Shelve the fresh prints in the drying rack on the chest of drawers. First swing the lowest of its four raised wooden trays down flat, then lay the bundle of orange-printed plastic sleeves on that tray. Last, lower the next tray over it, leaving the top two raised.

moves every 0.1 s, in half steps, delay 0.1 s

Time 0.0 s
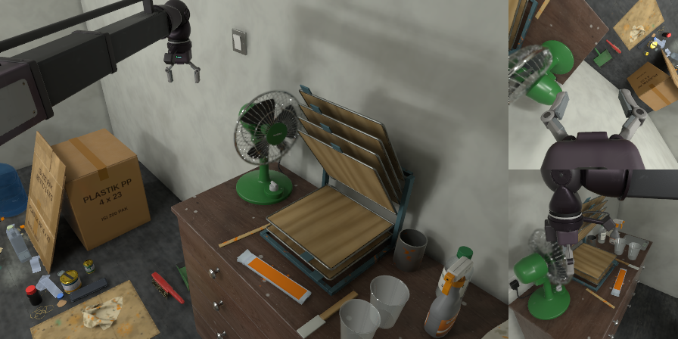C534 R444609532500600499401500511070e438560507

hold
R522500491509500497500
R555498477519500493500
R580496459526500490500
R588492448526500488500
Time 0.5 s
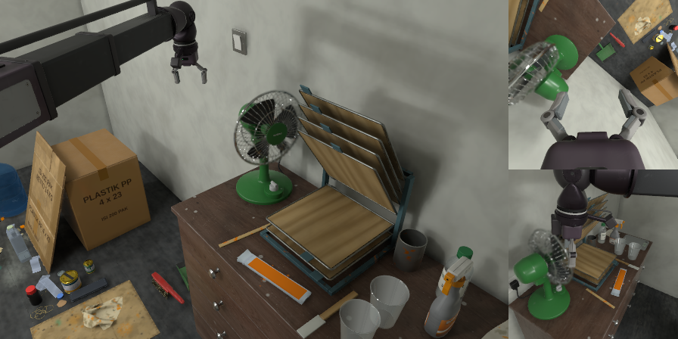C534 R455609527504599511401503511070e445560497

R586492437524500488500
R581490430520500487500
R574490423516500489500
R569492418512500488500
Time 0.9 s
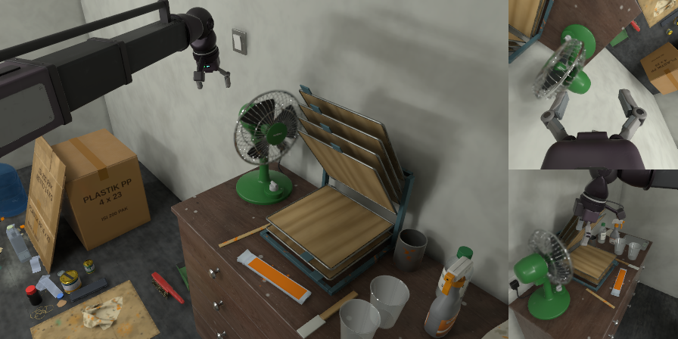C534 R473607512513596527401510512069e456560476

R563492415508500489500
R557494412506502491500
R552494407504502490500
R549494403504500490500
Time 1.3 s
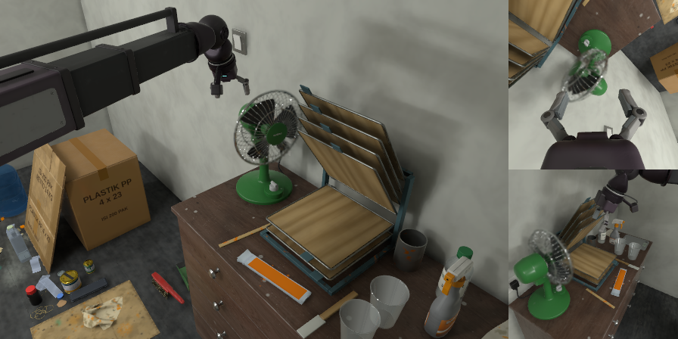C534 R486606492520593532402516513069e463560455

R543496402501500492500
R539498401499502494500
R533498400499502494500
R530498396499502494500
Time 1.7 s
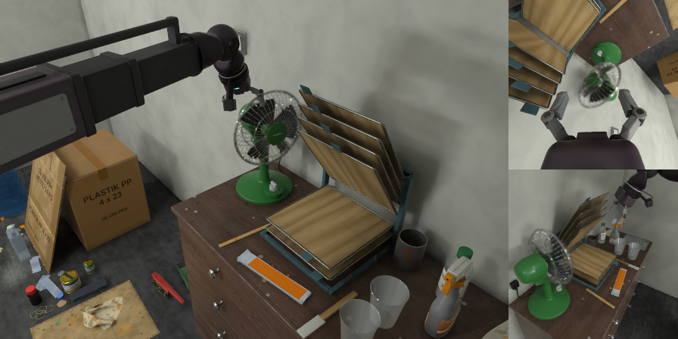C534 R495605470524591532403521514069e468560434

R524498395497502493500
R520500396495500495500
R515500397495500495500
R512500394495502495500
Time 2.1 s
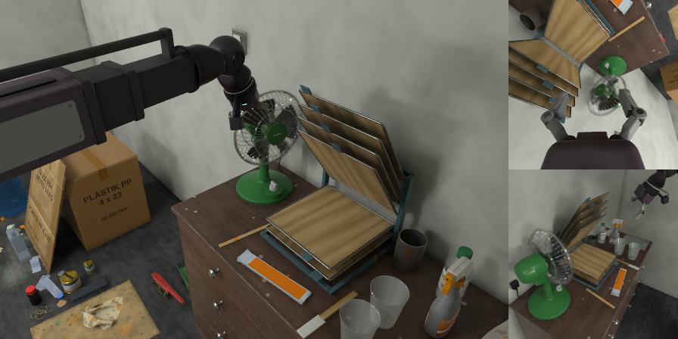C534 R499605447528591530404525513069e468560413

R507500398497502495500
R503500407497502495500
R501500419
R499500435496500497500
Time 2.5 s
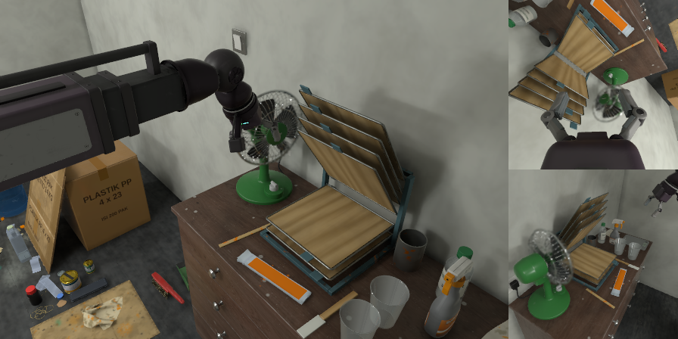C534 R500605426531591528405528514069e466560396

R499500457496500497500
R499500482
hold
hold
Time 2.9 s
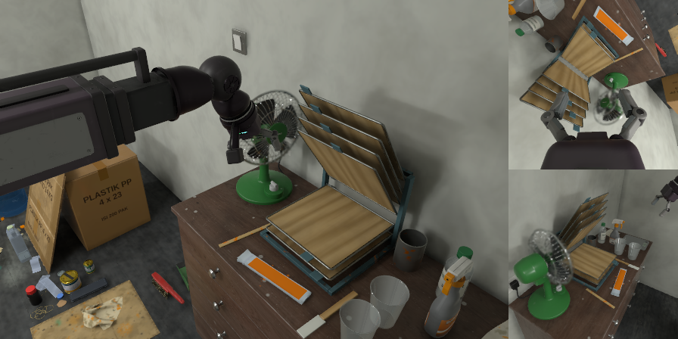C534 R500605420532591527405529513069e465560391

hold
hold
R500502502
R500508502
R500516500e502514502
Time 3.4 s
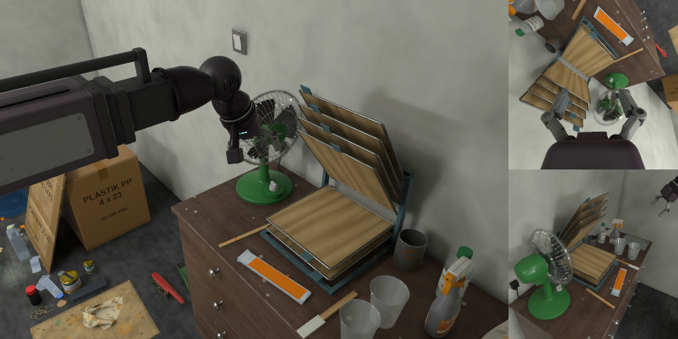C534 R500606421532591527405529513069e465561391

R500522500e500522500
R500530500e502530502
R500536500e502536502
R500544500e502540502
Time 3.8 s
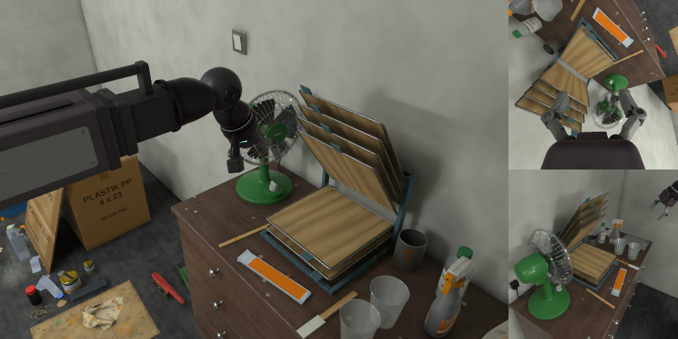C534 R500612421532591527405529513069e465567391

R502550500e504542503
R502556500e505544505
R500558500e503544505
R498554500e500544502
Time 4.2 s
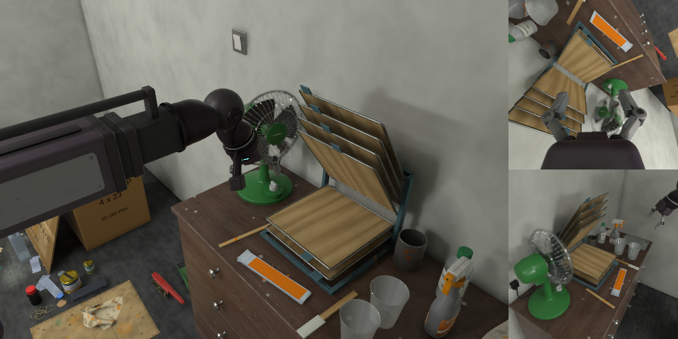C534 R500622421531592526405528513069e466577391

R500554500e500542502
R500552500e502542502
R500556500e502544502
R500556500e502544502
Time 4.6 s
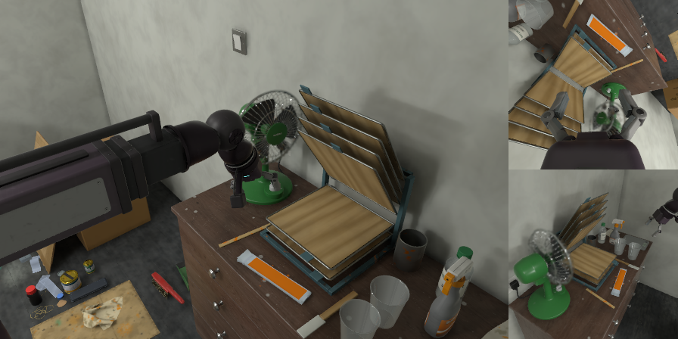C534 R500632420531592526405528513069e466587391

R500556502e502544502
R500554500e500542502
R500554500e500542502
R500556500e502542502
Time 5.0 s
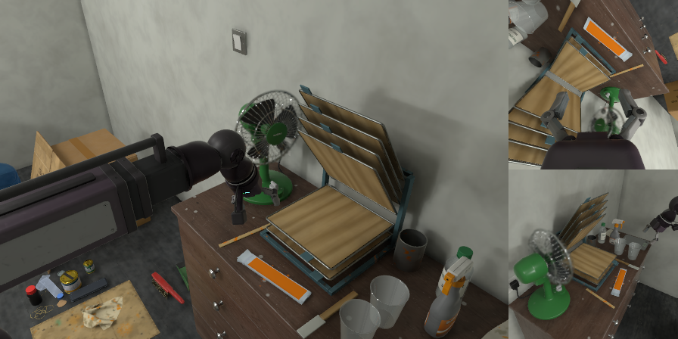C534 R500642421531592526405528513069e466597391

R500552500e500544502
R500554500e500544500
R500554500e502542502
R500554500e502544502
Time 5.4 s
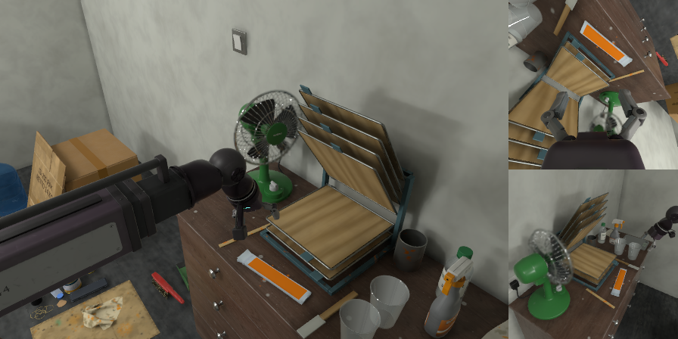C534 R500652421531592526405528513069e466607391

R500554500e502544502
R500554500e502544502
R500556500e502544502
R500554500e502542502
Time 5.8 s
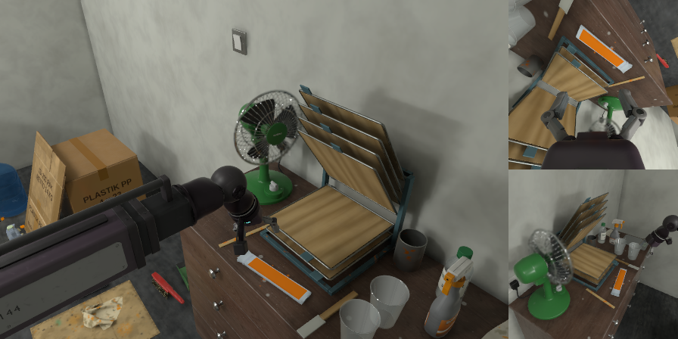C534 R500662420531592526405528513069e466617391

R500556500e502544502
R500552500e500544502
R500556500e502544502
R500554500e502544502
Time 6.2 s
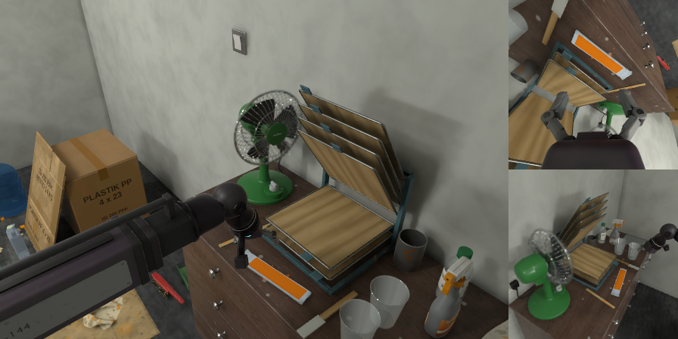C534 R500672420531592526405528513069e466627391

R500554502e502544502
R500552502e500542502
R500554500e502544502
R500550500e500544500
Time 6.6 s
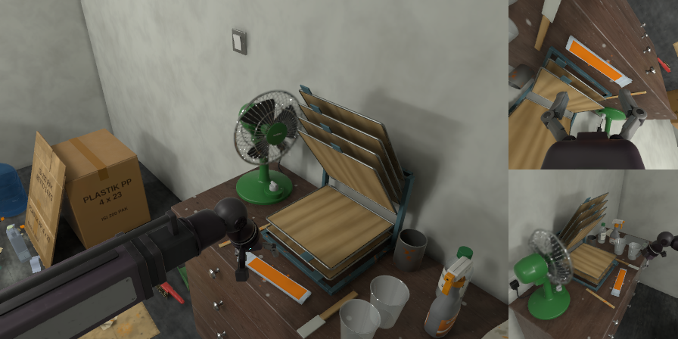C534 R500682421531592526405528513069e466637391

R500544500e498544498
R500536500e498536498
R500524500e500524500
R500512500e500512502
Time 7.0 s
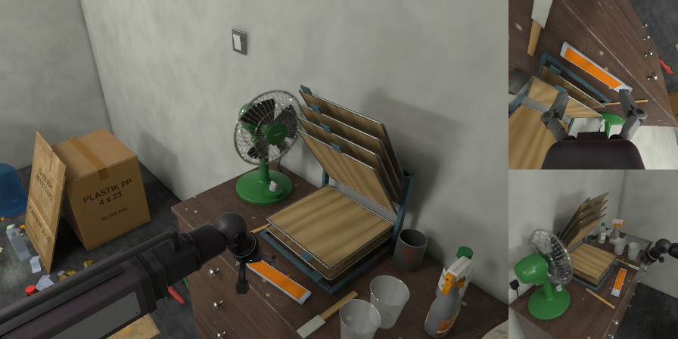C534 R500690421532591527405529513069e465645391

R500506500e500506502
hold
hold
hold
R528486525507492485490
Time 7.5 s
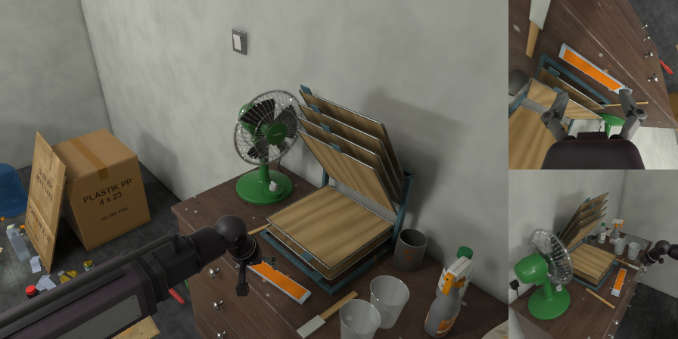C534 R500691421532591527405529513069e465646391

R557472548514484468500
R569462558517480460500
R569454560518480456500
R565446558516482454500
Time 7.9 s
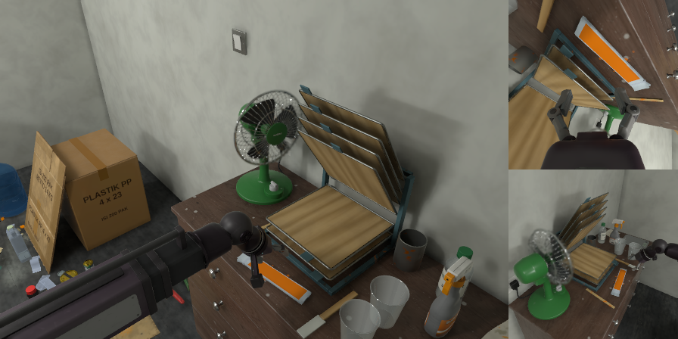C534 R512684431548578540413549506059e470646395

R564442555516482452500
R560436553515484450500
R556432550515486450500
R549430547513488449500
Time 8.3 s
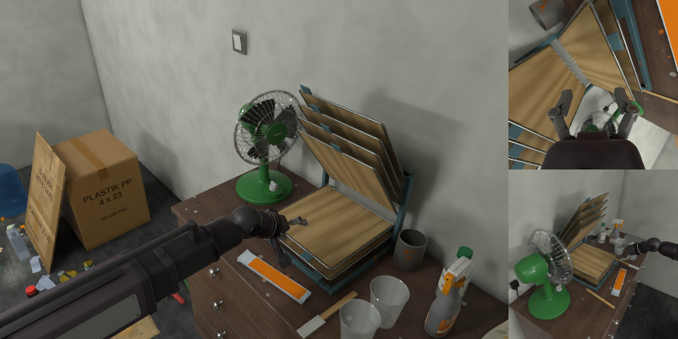C534 R525672443565553554435576503059e475646400

R546426542513490449500
R542424540513492449500
R537422535513494447500
R532420530511496447500
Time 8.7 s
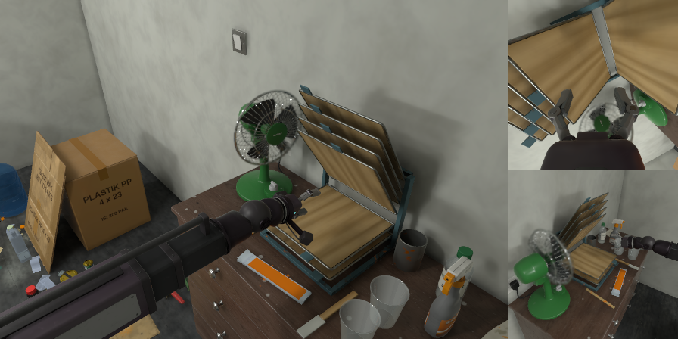C534 R535656452575521563467594507059e480646405

R524420526511498449500
R519424521510500451500
R513430516510502455500
R508442512508502463500
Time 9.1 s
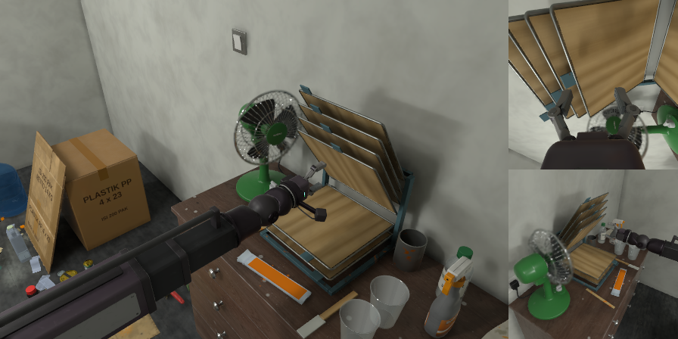C534 R541640457576489564503599514059e485646409

R505454507507502471500
R504472503505502483500
hold
hold
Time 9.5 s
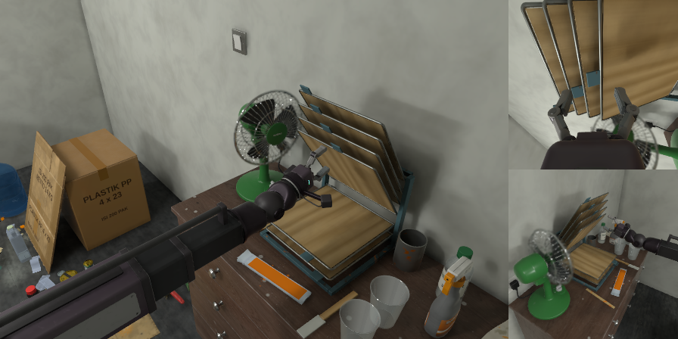C534 R542633459573473562520596518059e487646411

hold
R513500518
R529500535
R536500539
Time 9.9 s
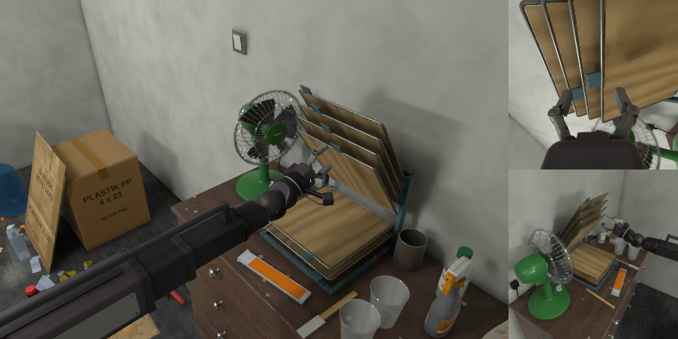C534 R545633462573473562521596518059e490646415

R532500530
R523498520
R518500515
R511506510496500501500
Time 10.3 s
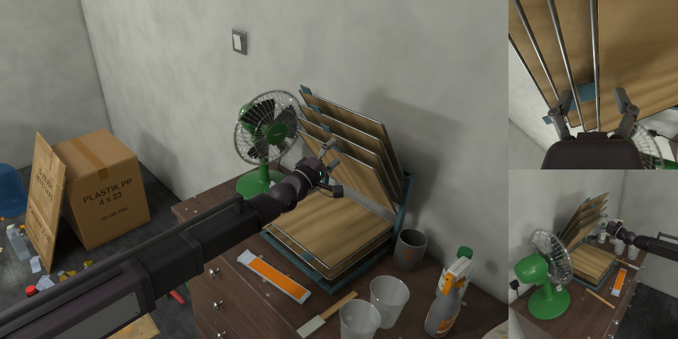C534 R550633467573472562521596518059e496646420

R503512505493500505500
R495516495495500507500
R484520487492500509500
R473528477490500512500
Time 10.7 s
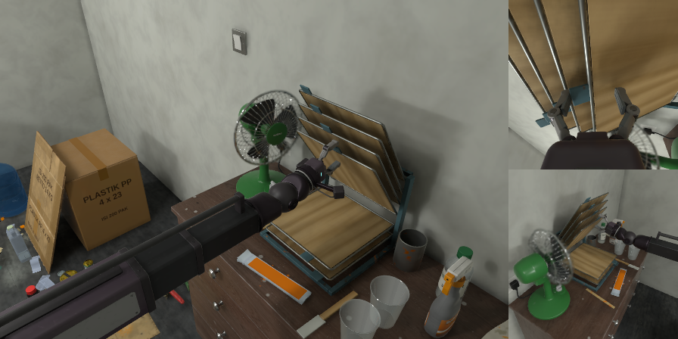C534 R549636467574479564516598513060e494646418

R464538472485500518500
R459550467482500521500
R455556464480498525488
R455562464475498528500
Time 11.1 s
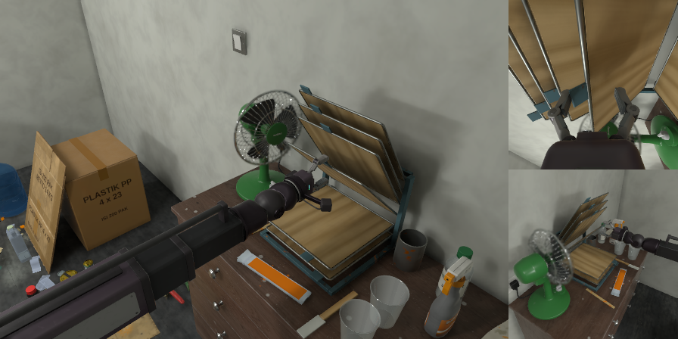C534 R540646459576499565501600501058e484646410

R457564464475500530477
R457564466475500528500
R459562467475500528500
R466562474477500529500
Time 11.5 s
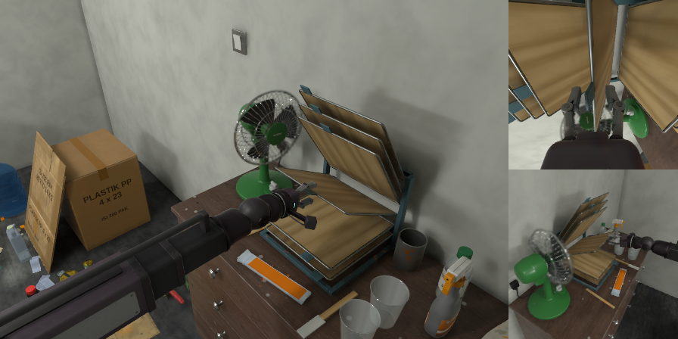C534 R531659451573528563479596482035e476646404

R479560482477500529500
R486560489475500528500
R491558492475500528500
R493554495475500528500
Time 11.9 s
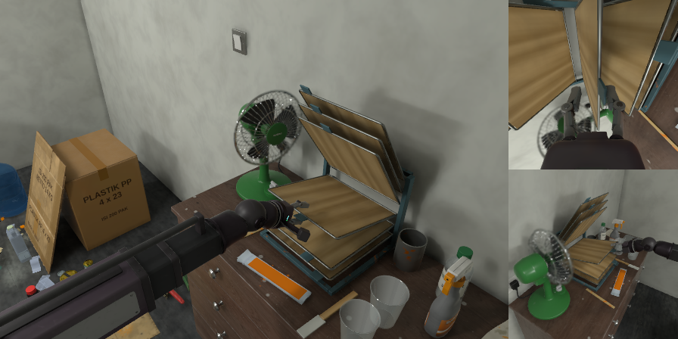C534 R527672448564553555460585465035e477646404

R494552497475500528500
R494546497477500527500
R496540497480500525500
R498534498482500521500
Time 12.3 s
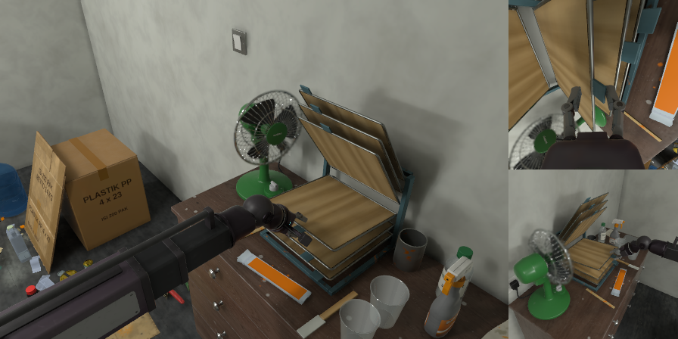C534 R526682447552573545445568452035e482646409

R500528500485500520500
R500522502485500516500
R502516502487500514500
R502512500490500511500
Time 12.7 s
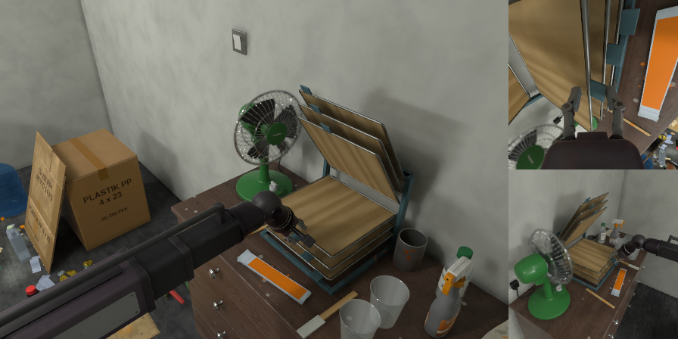C534 R526687448542583536437555445036e486646413

R502510500493500507500
hold
R500502500500500502500
hold
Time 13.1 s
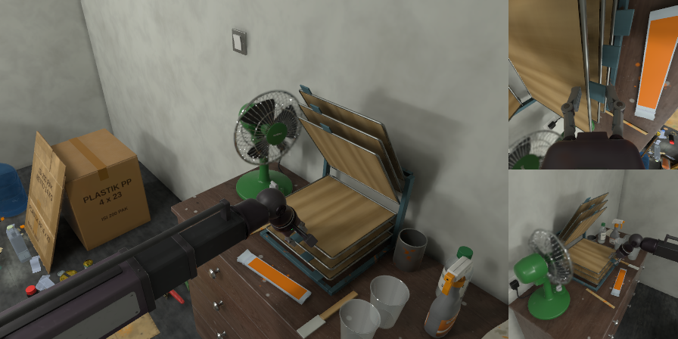C534 R526688447539586533435551444035e488646414

hold
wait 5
R485504491492498501534
R469508481484496501500
R456510470476496500500
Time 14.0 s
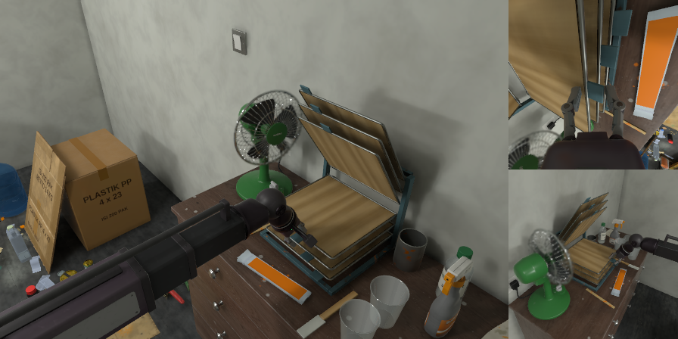C534 R524689446538587530435549441040e485646414

R453510468472498499500
R460508475468498499500
R472506485466498498500
R483504493466500498500
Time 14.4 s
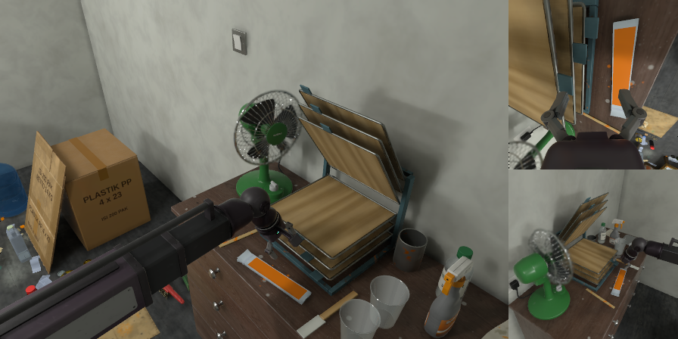C534 R514691440539592511437535430069e477646417

R488500498466500498500
R490494498466502496500
R490492498468504497500
R492488499470504495500
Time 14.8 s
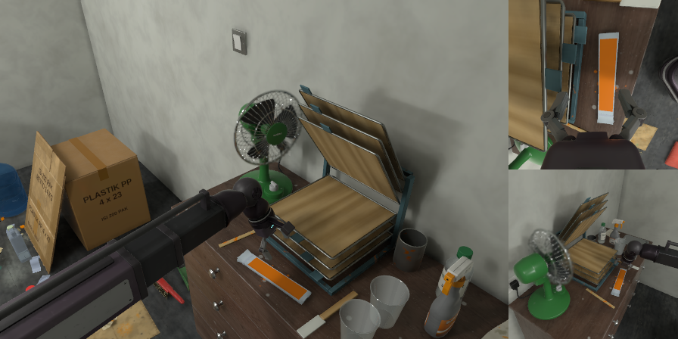C534 R512690439541590487437518424069e475646427

R492486501470504495500
R492484501474504496500
R494484501479504494500
R496486499481504495500
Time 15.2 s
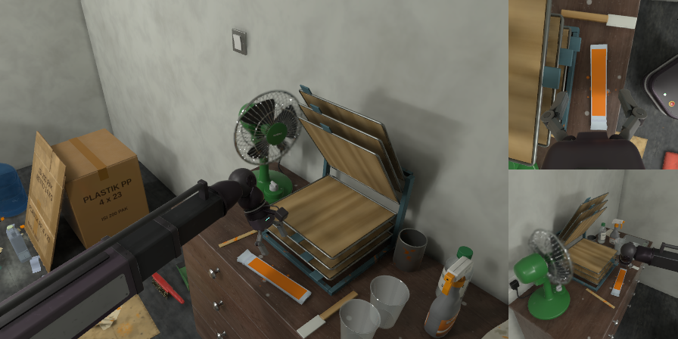C534 R510687439543584468435505424069e473646435

R496488499485504495500
hold
hold
R500498500
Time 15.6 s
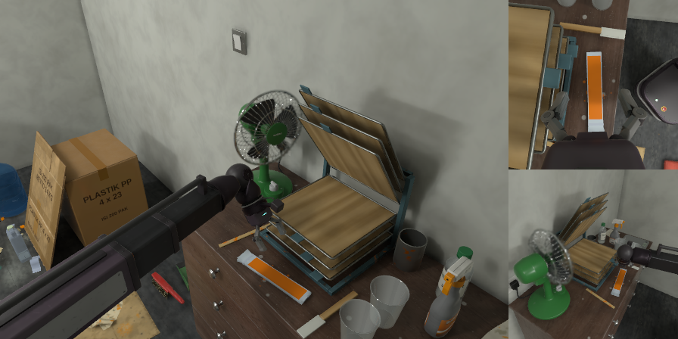C534 R509685439545580460434500425069e472646438

hold
hold
hold
R500504500
R500514500e500516502
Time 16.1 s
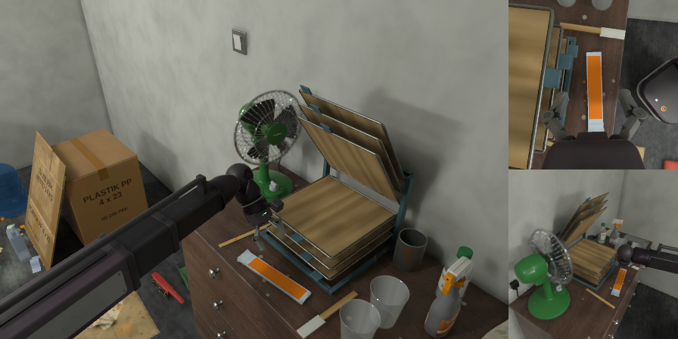C534 R509685439545580460434500425069e472646438

R500530500e502530502
R500544500e502540500
R500556500e504544499
R500556500498500500500e504544499
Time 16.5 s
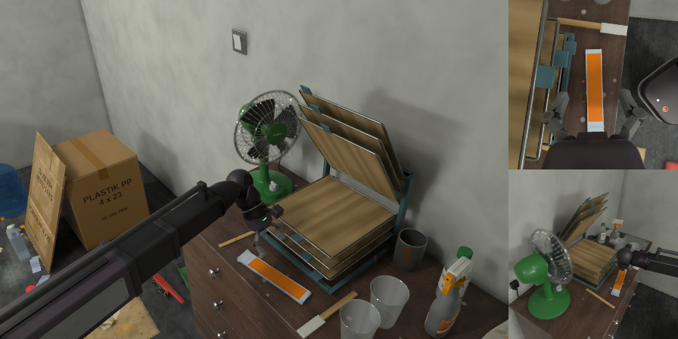C534 R509692439545580461434500425069e472654438

R500554500e502544500
R500552500e500544500
R500552500e500542500
R500552500e500544500
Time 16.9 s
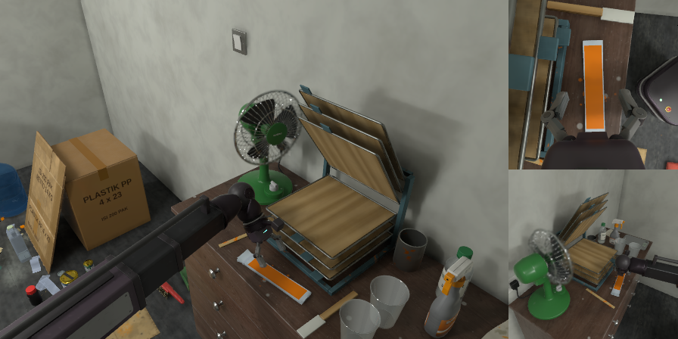C534 R509703439544581461434499425069e473664438

R500546502e498542502
R500532502e497536504
hold
hold
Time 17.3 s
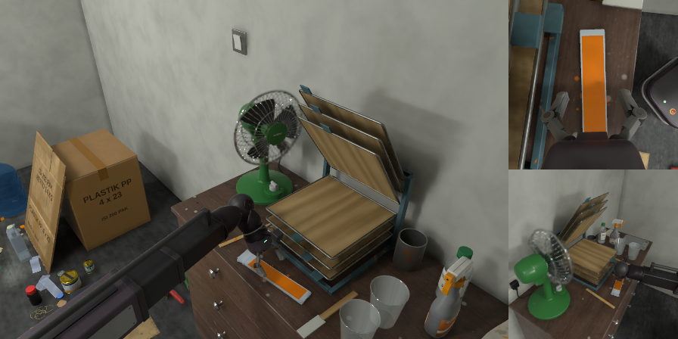C534 R509711439545580460434499425069e472672438

hold
hold
R502510498509502508490
R502520498515502517500
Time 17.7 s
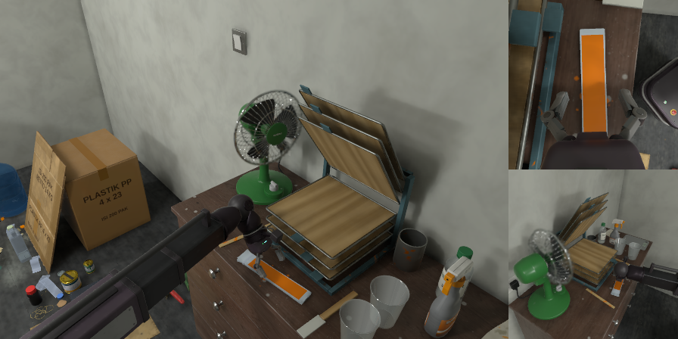C534 R509711439544580460434500425069e473671437

R500522500515500519500
R500518500515500517500
R500514500514502513500
R500510500511502510500
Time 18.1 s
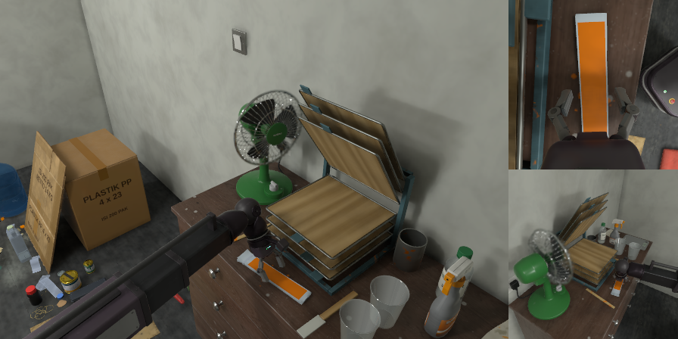C534 R510715439533590470433500426059e478671433

hold
R502502500
hold
R500502500500500500460
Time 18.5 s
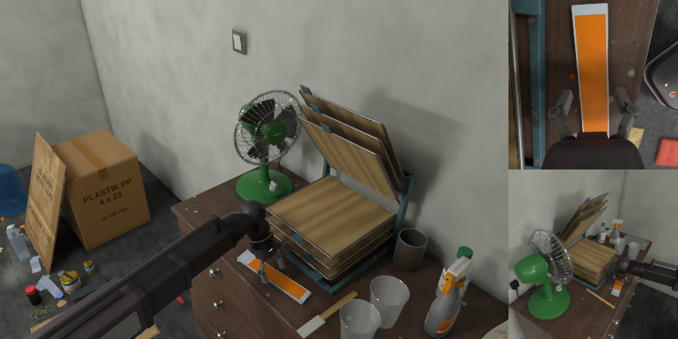C534 R510716439530592473432500426059e479671433

R500502500500500500460
R500500500500500500460
R500500500500500500460
R500500500500500500466
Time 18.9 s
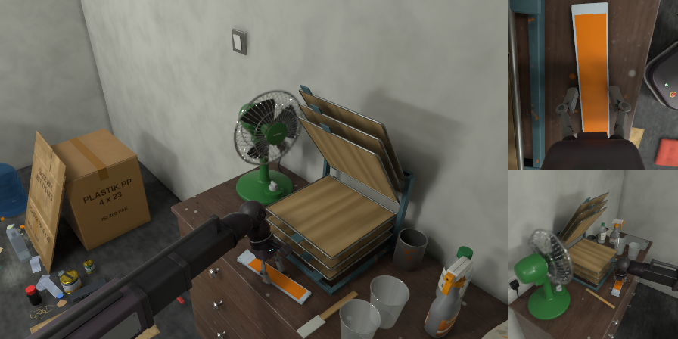C534 R510716439530592473432500426034e479671433

hold
hold
R504502503502500500496
hold
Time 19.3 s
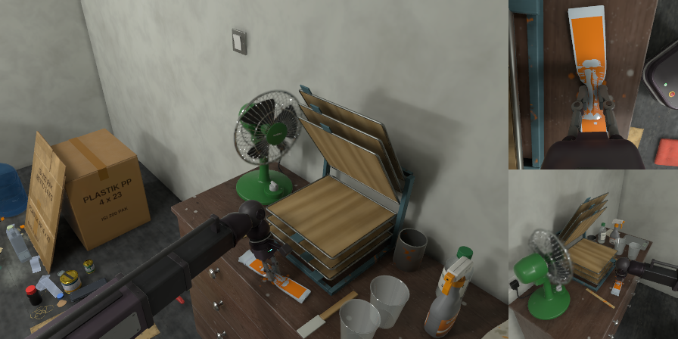C534 R509716439529592473432500426012e479671433

R504502503502500500494
hold
R504502503500500498505
R504500503500500498507
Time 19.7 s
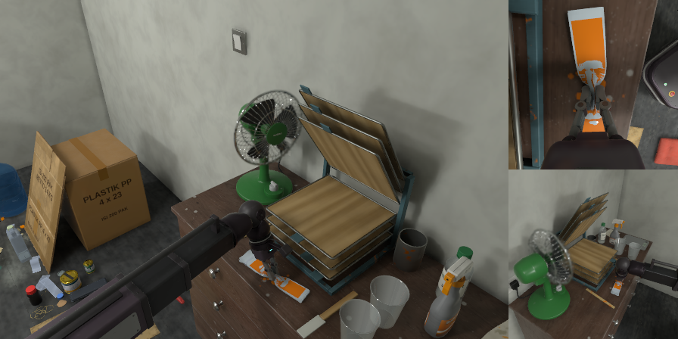C534 R509716439530592473432500426007e479671433

hold
hold
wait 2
R502498500
R502492500e500490498
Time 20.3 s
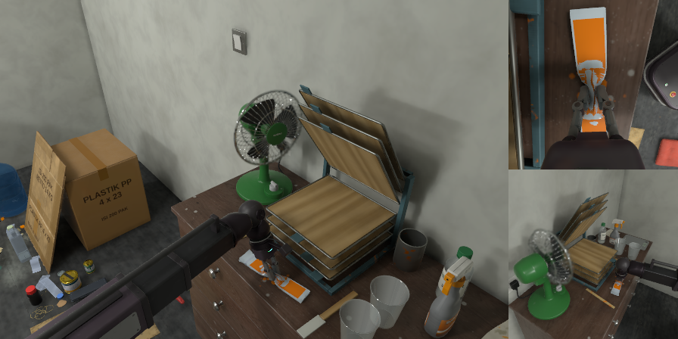C534 R509716439530591473432500426012e479671433

R500480500500500500497e500480498
R500468500500500500509e500468498
R500458500e500462500
R500450500e498456502
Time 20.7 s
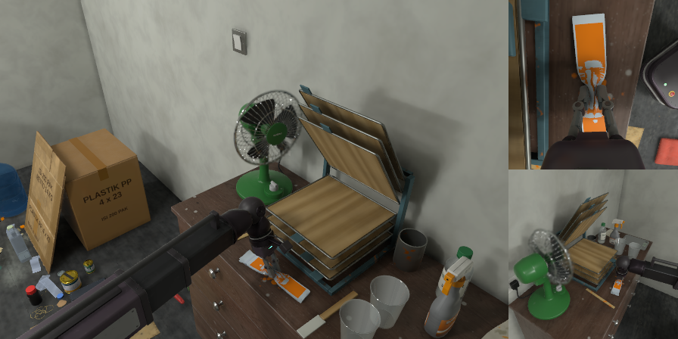C534 R510711439530592473432500426012e479665433

R500440500e495456503
R500442500e495456503
R500446500e498456500
R500444500e500456500
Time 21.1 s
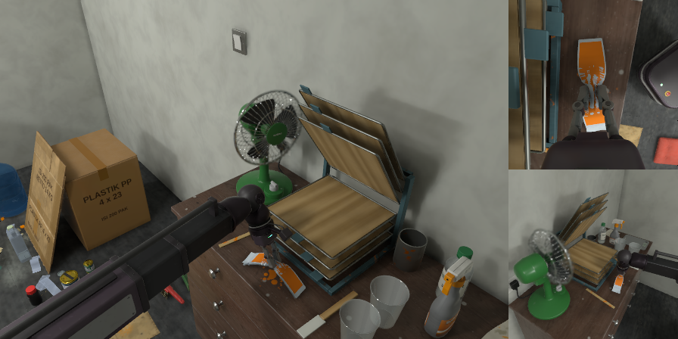C534 R510701439531591472432500426012e478655433

R500444500e500456500
R500446500e500456500
R500448500e500458498
R500446500e500458500
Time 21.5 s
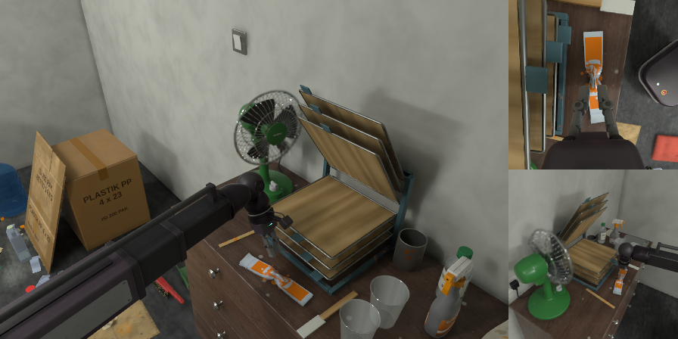C534 R510691439531591472432500426011e478645433

R500446500e500456500
R500448500e500456500
R500446500e500458500
R500446500e500456500
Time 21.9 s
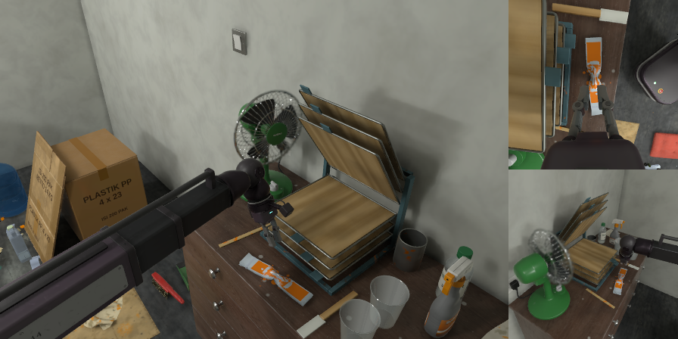C534 R510681439531591472432500426011e478635433

R500446500e500456500
R500446500e500458500
R500446500e500456500
R500450500e500458498
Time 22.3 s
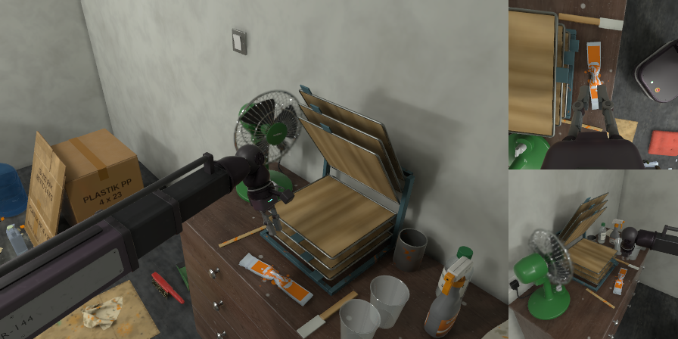C534 R510671439531591472432500426011e478625433

R500460500e505458497
R500472500e503470496
R500488500e502488498
hold
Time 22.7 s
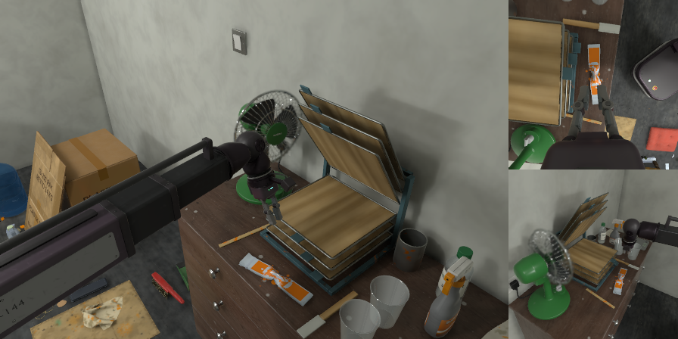C534 R510663439530592473432500426011e479618432

hold
R502492498493500493540
R503484494486498486540
R503482494485498483540
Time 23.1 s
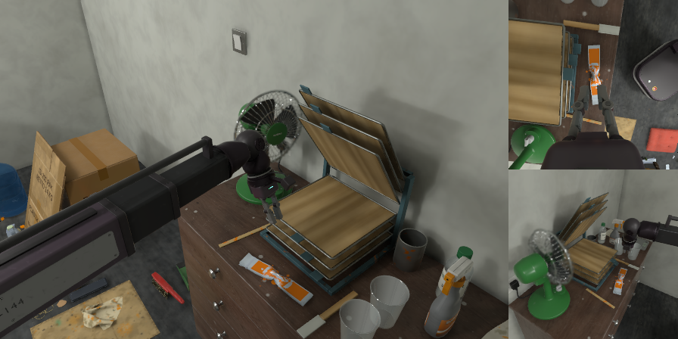C534 R510662439533589470433500426013e477619434

R503480494484500485540
R505482497486500486540
R503484496490500488531
hold
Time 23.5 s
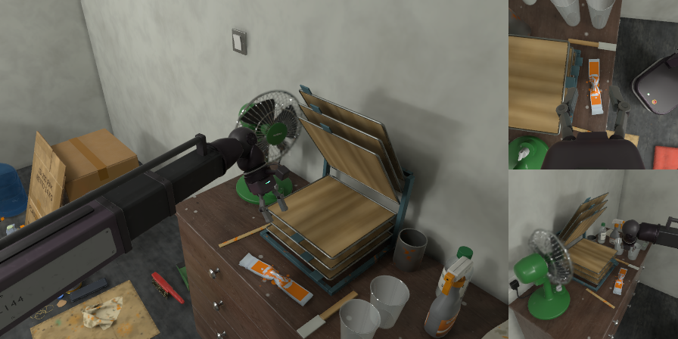C534 R511658438543582461433500426058e474619436

R500496500498500498500
hold
hold
R500500500
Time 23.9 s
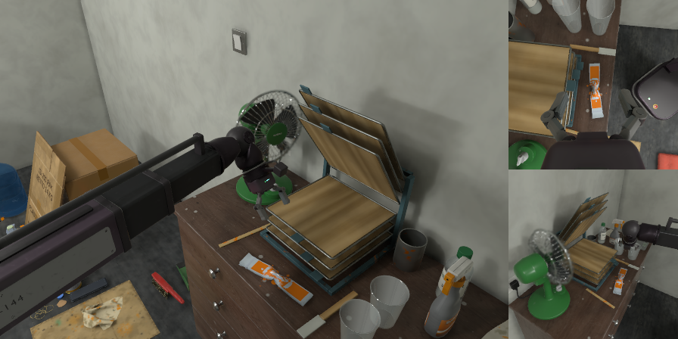C534 R511658437545580460433500426070e473619437

R500506500
R500514500e500514500
R500526500e500526500
R500536500e500536500
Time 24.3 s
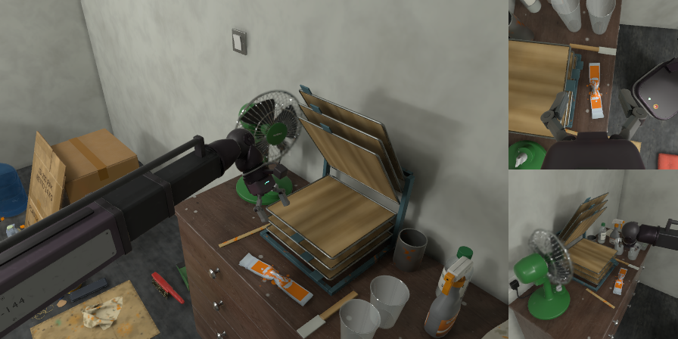C534 R511661437545580460433500426070e473622437

R500546500e502542498
R500552500e505544497
R500558500e505544497
R500554500e502544498
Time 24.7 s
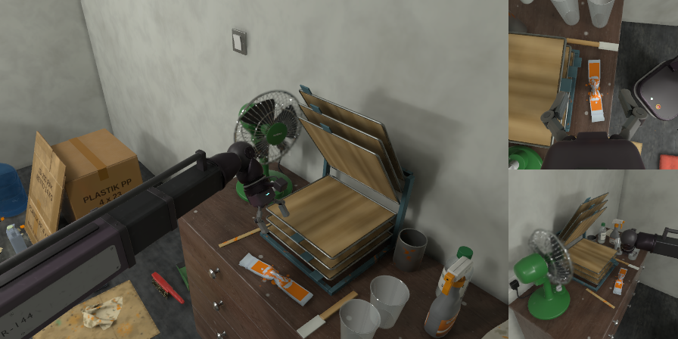C534 R511671437544581461433500426070e474631436

R500554500e502544500
R500552500e500542500
R500550500e500542500
R500554500e502544500
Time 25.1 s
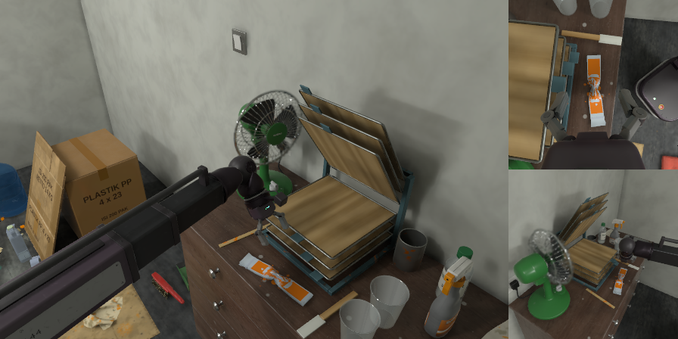C534 R511681437544581461433500426070e474641436

R500552500e502544500
R500552500e500544500
R500552500e502542500
R500550500e500542500
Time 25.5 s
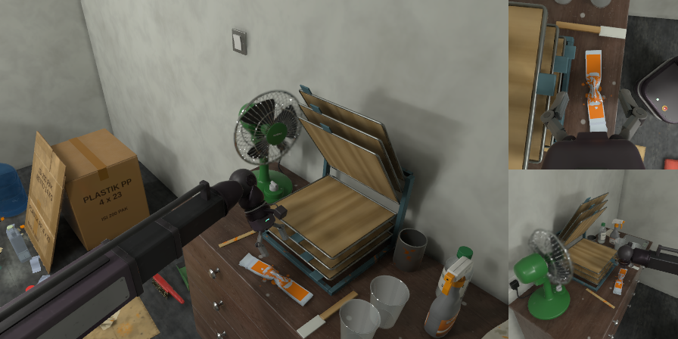C534 R511691437544581461433500426070e474651436

R500550500e500544500
R500554502e502544500
R500552502e502544500
R500552500e502544500
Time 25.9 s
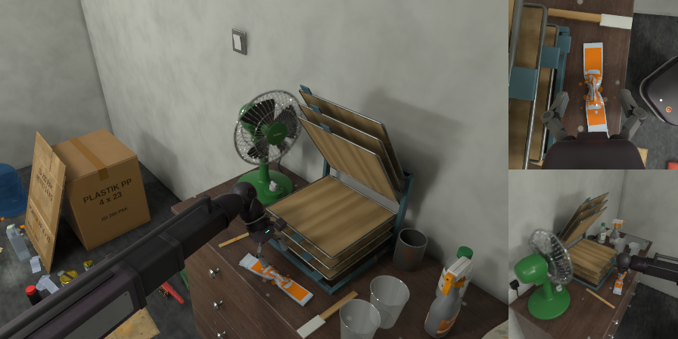C534 R511701437543581461433500426070e474661436

R500550500e500544500
R500542500e498542502
R500532500e497534504
R500518500e498518502
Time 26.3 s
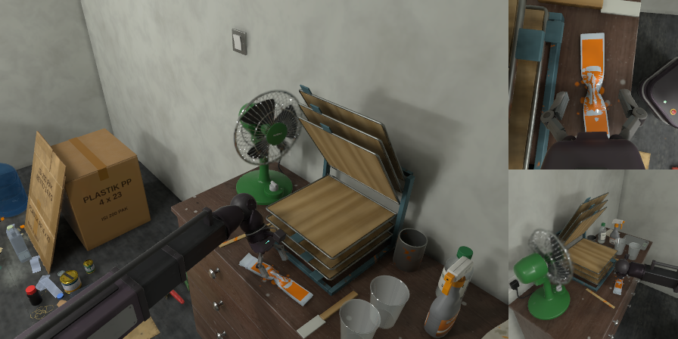C534 R511710437545580460433500426070e474671437

R500504500
hold
hold
hold
R500510500507500509490
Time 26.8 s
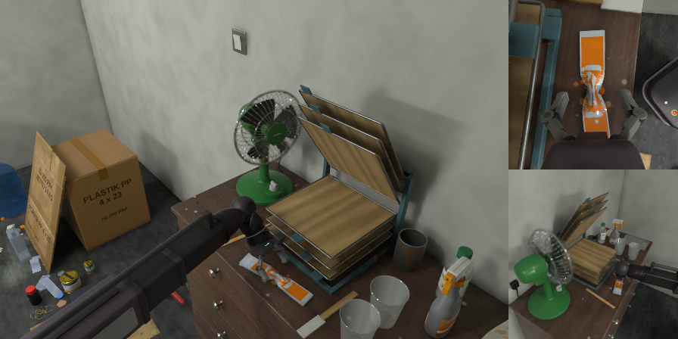C534 R511710437545580460433500426070e473671437

R500520500515498517500
R502522500517498519500
R500520500515500517500
R500516502512500514500
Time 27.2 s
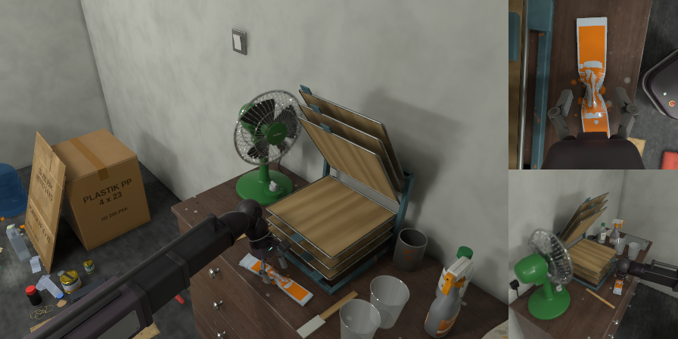C534 R511715437534589470433500425060e478671433

R502510502510498512500
R502504500
R500502500
hold
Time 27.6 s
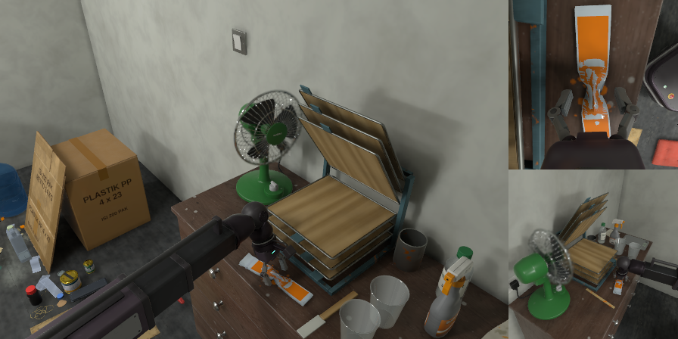C534 R511716437529592474434500425060e480671431

R500500500500500500460
R500500500502500500460
R500500500502500500460
R500498500500500500460
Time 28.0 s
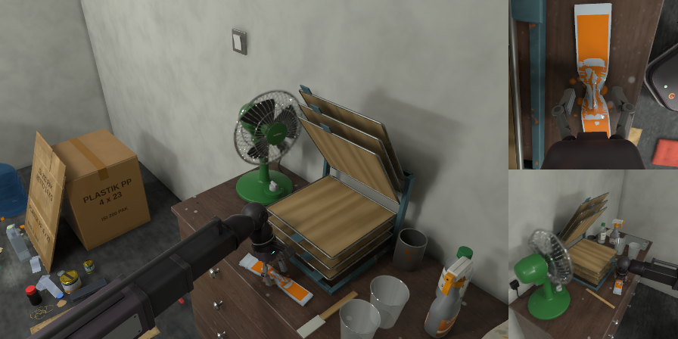C534 R511716437529592475434500425042e480671430

R500498500500500500466
hold
hold
hold
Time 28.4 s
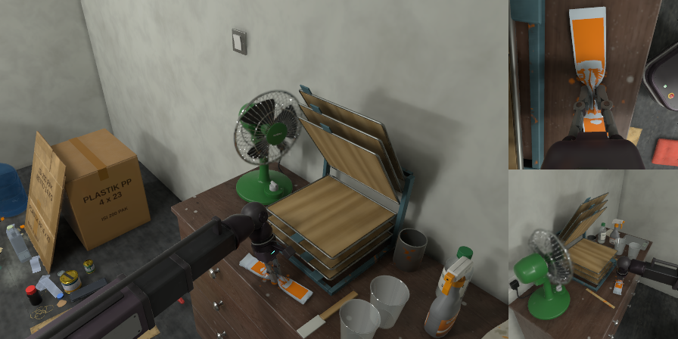C534 R511716437529592474434500425008e480671430

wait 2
R502498502
R502492502e500492502
R500480500e500480502
R500468500e500468500
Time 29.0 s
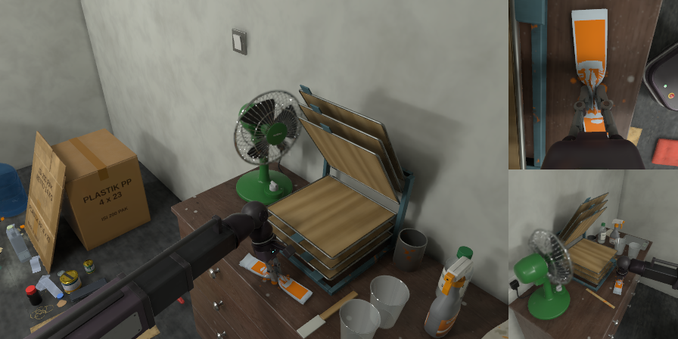C534 R511714437529592475434500425008e480669431

R500458500e500462502
R500450500e497458504
R500440500e495456505
R500442500e497456504
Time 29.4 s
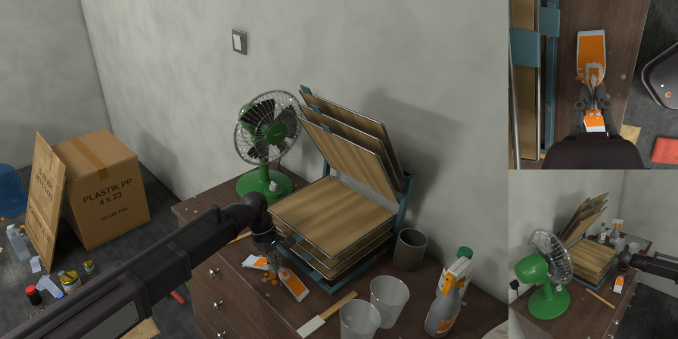C534 R511704437530592474434500425008e480660431

R500446500e500458502
R500444500e500456502
R500446500e500456502
R500446500e500456502
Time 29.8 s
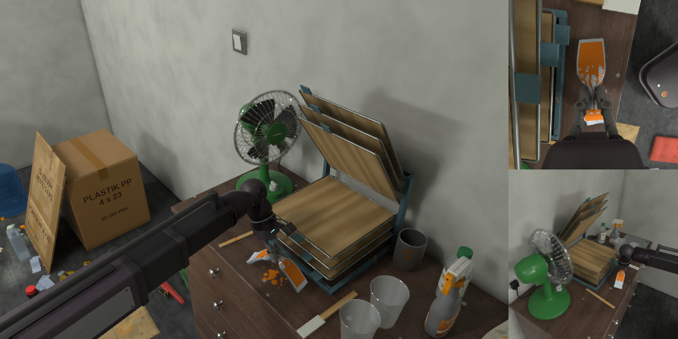C534 R511694438531592474434500425008e479650431

R500444500e500456502
R500444500e500456502
R500446500e500456502
R500444500e500456502
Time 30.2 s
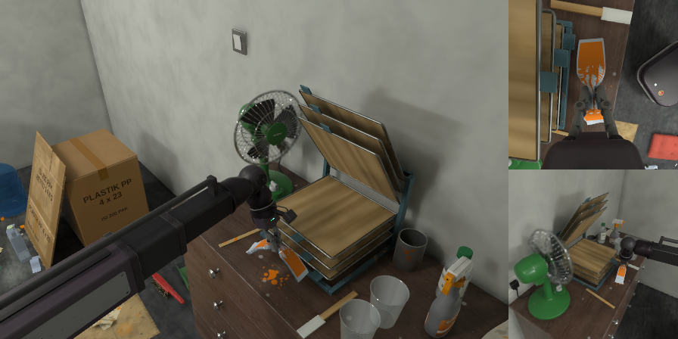C534 R511684437531592474434500425008e479640431

R500444500e500456502
R500444500e500456502
R500444500e500456502
R500444500e500456502
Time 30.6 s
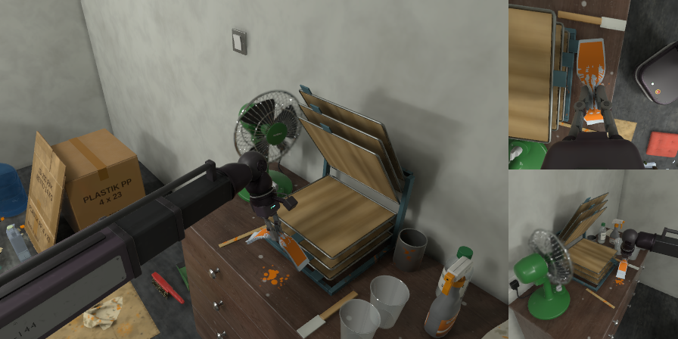C534 R511674437531591474434500425008e479630431

R500446500e500456502
R500450500e502456500
R500460500e504460499
R500474500e502474498
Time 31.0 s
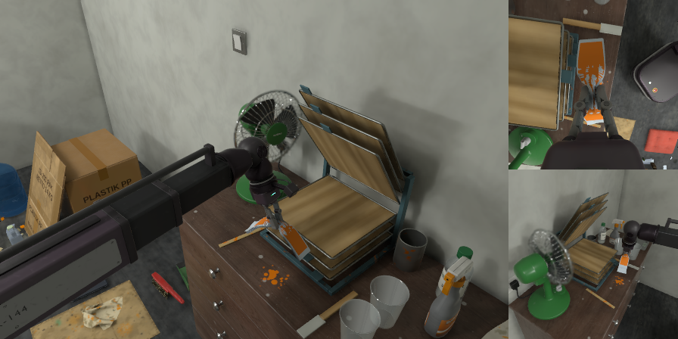C534 R511665437530592474434500425008e480620431

hold
hold
hold
hold
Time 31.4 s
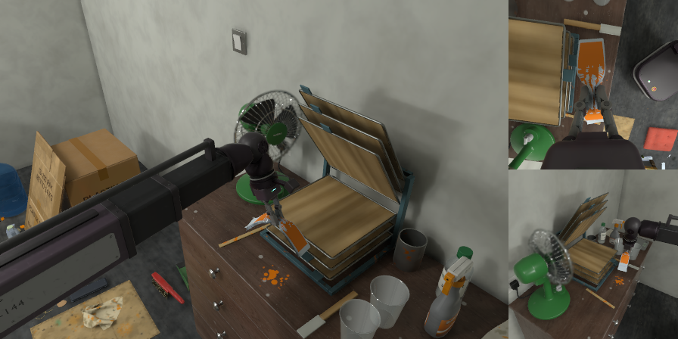C534 R511664437529592475434500425008e480619430

R516498515502504498500
R535500532505506495500
R551500547509508493500
R560500553512510492500
R564498555512512490500
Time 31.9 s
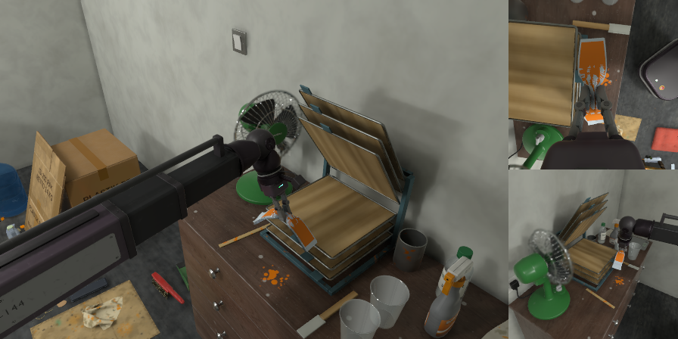C534 R519664445532592478430507428008e489618438

R563500557512510490500
R558500552512510492500
R553498545511508494500
R544498538509506493500
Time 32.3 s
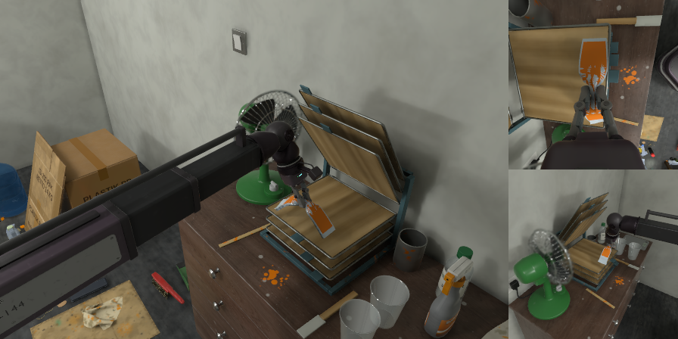C534 R533663457536592483426517435008e499619447

R537498533507506495500
R530498527507506495500
R523498522505504497500
R512498512502502498500
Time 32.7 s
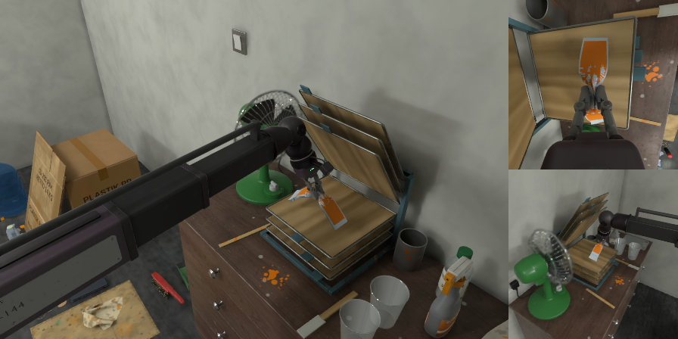C534 R541663464539591486424523440008e505619452

hold
hold
hold
hold
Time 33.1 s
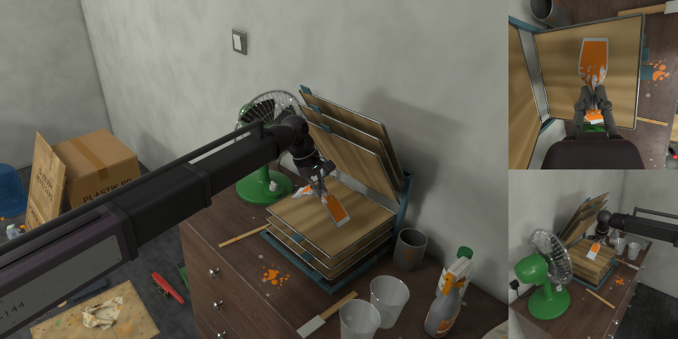C534 R542663465539591487423524440008e506619452

R500500500
R500506500
R500518500e500520500
R500534500e500532500
R500548500e502542498
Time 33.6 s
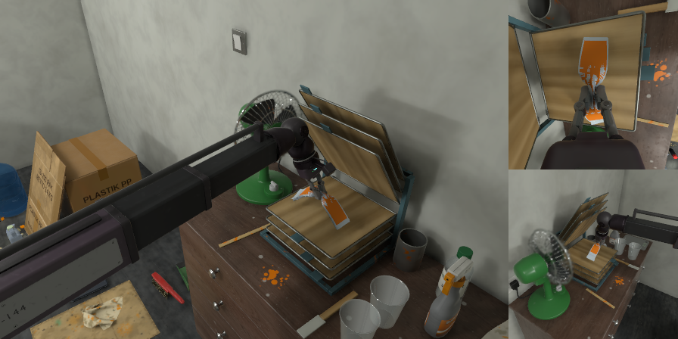C534 R542667465539591487423524440008e506623452

R500556500e504544499
R500556500e504544499
R500554500e502542500
R498554500e500544500
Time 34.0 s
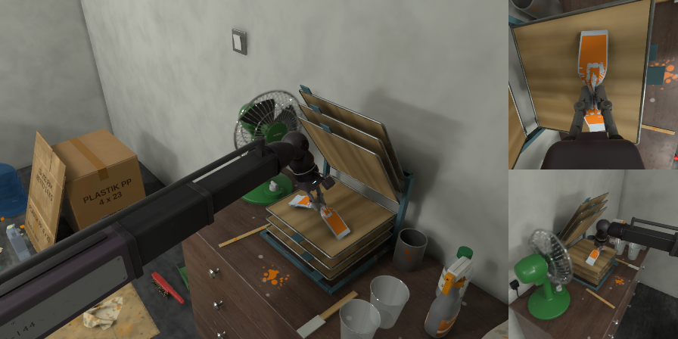C534 R542678465538592487423523440008e506633452

R498548500e498544500
R500534500e496536501
hold
hold
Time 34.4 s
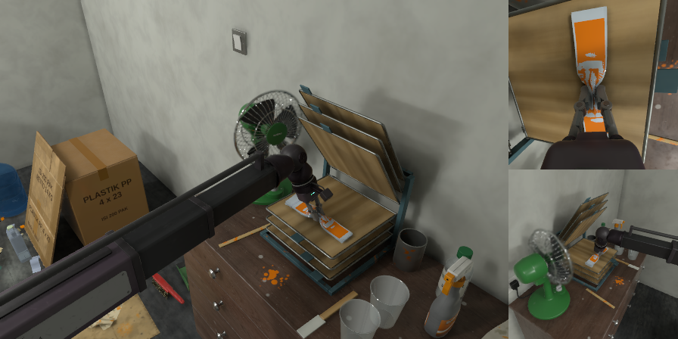C534 R542685465539591487423524440008e506640452

hold
hold
hold
R500500500500500500538
hold
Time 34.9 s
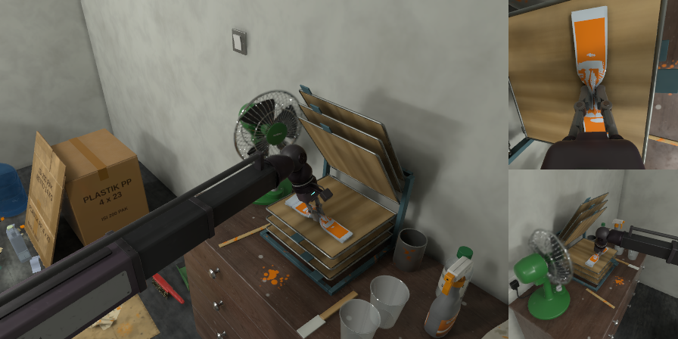C534 R542684465539591487423524440008e506640452

hold
hold
hold
hold
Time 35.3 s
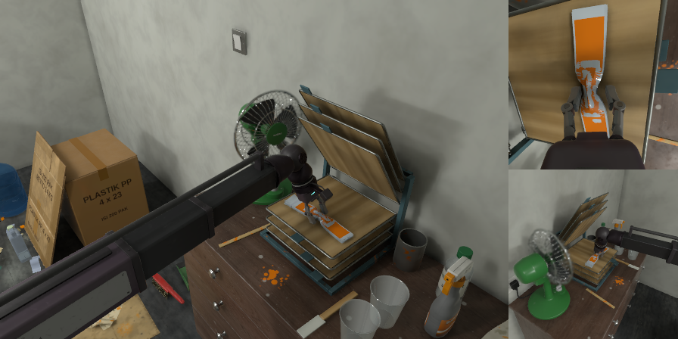C534 R542684465539591487423524440046e506640452

hold
hold
R500498500503498496500
R498492500506494487500
R496484499512488476500
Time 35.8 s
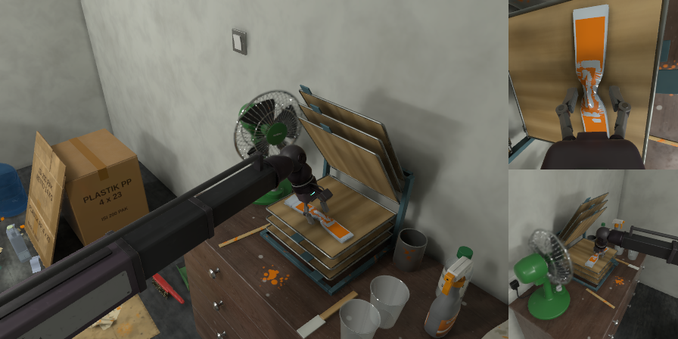C534 R542684465543590489426528439046e504640451

R496474497516482468500
R496466497518480463520
R494462499524478464500
R492460501529476470500
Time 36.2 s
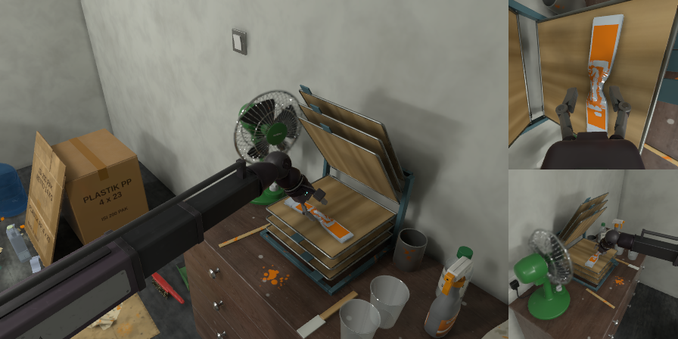C534 R541677465564576510446554436052e492640441

R492464501536476478500
R489464504541478487500
R487462506544480489500
R488456508544484489500
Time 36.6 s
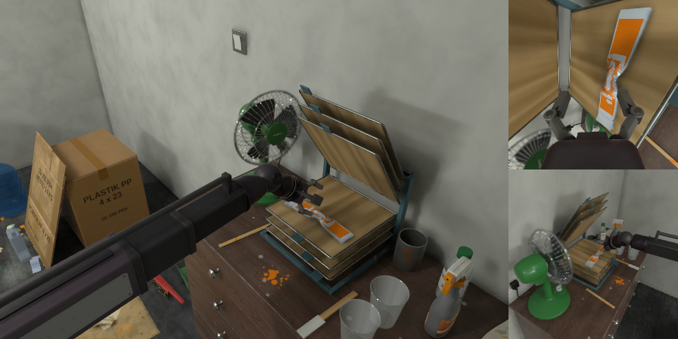C534 R538669465569560541463577448066e487640427

R488448508545486487500
R488440508545488485500
R491432505544492479500
R495424503541496472500
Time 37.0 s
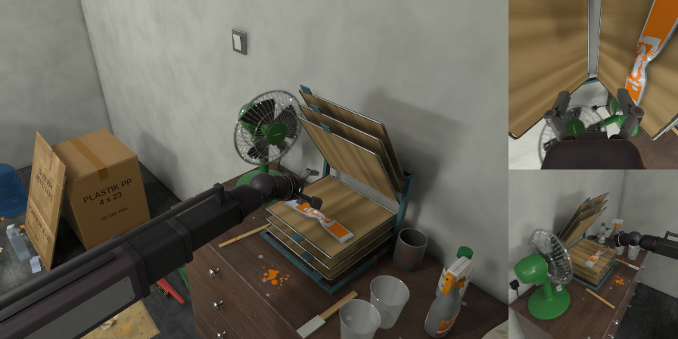C534 R536657467570534563477594474066e484640418

R497420504538498470500
R502418502536498468500
R504416503535500463500
R502418502532500465500
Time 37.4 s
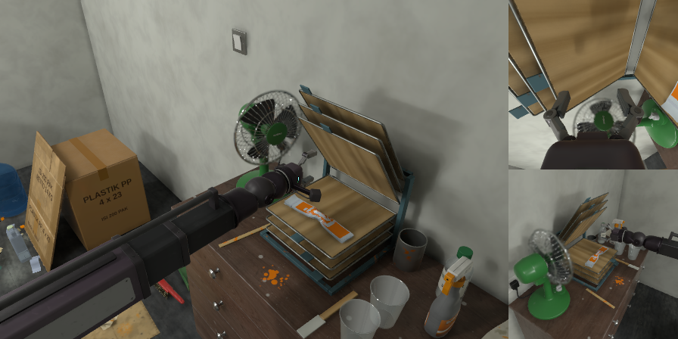C534 R536639467573499568501600501066e482640416

R501426504530500468500
R502436502527500472500
R502446502522500475500
R502458502517500481500
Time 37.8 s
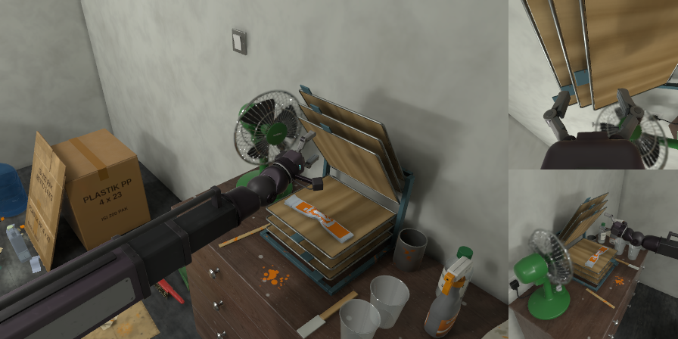C534 R536625467570470565522595520066e484640418

R502476502510500489500
R502492502
hold
hold
hold
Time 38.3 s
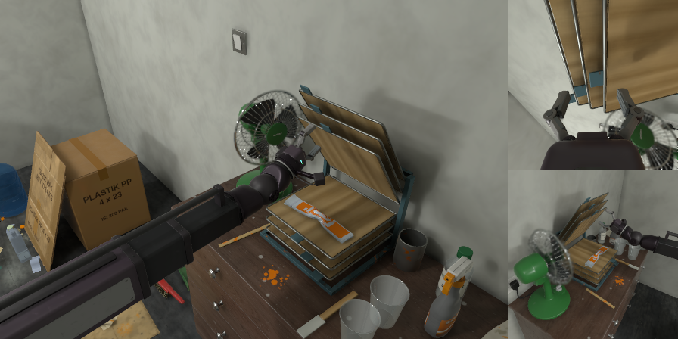C534 R536622468568464564526593525066e485640419

hold
hold
R502500502
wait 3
R516502515498500500500
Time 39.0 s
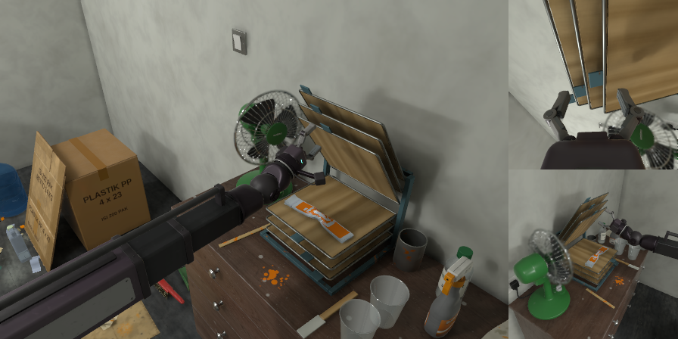C534 R536622468568464564526593525066e485640419

R532504530498500502500
R535504534
R530502529
R523500522
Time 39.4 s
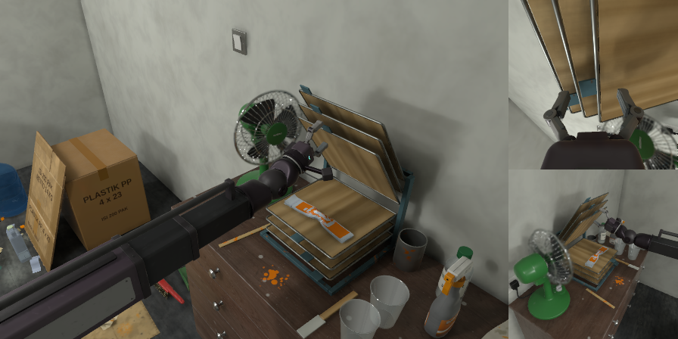C534 R543623475569465564525594524066e491640425

R518502515
R511508510495500503500
R503514505493500505500
R495514495495500507500
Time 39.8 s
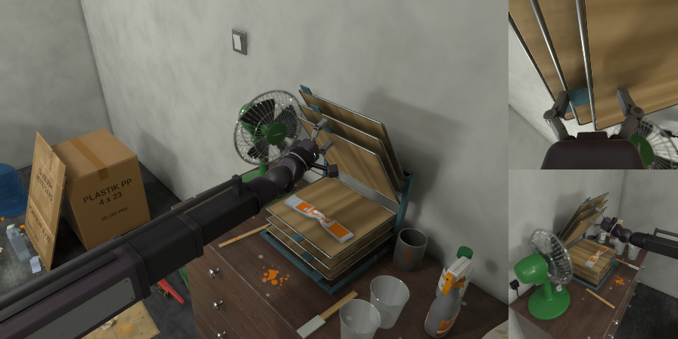C534 R546624477569468565524595521066e494640427

R486518487492500509500
R477526482490500511500
R470536475485500516500
R463546469483498519500
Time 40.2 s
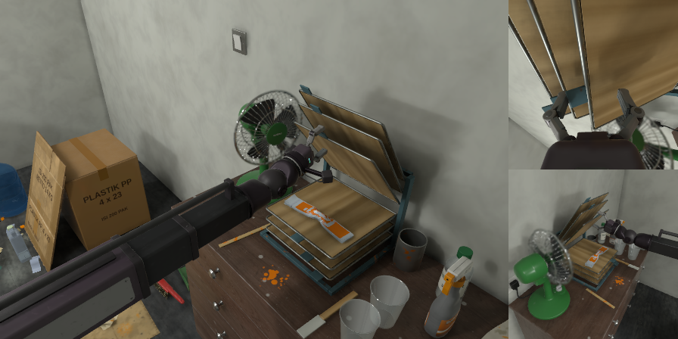C534 R541630473571480567515598514066e488640422

R457554464478498523487
R454558462476500524500
R452560461475500526470
R454562462475500526500
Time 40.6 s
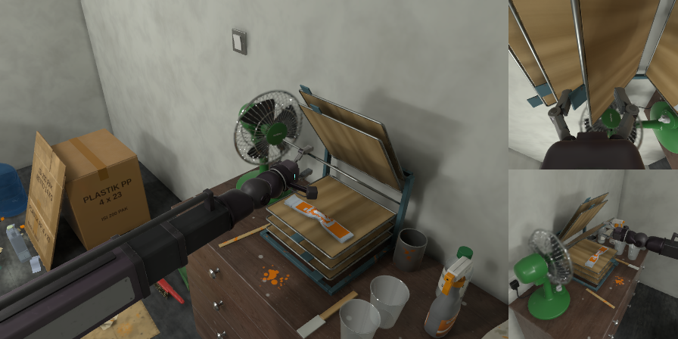C534 R530642464573504569497600497047e477640413

R455560464477500527500
R461560469477500527500
R471560479475498526500
R482558487475498526500
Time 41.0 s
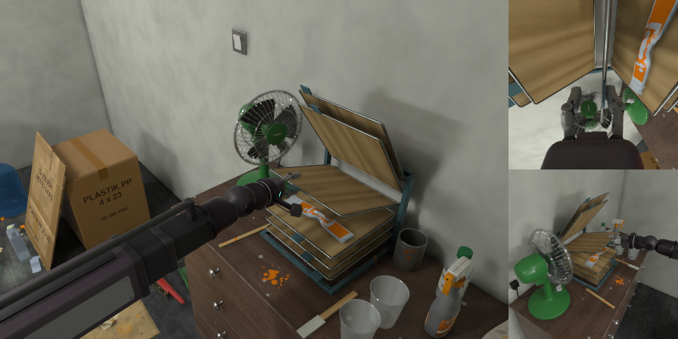C534 R522655457569531566478595479035e470640407

R489558490475500526500
R491554492475500526500
R493552495476500524500
R494546497478500523500
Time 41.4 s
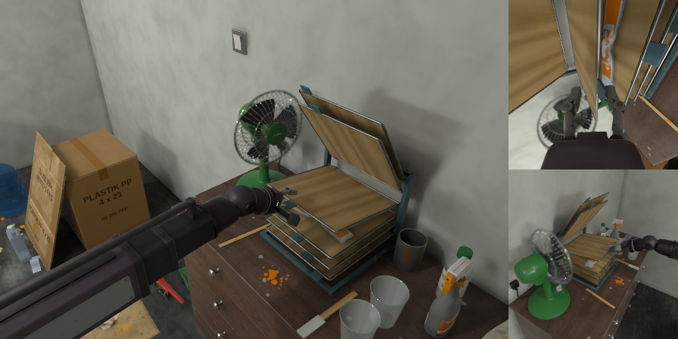C534 R520666455561554558461584462035e472640409

R496540497480500521500
R498536498483500519500
R498530500483500517500
R500524500486500514500
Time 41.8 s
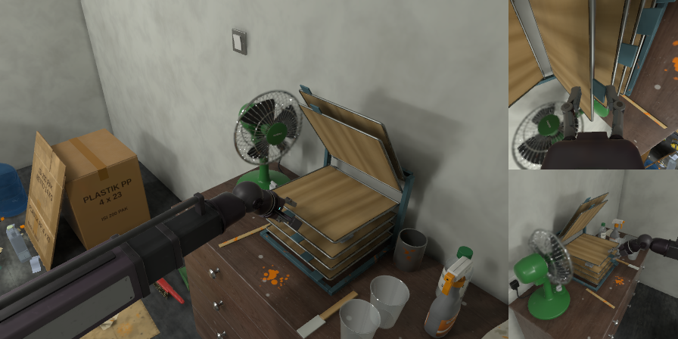C534 R519674455552570549449571452035e476640413

R500520500488500512500
R500516500492500511500
R500512502495500507500
R502506502495500503500
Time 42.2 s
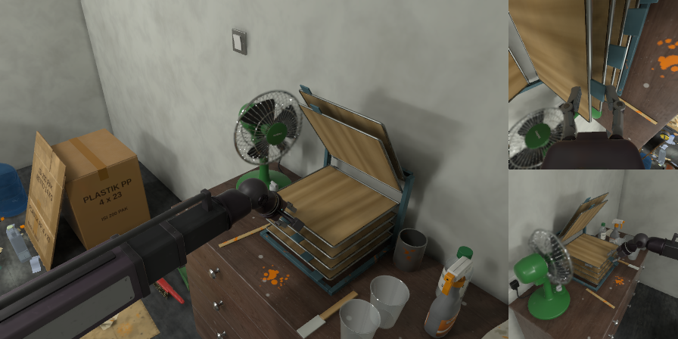C534 R519678455546577544444564447035e479640415

hold
hold
hold
R482500487500500500534
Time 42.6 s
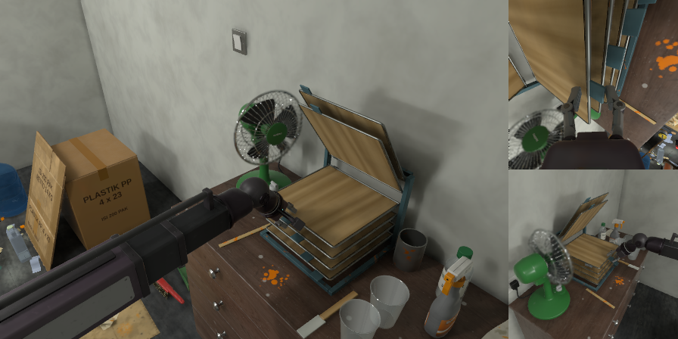C534 R519678455546578543444563446035e479640416

R464500472
R448500457500498502500
R441504452497498504500
R439512451492500509500
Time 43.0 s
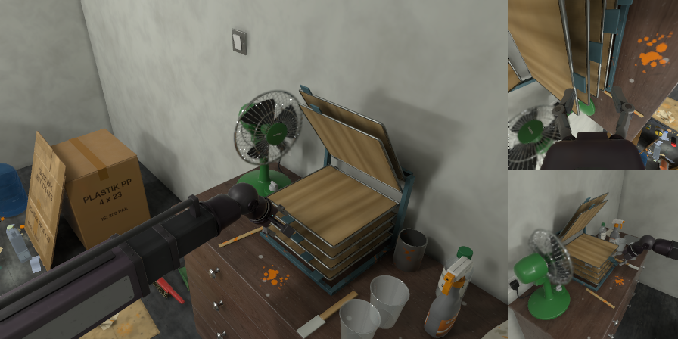C534 R509678447544579543444562445064e470640407

R443518454487500514500
R450522459483498515500
R457520466483498515500
R464516472486500514500
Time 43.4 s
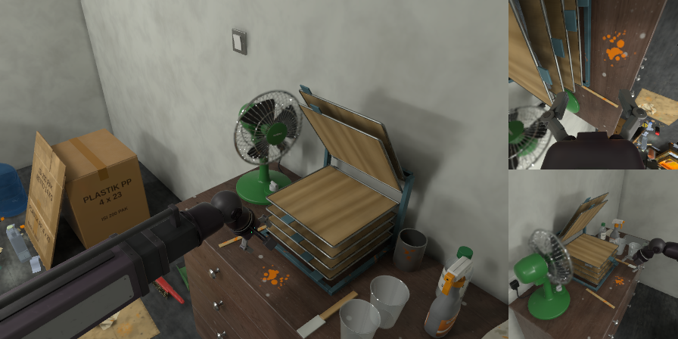C534 R498682437535587535438549439069e463640402

R471512477490500512500
R484508487
R495502495497500504500
hold
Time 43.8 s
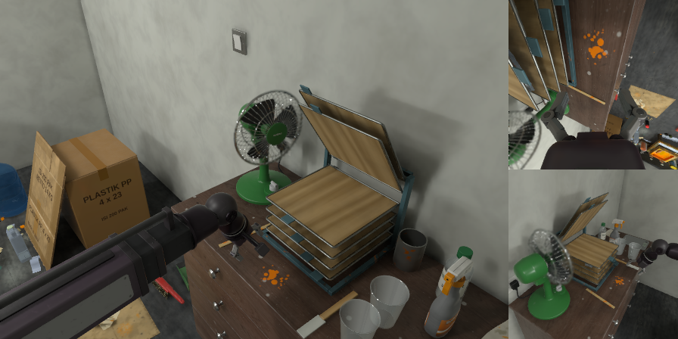C534 R494684434530590530435543437069e461640401

R502500500
hold
hold
hold
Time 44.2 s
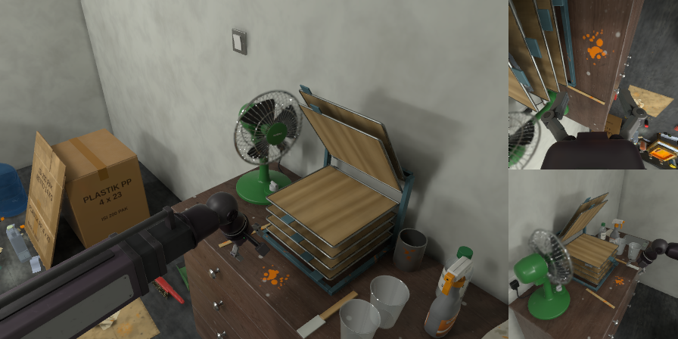C534 R494684434530591530435542437069e462640401

hold
hold
hold
hold
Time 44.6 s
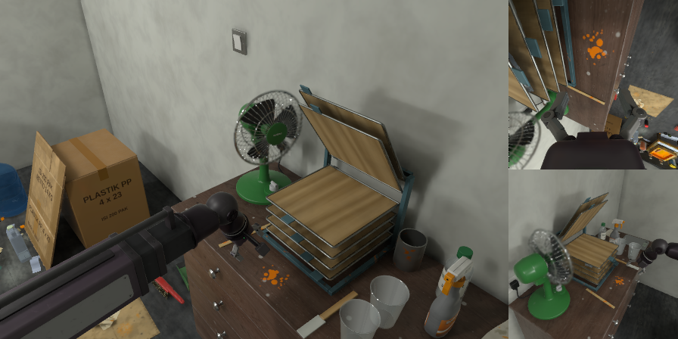C534 R494684434530591530435542437069e462640401

hold
hold
hold
hold
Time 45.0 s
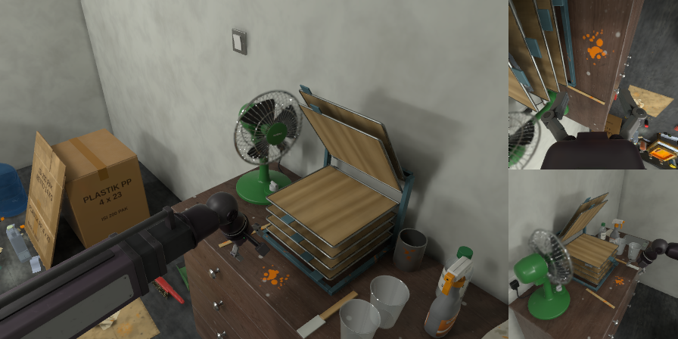C534 R494684434530591530435542437069e462640401

done
